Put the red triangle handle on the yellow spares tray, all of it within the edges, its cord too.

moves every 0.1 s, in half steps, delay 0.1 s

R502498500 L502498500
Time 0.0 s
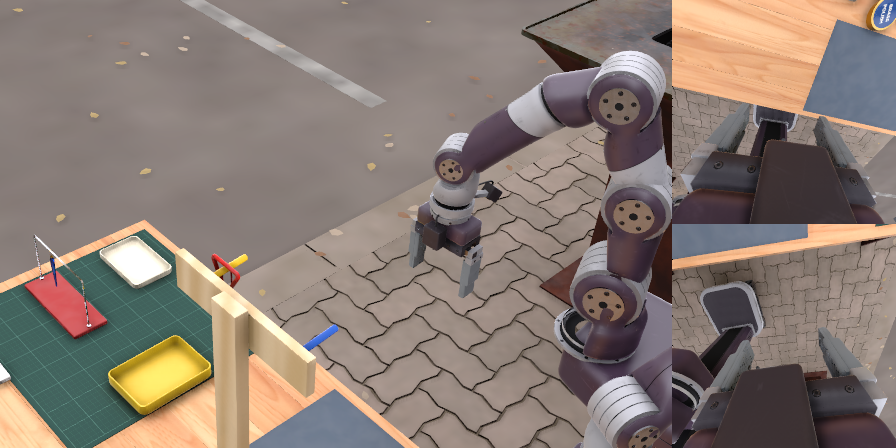C537 R556744541499600500427499569094e605642518 L589744417500600500428500569094e647653435

R493488488496500504500
R480472471490500508500
R465454452483502515500
R451438436477502519500
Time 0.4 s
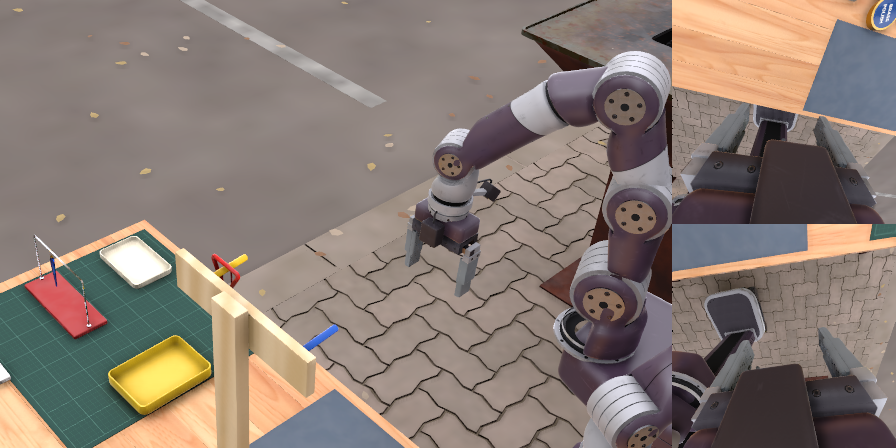C537 R553740537495600496428499569094e606642517 L589744417500600500428500569094e647653435

R442428427475502523500
R440426423473502525500
R442426423473502525500
R442424423473502525500
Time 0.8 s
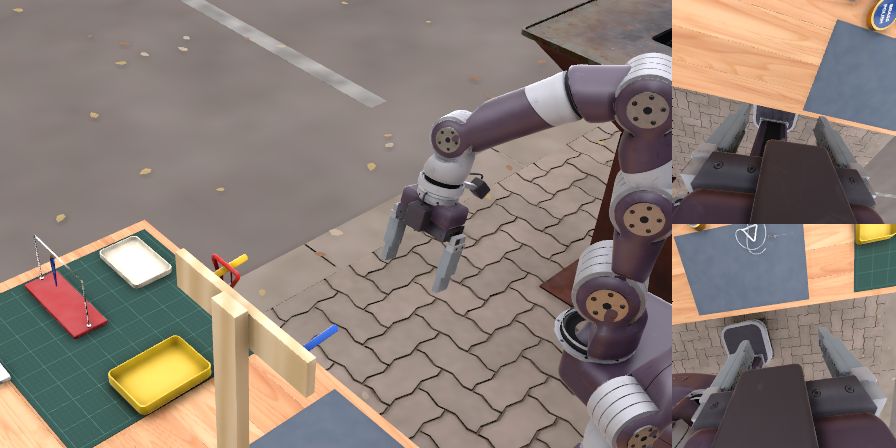C537 R541726521479595479429500570094e612641515 L589744417500600500428500569094e647653435

R440422423471500525500
R440422425471500527500
R440422425473502527500
R442420425473502527500
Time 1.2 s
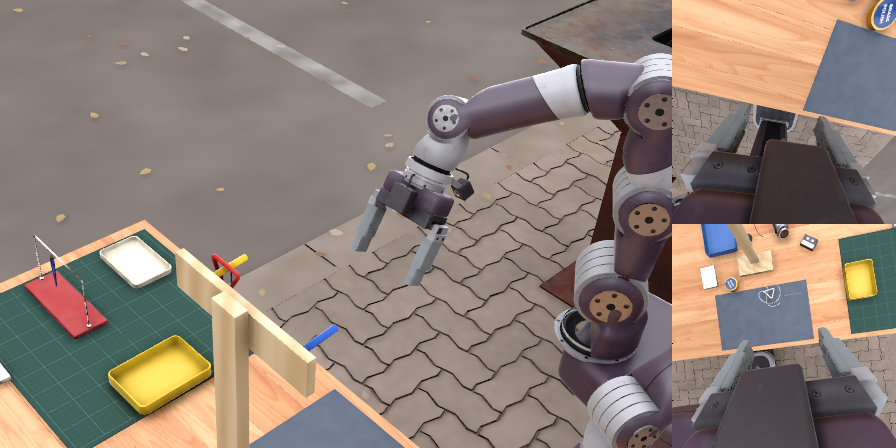C537 R528710505462585463430500571094e614640513 L589744417500600500428500569094e647653435

R442420425471502527500
R442420425471502527500
R442420425473502527500
R442420427473502529500
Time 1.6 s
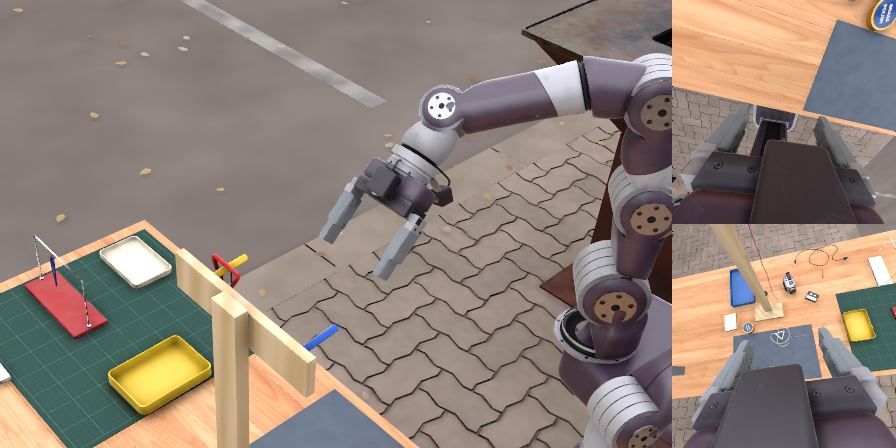C537 R515693489447568449431500572094e613640513 L589744417500600500428500569094e647653435

R442418427473502529500
R442416427473502529500
R444418427471502529500
R446418429471502529500
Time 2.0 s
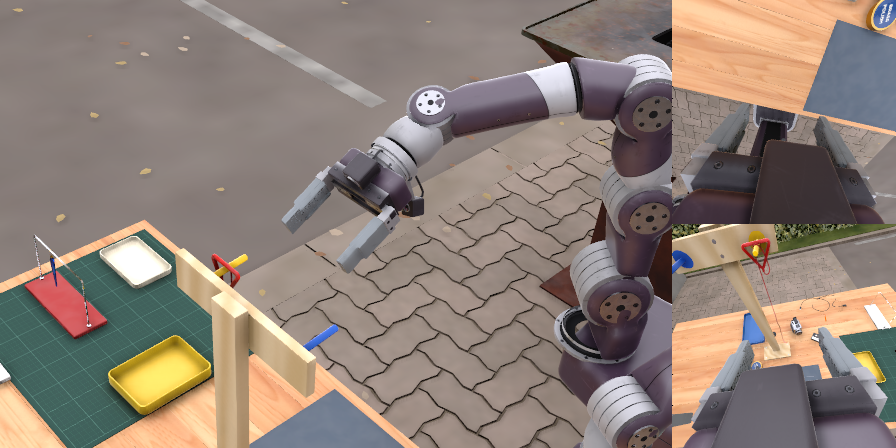C537 R502677474435546439432499573094e609640513 L589744417500600500428500569094e647653435

R449422435475502527500
R455430442477502525500
R466442454481502521500
R476456465487502515500
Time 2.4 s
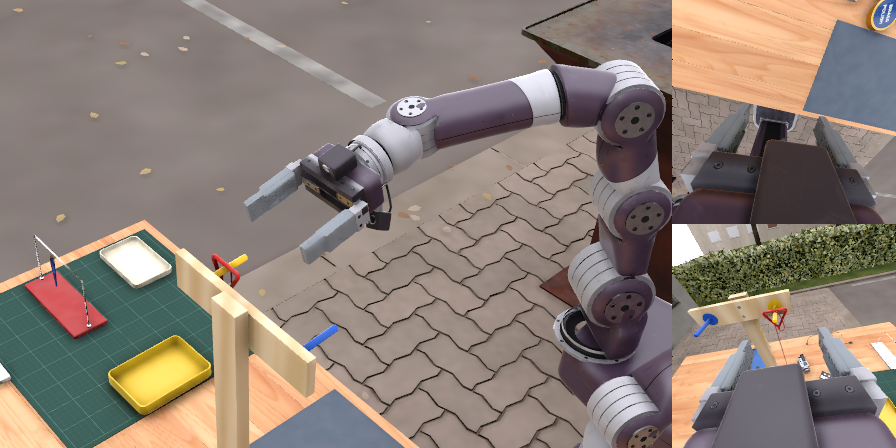C537 R491662460428523434433500574094e601642511 L589744417500600500428500569094e647653435

R487472481490502508500
hold
R502494500
R504496500
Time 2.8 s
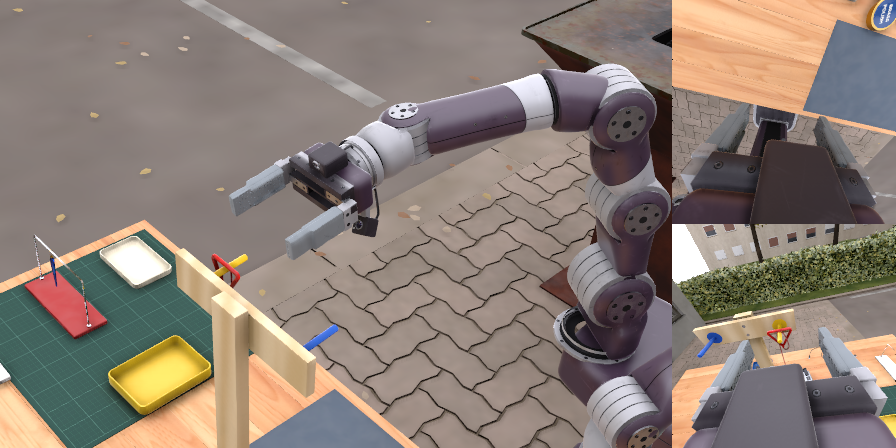C537 R488658457426516434433500575094e598643509 L589744417500600500428500569094e647653435

R504498500500500502500
R504498500
R500500494500500500487
R485508475
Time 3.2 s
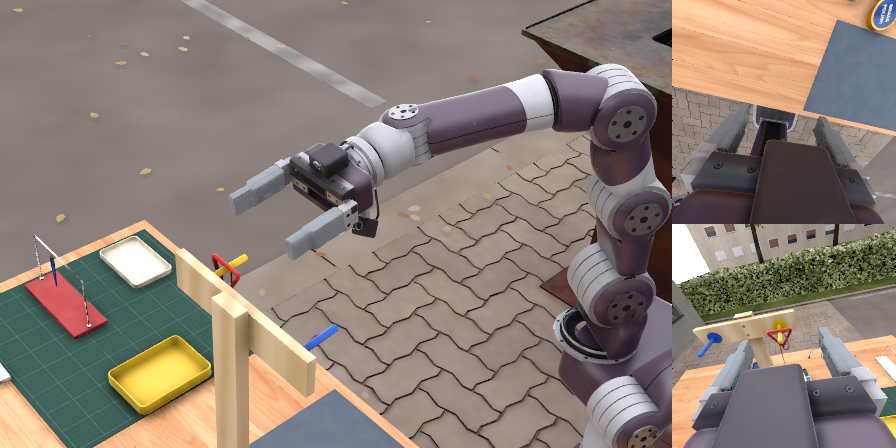C537 R488658457426516434433500575094e598643509 L589744417500600500428500569094e647653435

R472518453500498502482
R465520448
R466516454500500502492
R474510467
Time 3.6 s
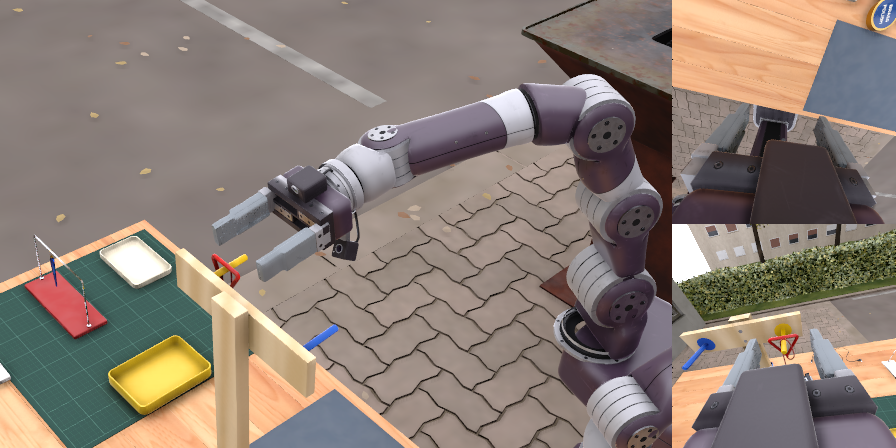C537 R481662448427515434433500574063e591645506 L589744417500600500428500569094e647653435

R487504481
R496498492
hold
hold
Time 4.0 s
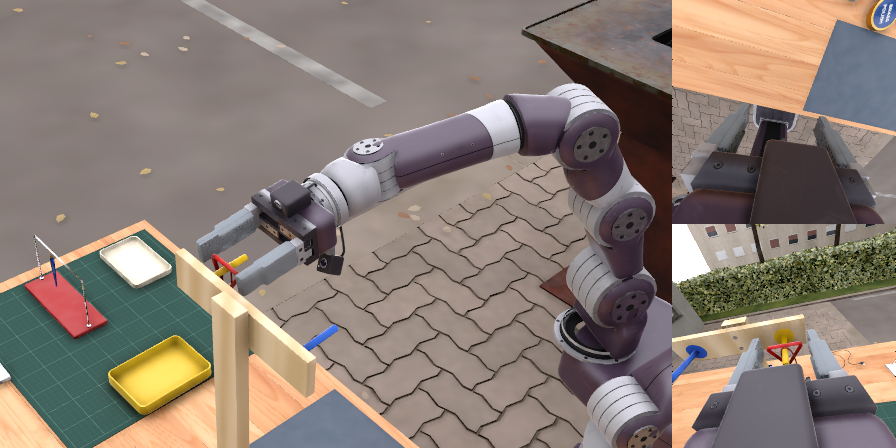C537 R478663444427515434433499574063e586647503 L589744417500600500428500569094e647653435

R504498500500500500460
R504498500500500500460
R504496500500500500460
R504496500500500500490
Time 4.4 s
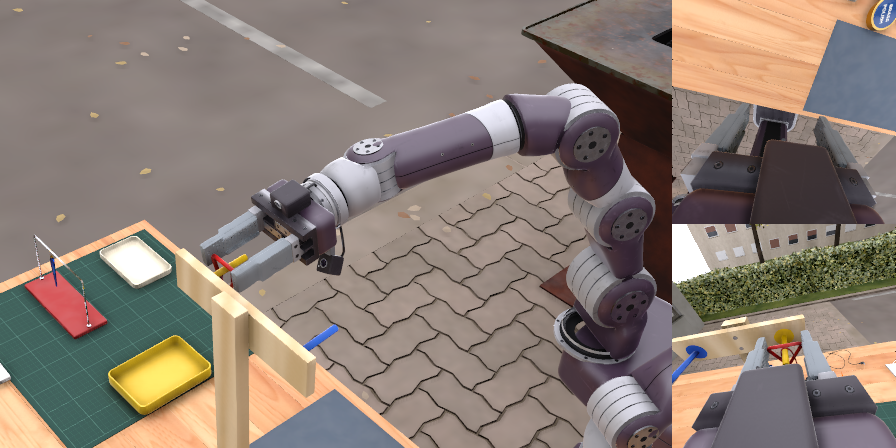C537 R478663444427515434433500574048e586647503 L589744417500600500428500569094e647653435

R504498500500500500490
R504498500500500500490
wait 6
R506496500
R506494502
hold
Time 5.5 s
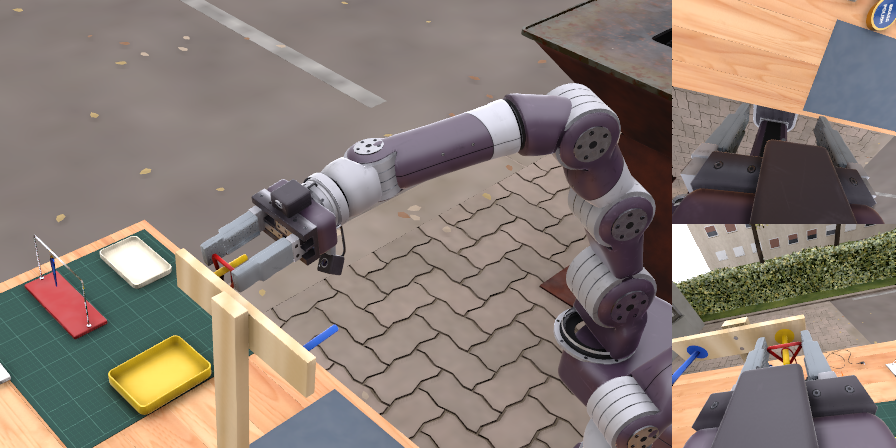C537 R478663444427515434433500574048e586647503 L589744417500600500428500569094e647653435

hold
R504498500
hold
hold
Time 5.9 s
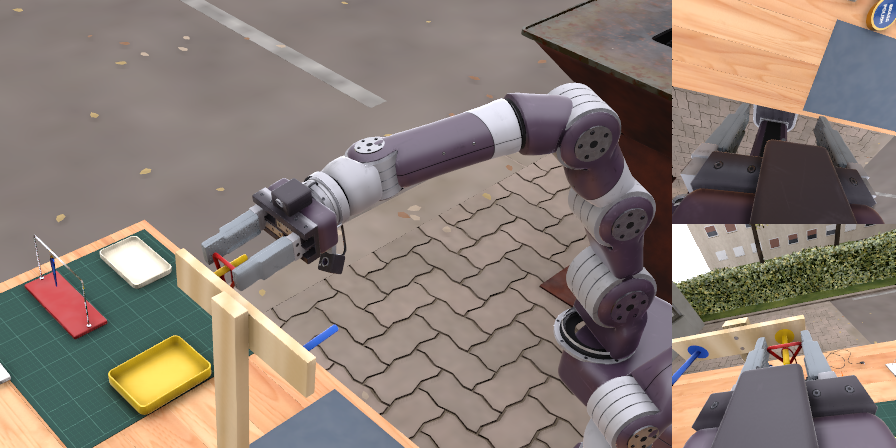C537 R478662444427515434433500574048e586647503 L589744417500600500428500569094e647653435

hold
R512494507
R521492515
R529492523
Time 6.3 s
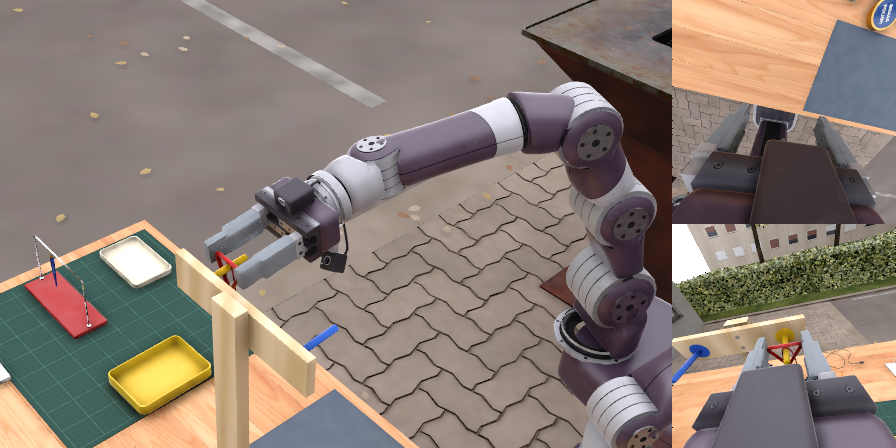C537 R479662445427515434433500574048e587647504 L589744417500600500428500569094e647653435

R533490528
R534490534
R532490536
R526492541502502498500
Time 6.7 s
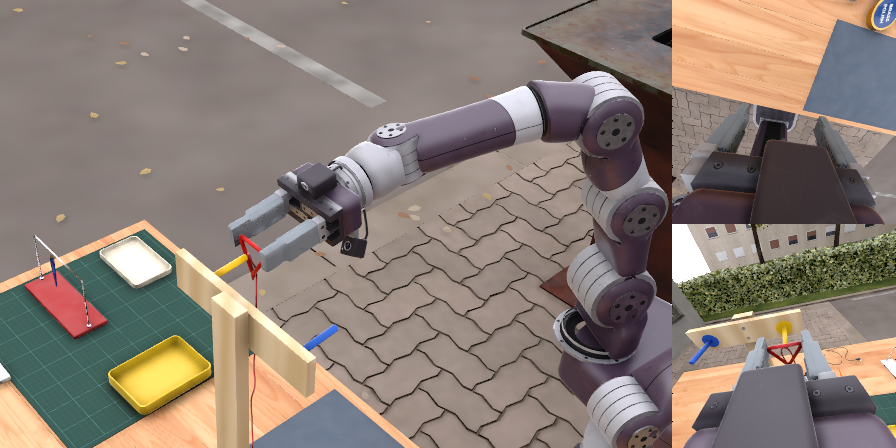C537 R486660451427515434433500574048e594644507 L589744417500600501428500569094e647653435

R518494543504504494500
R510498542506504492500
R502500540508506492500
R500500540508508492500
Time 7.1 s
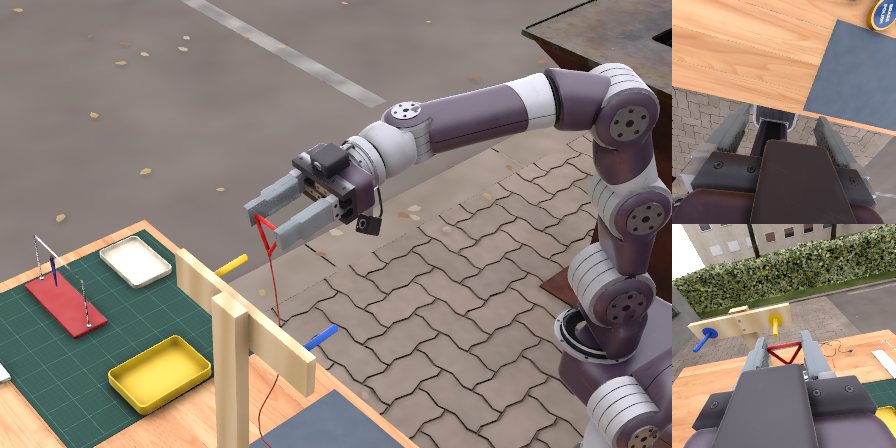C537 R489660460426520436435500576048e599642510 L589744417500600501428500569094e647653435

R500500540508508492500
R500500538508508492500
R500500538508508492500
R500502540507508490500
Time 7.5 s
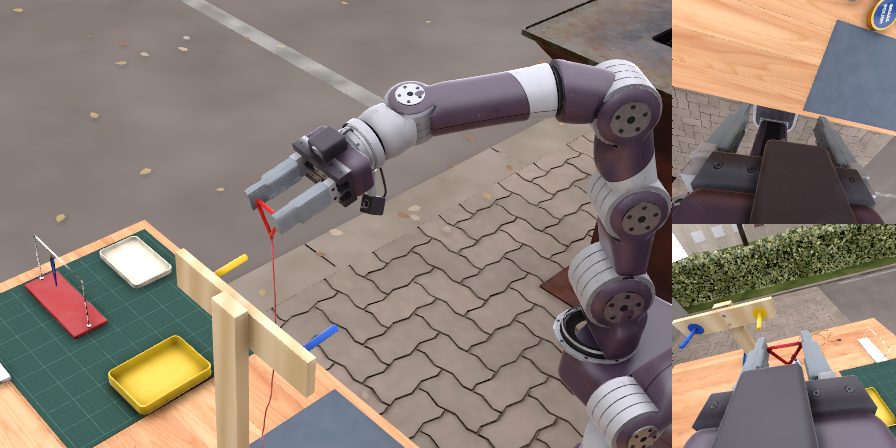C537 R488660469424528442439500579048e601642511 L589744417500600501428500569094e647653435

R500500540508508492500
R504500534506508492500
R507500526504508494500
R507500520504508496500
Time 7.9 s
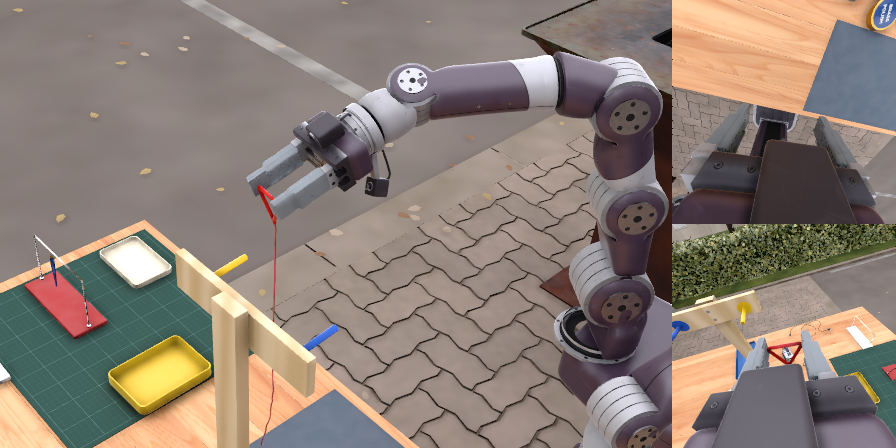C537 R488661476423536447444500583048e601641512 L589744417500600500428500569094e647653435

R505498512504506496500
hold
R504498502
hold
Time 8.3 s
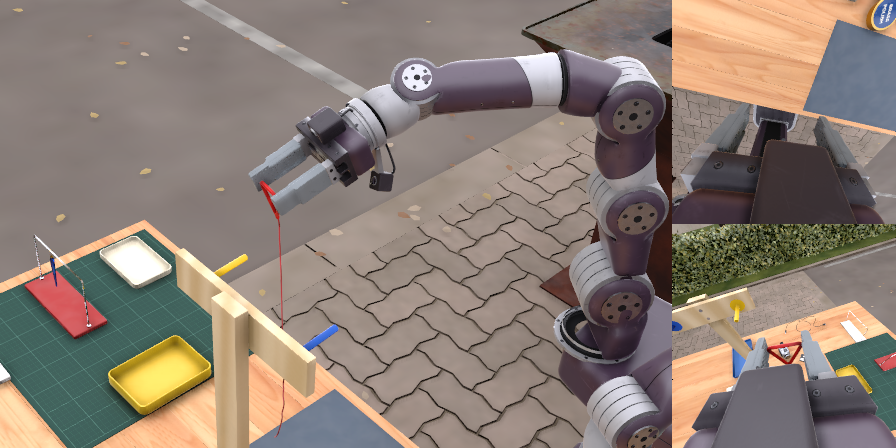C537 R488661478422539451447500585048e602641512 L589744417500600500428500569094e647653435

hold
hold
hold
B501497499
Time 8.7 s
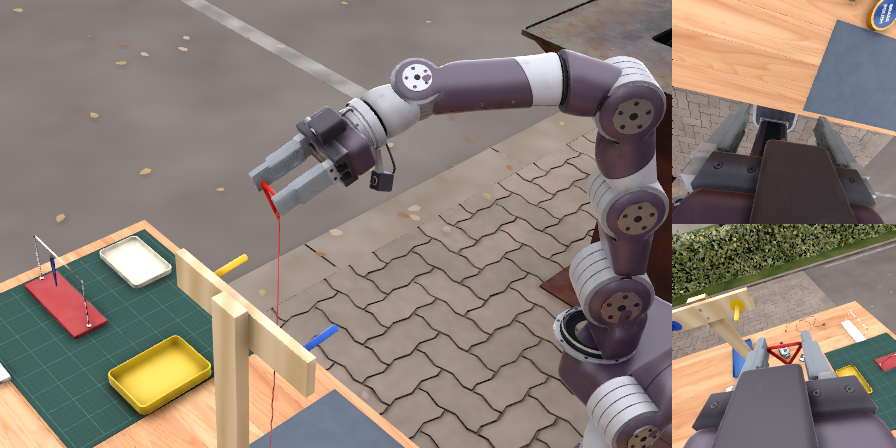C537 R488661479422538451447500585048e602641512 L589744417500600500428500569094e647653435

B505488496
B511475492
B516463488
B519454485
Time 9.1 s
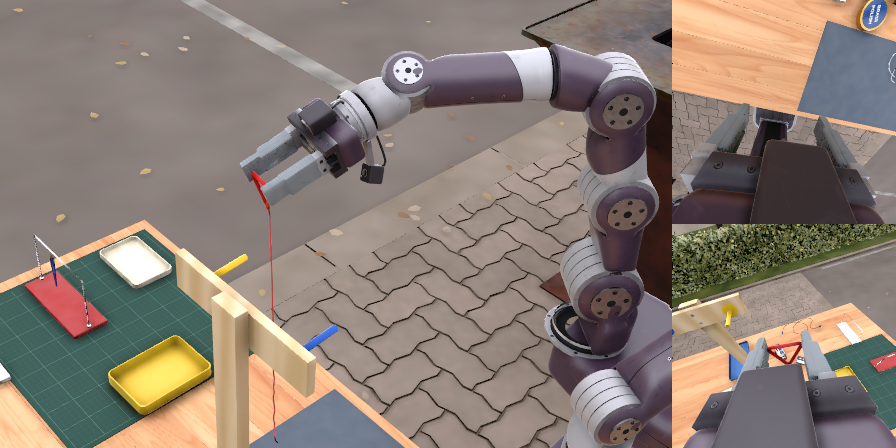C537 R482660483421538452448500586048e597641515 L582744421499600501429499570094e641653437

B522447483
B523442482
B524441481
B523443481
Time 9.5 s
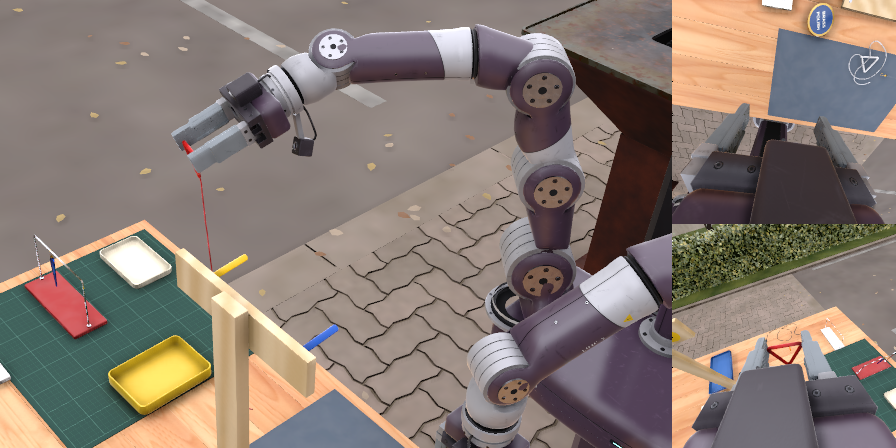C537 R457662502419539456452500588048e576641526 L554744434500600501433500574094e616653447

R504496499 B521448483
B518455486
B515464489
L508498497 B510476492
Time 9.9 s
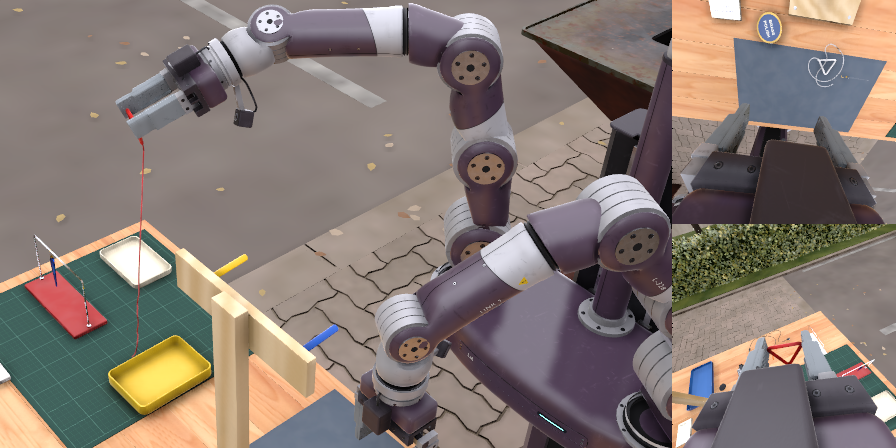C537 R436662521417539460457500590048e556641540 L530744448500600500436500577094e592652458

B505489496
hold
hold
hold
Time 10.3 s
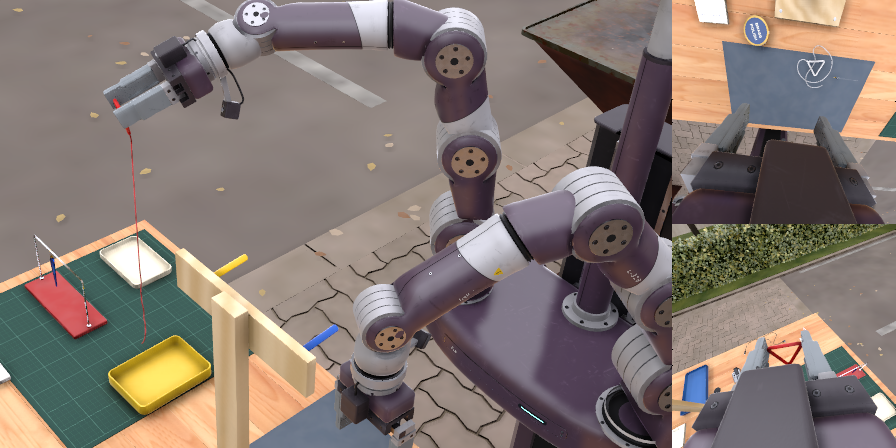C537 R433661524416538461458500591048e551641544 L526744451500600500437500578094e585652462

hold
hold
hold
hold
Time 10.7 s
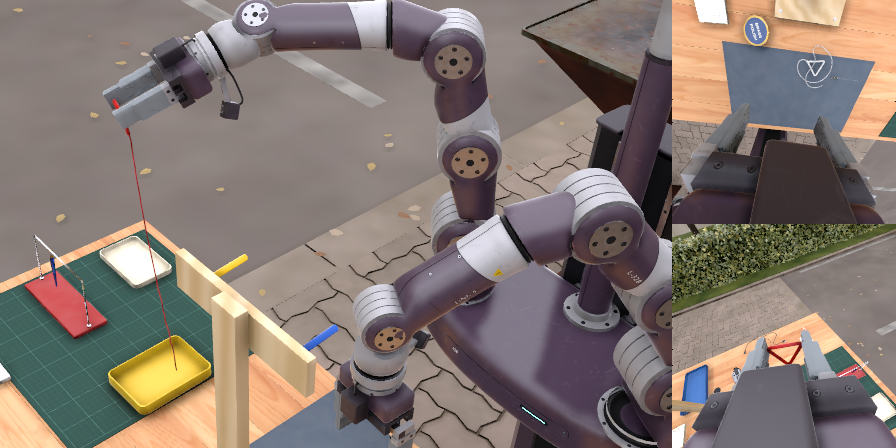C537 R432662525416539461458500591048e550641544 L525744451500600500437500578094e585653462

R506496499
hold
hold
hold
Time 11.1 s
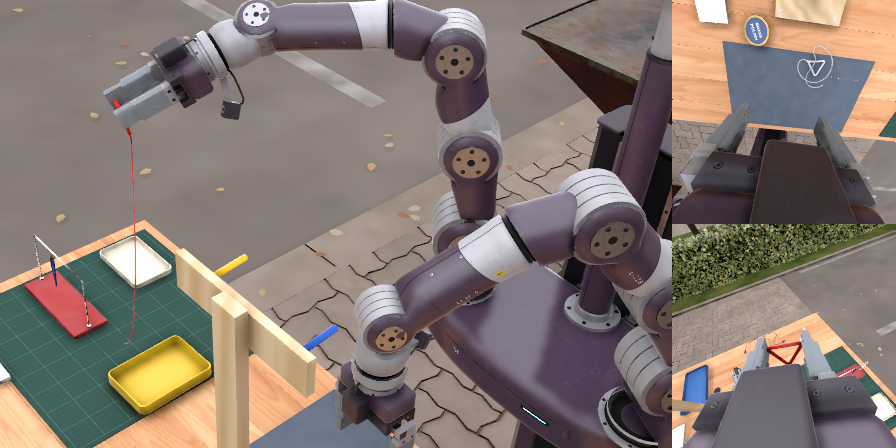C537 R433661525416538461458500591048e550641544 L526744451500600500437500578094e585653462

hold
hold
hold
hold
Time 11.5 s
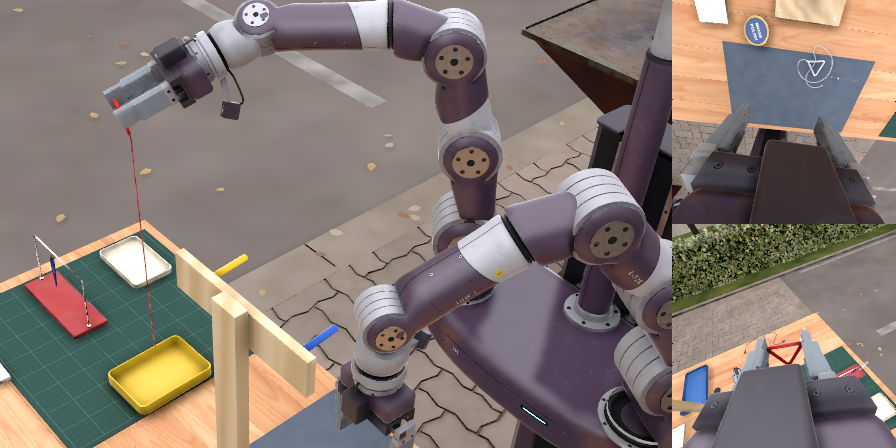C537 R433661525416538461458500591048e550641544 L526744451500600500437500578094e585653462

hold
hold
hold
hold
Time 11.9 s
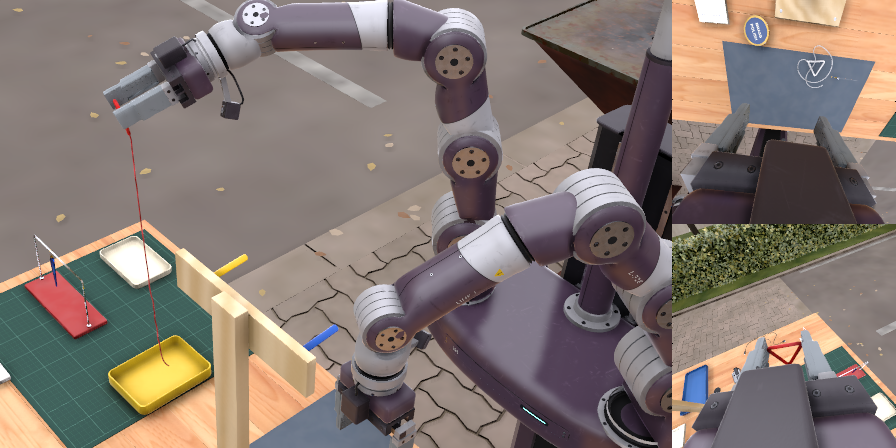C537 R432661525416538461458500591048e550641544 L526744451500600500437500578094e585653462

hold
hold
hold
hold
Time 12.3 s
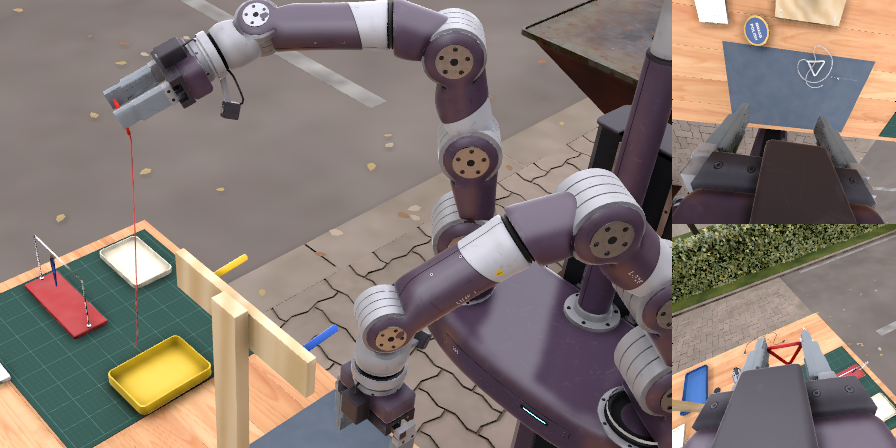C537 R433661525416538461458500591048e550641544 L526744451500600500437500578094e585653462

hold
hold
hold
hold
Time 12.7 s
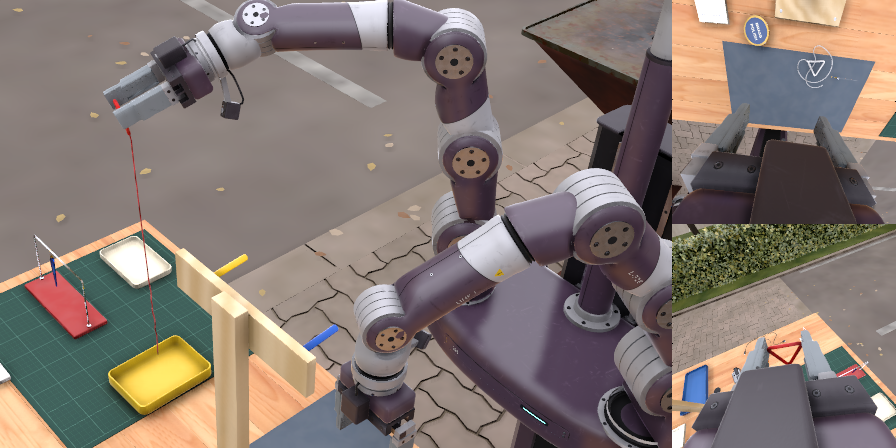C537 R433661525416538461458500591048e550641544 L526744451500600500437500578094e585653462

hold
hold
hold
hold
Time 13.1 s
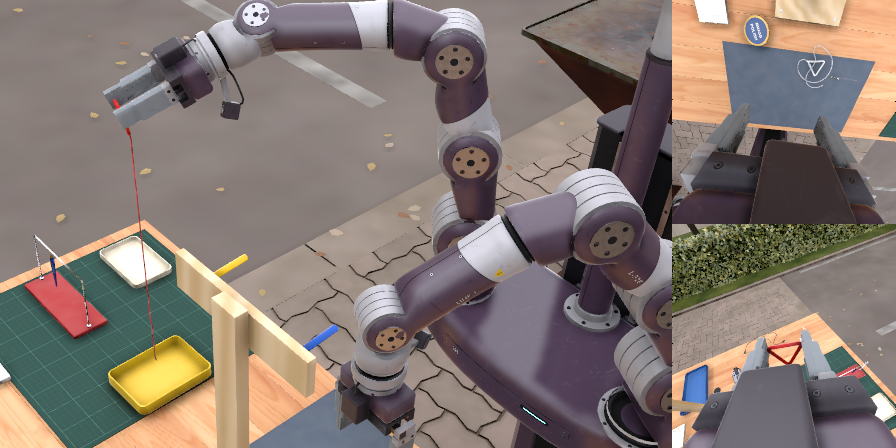C537 R433661525416538461458500591048e550641544 L526744451500600500437500578094e585653462

hold
hold
hold
hold
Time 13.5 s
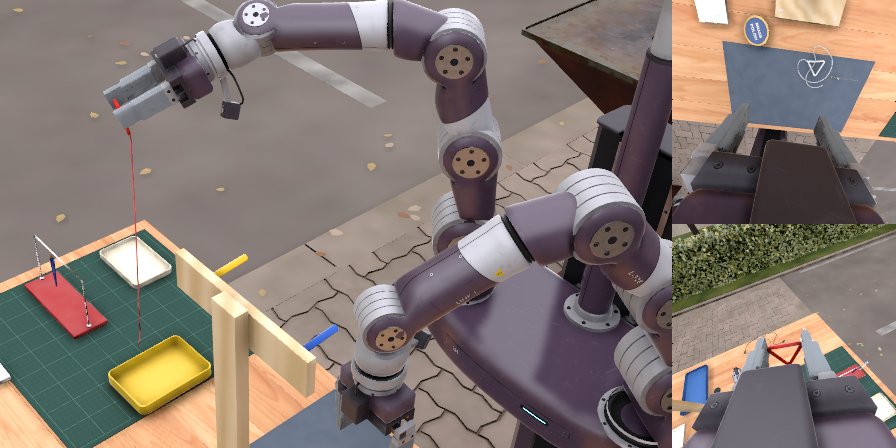C537 R433661525416538461458500591048e550641544 L526744451500600500437500578094e585653462

hold
hold
hold
hold
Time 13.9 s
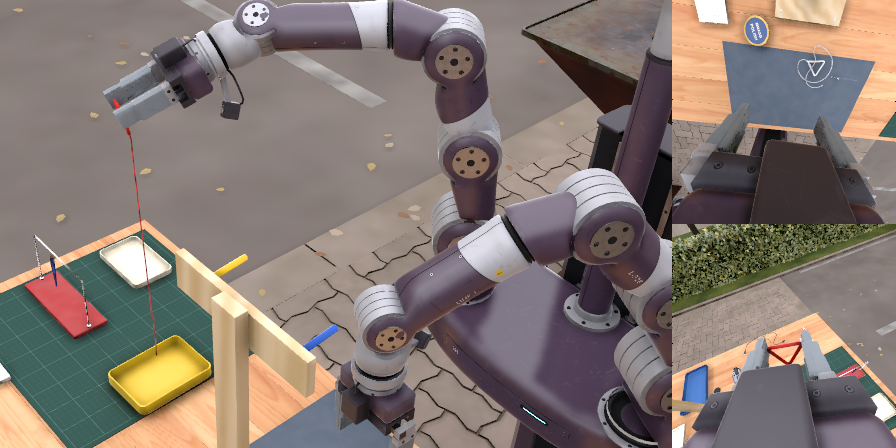C537 R433661525416538461458500591048e550641544 L526744451500600500437500578094e585653462

hold
hold
hold
hold
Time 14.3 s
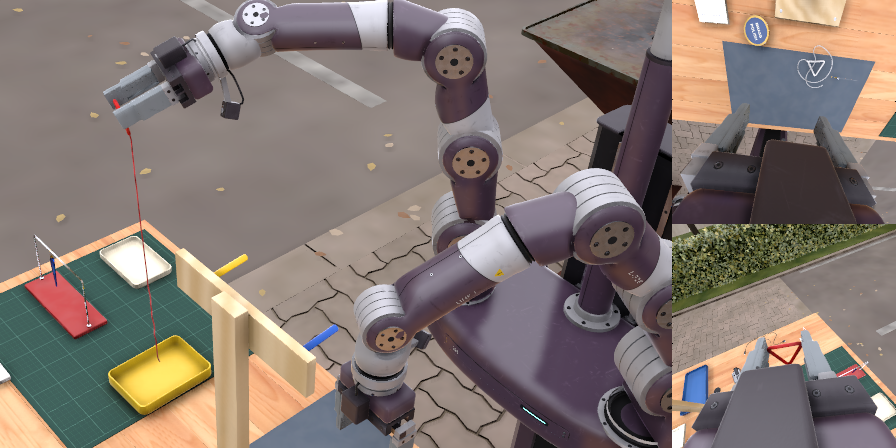C537 R433661525416538461458500591048e550641544 L526744451500600500437500578094e585653462

hold
hold
hold
hold
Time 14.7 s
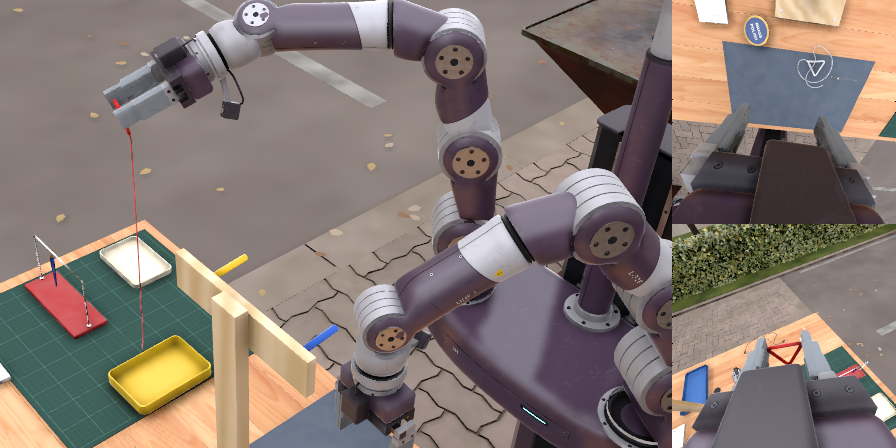C537 R433661525416538461458500591048e550641544 L526744451500600500437500578094e585653462

hold
hold
hold
hold
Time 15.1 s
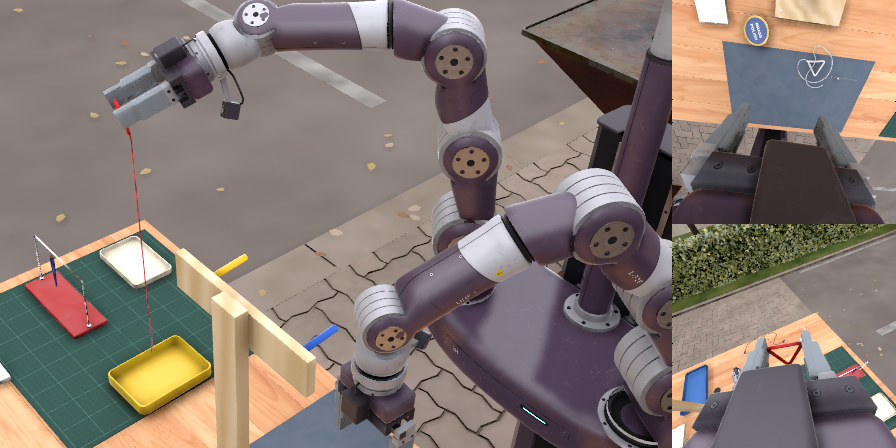C537 R433661525416538461458500591048e550641544 L526744451500600500437500578094e585653462

hold
hold
hold
hold
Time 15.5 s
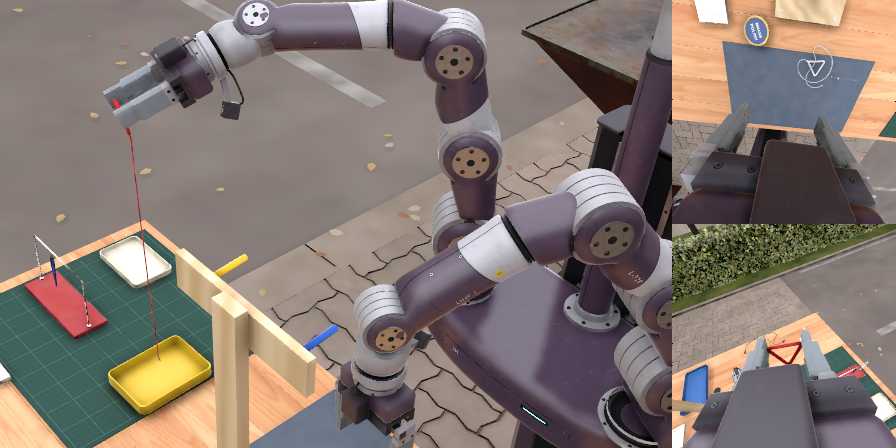C537 R433661525416538461458500591048e550641544 L526744451500600500437500578094e585653462

hold
hold
hold
hold
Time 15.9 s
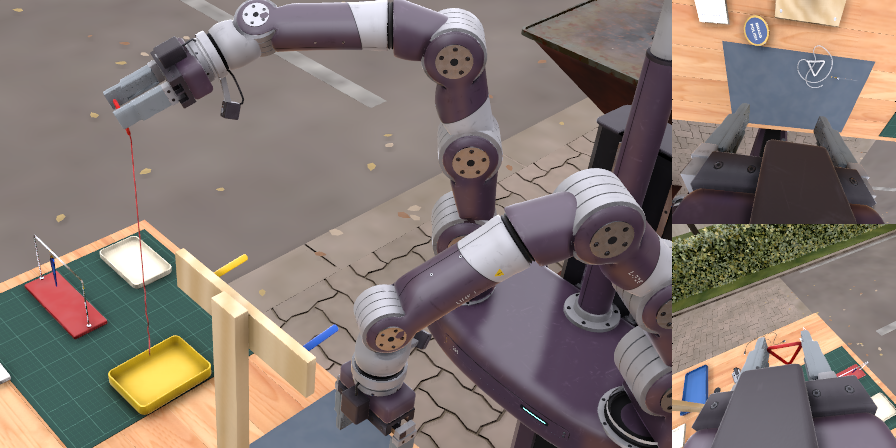C537 R433661525416538461458500591048e550641544 L526744451500600500437500578094e585653462

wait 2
R507500503
R507518503503500495500
R505540503506500489500
R500566502509498482500
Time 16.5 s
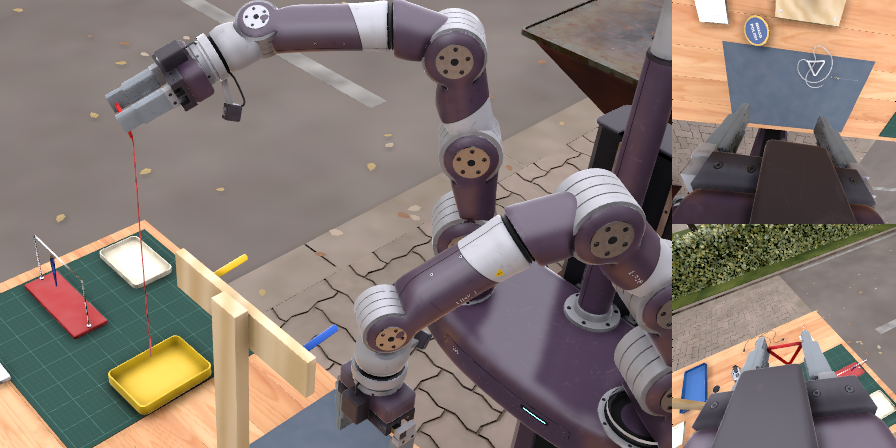C537 R433664525417541461458500591048e550641544 L526744451500600500437500578094e585653462

R498584502510496478500
R498584511511496480500
R497576517509496482500
R483572509509494482500
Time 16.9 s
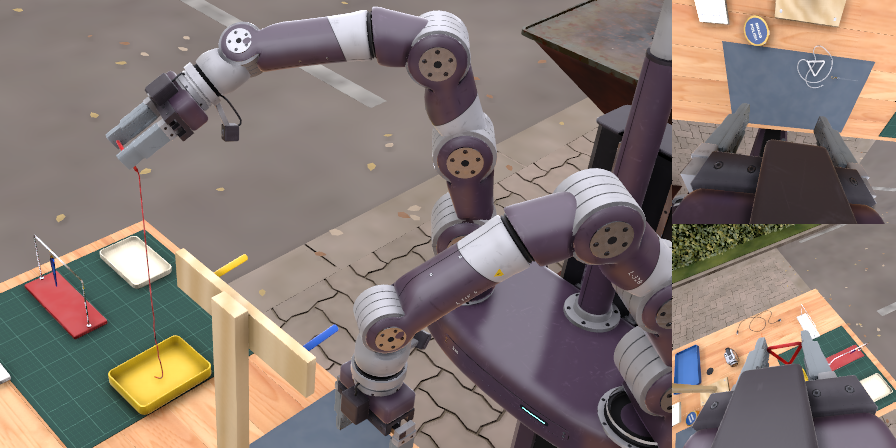C537 R432681527425555463455500589048e545643544 L525744451500600500437500578094e585653462

R471572495509494482500
R473572476509494482500
R489570461509492484500
R511568461511492484500
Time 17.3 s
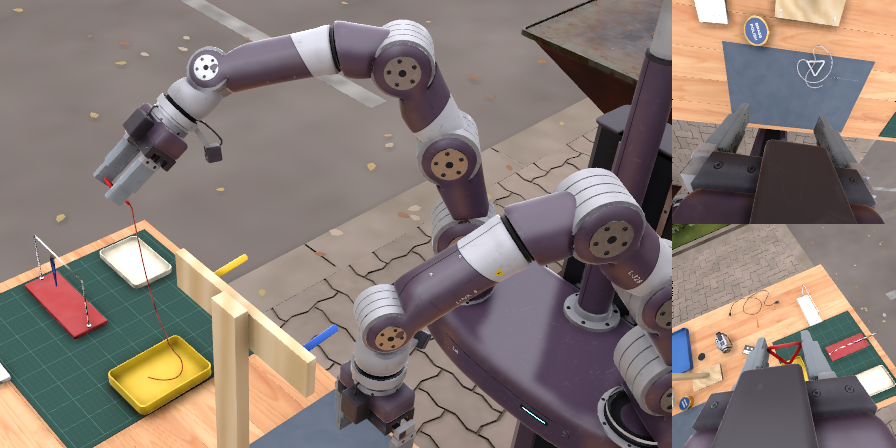C537 R426698524436567464451500587048e533647544 L525744451500600500437500578094e585653462

R529568470511492484500
R541572489511492484500
R546574506509492484500
R541572523509490482500
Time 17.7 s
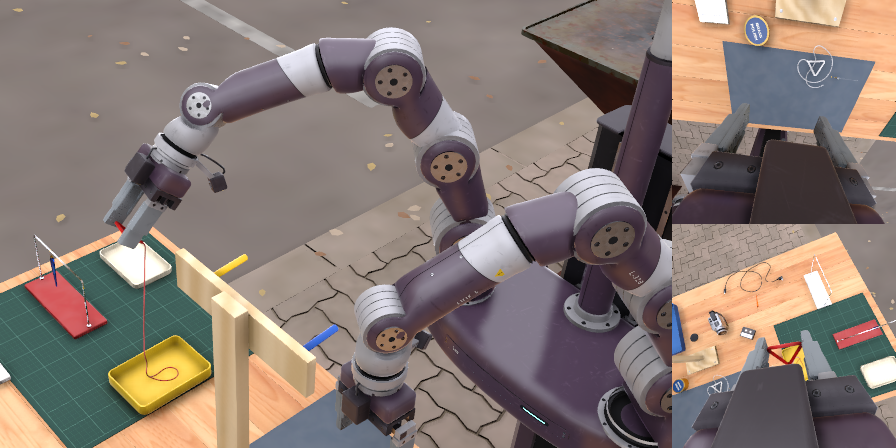C537 R432714520446577466446499584048e529649542 L526744451500600500437500578094e585653462

R533572535511490482500
R513572538513492483500
R496574533513492483500
R477572518514492485500
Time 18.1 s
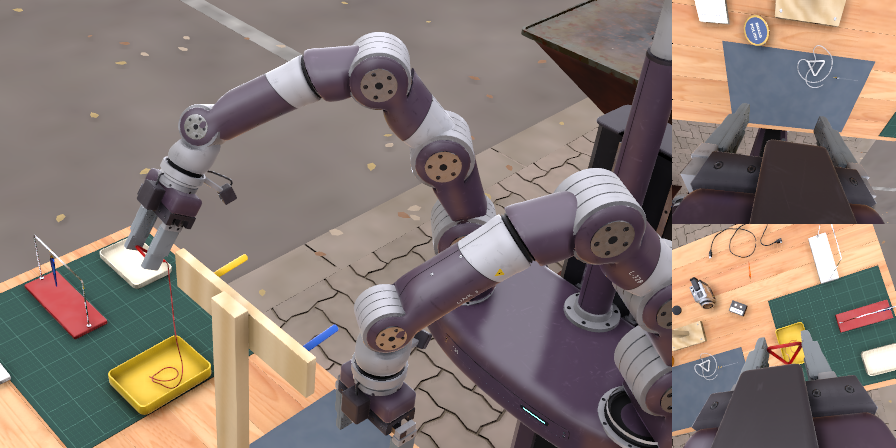C537 R436730527459586469440500580048e524651543 L526744451500600500437500578094e585653462

R464574504514492485500
R459572485512492486500
R460572467512494488500
R472572454514494487500
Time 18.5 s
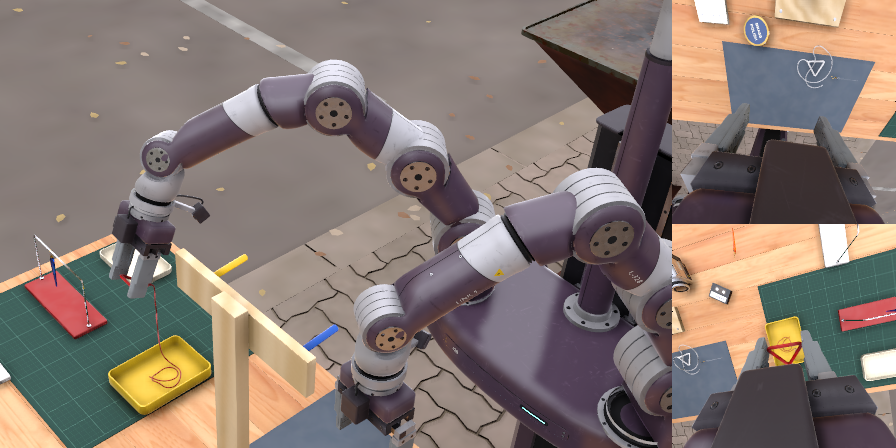C537 R428746526472593475435501576048e509663542 L525744451500600500437500578094e585653462

R487572450514494487500
R506572456512494488500
R525572467512496488500
R539572489514496487500
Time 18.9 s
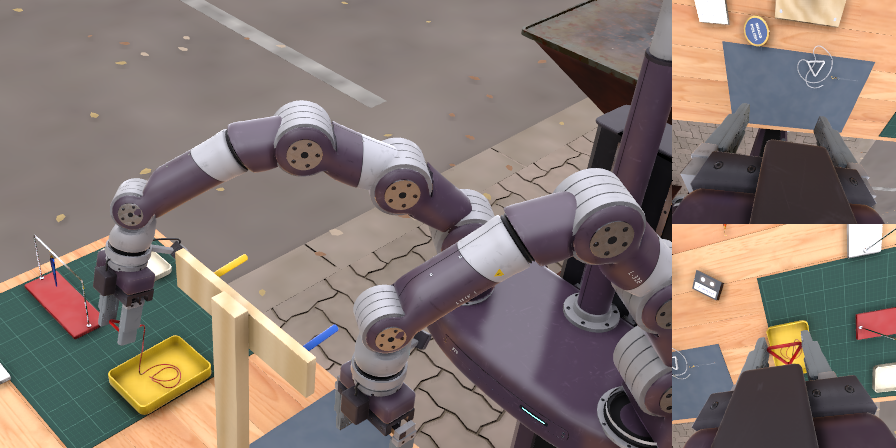C537 R426763517483597484432501573048e499676535 L525744451500600500437500578094e585652462

R545572510514498487500
R540570531514498487500
R534570543514498485500
R520560541512500488500
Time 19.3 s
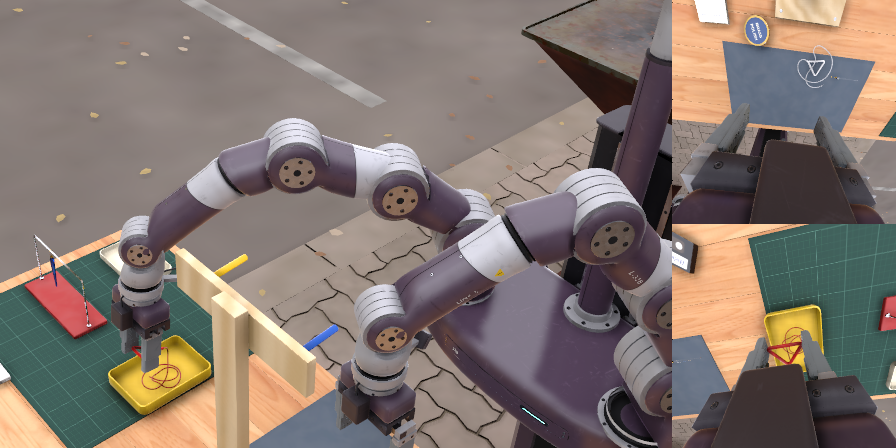C537 R434779520493600493431500572048e496682533 L526744451500600500437500578094e585652462

R508546531509500492500
R503524518506500497500
hold
hold
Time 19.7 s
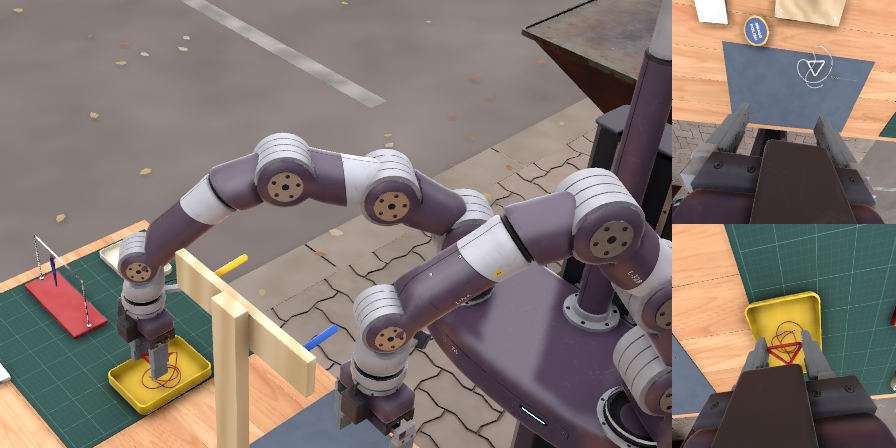C537 R435788526499600499431500572048e492689534 L525744451500600500437500578094e585653462

hold
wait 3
R500498500
hold
hold
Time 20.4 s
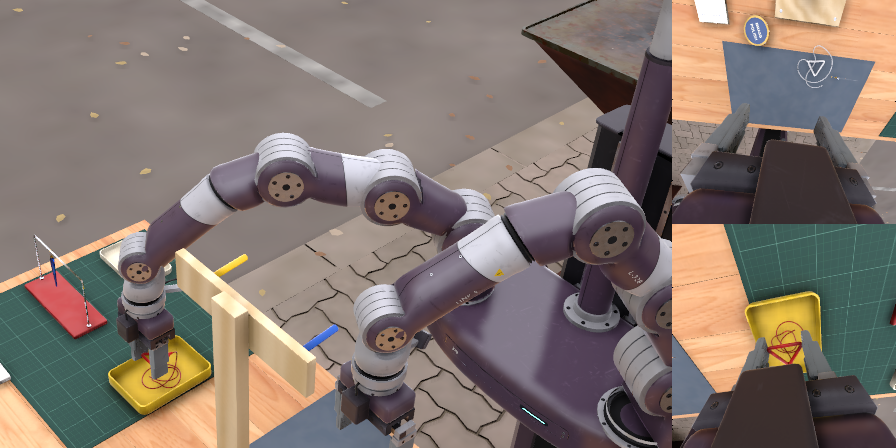C537 R435787526499600499431500572048e492689534 L526744451500600500437500578094e585653462

R502496500
hold
R502508500
R498528500
R496540501
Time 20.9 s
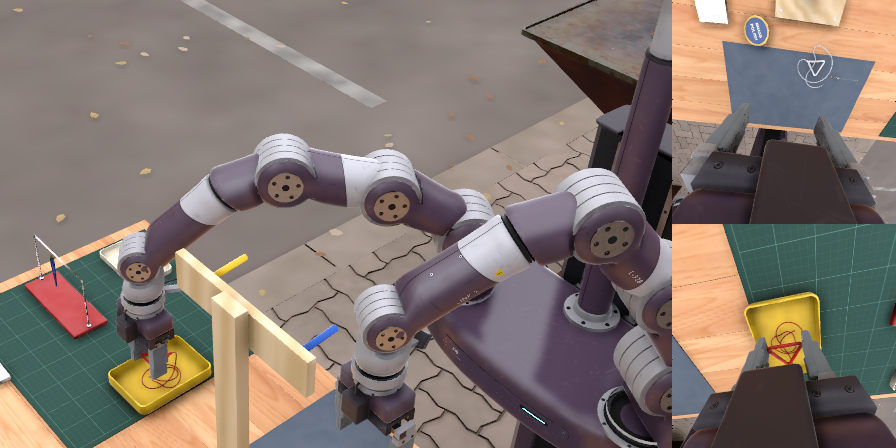C537 R435788526499600499431500572048e492690534 L526744451500600500437500578094e585652462

R498540500500500500500
R500532500
R502524500
R502514500
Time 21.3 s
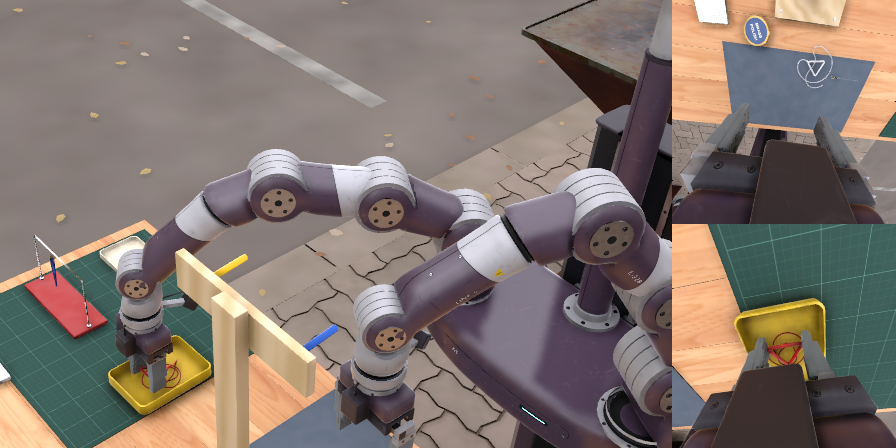C537 R434797526499600499431500572048e489697534 L525744451500600500437500578094e585652462

hold
hold
hold
R504498499500500500514
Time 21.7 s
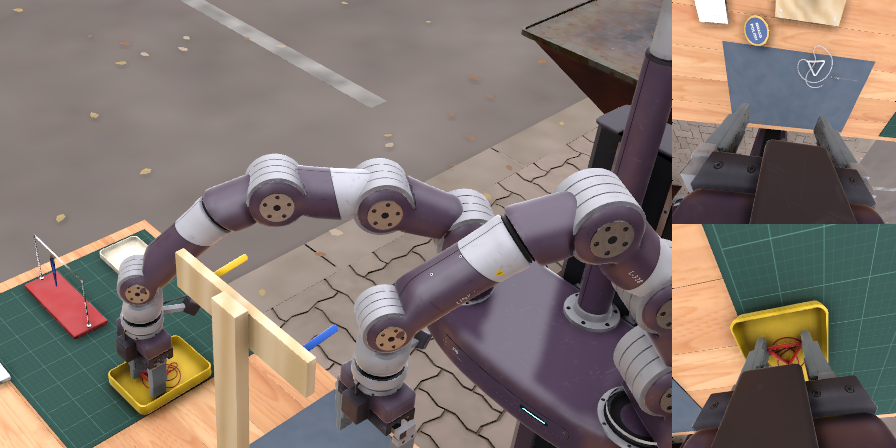C537 R434799526499600499431500572048e489698534 L526744451500600500437500578094e585652462

hold
hold
hold
R502494500
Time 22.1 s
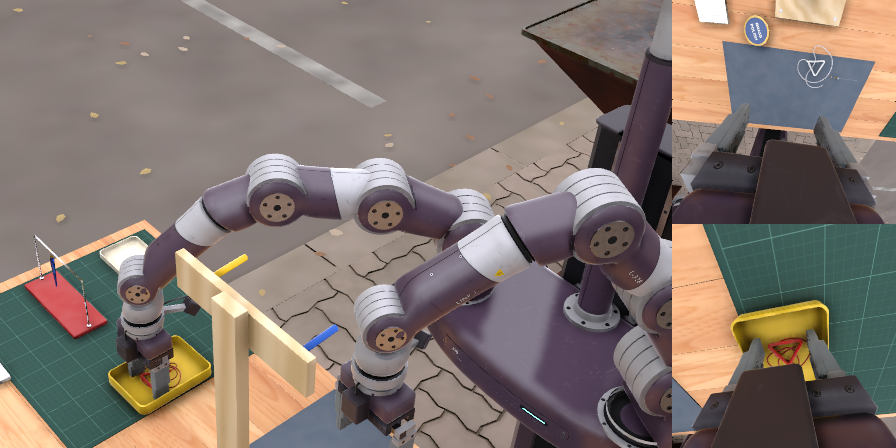C537 R434799526499600499431500572062e489698533 L526744451500600500437500578094e585653462

R502478500
R502458500
R506432501
R510412500496500503532
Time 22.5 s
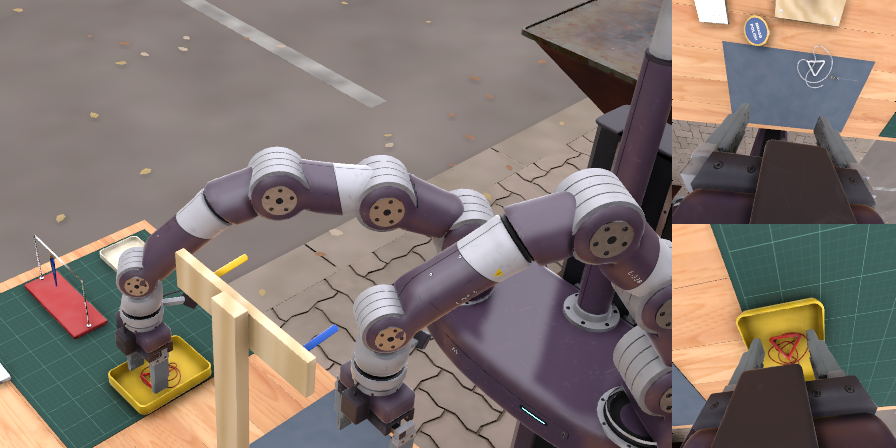C537 R434793526499600499431500572062e490695534 L525744451500600500437500578094e585653462

R518404501493500505500
R527406501491500508500
R531418503491500508500
R529434503493500507500
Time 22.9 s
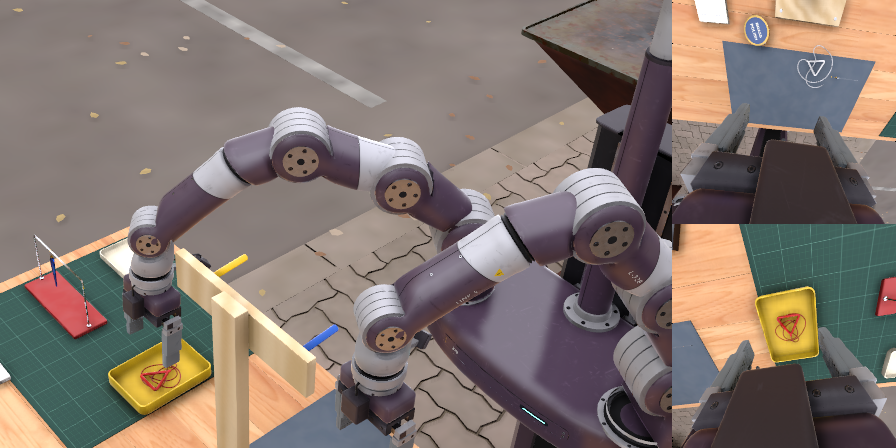C537 R438774526493600494430500572094e497679536 L526744451500600500437500578094e585653462

R518462501
R508486501498500500500
R502498500
hold
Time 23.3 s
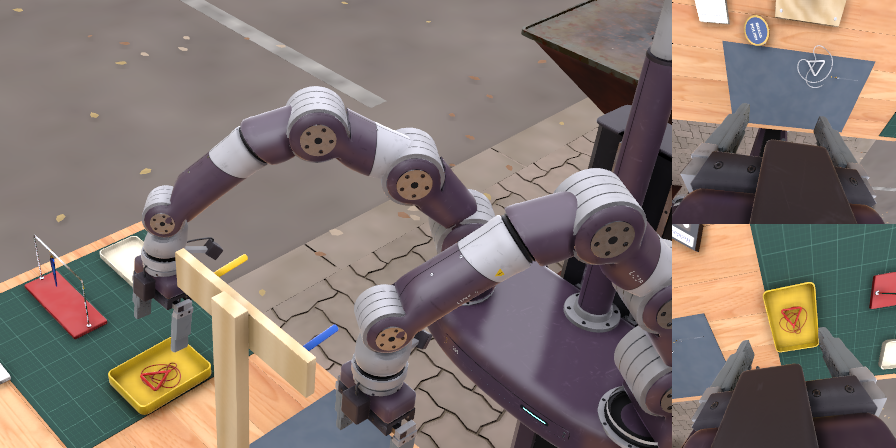C537 R441768527491599491430500572094e503671537 L526744451500600500437500578094e585653462

hold
hold
hold
hold
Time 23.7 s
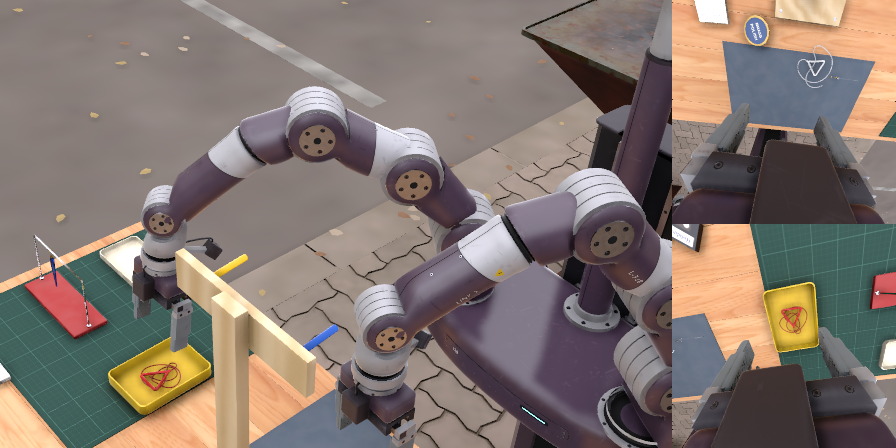C537 R441768526491599491430500572094e503671537 L526744451500600500437500578094e585653462

hold
hold
hold
hold
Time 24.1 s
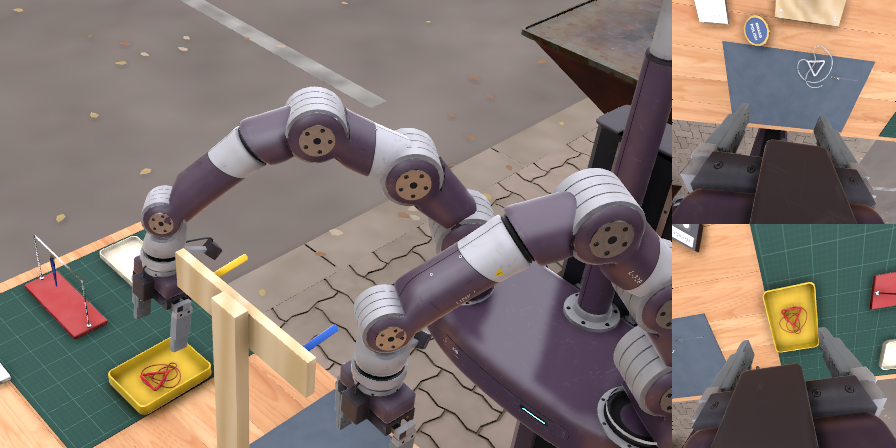C537 R441768526491599491430500572094e503671537 L526744451500600500437500578094e585653462

done
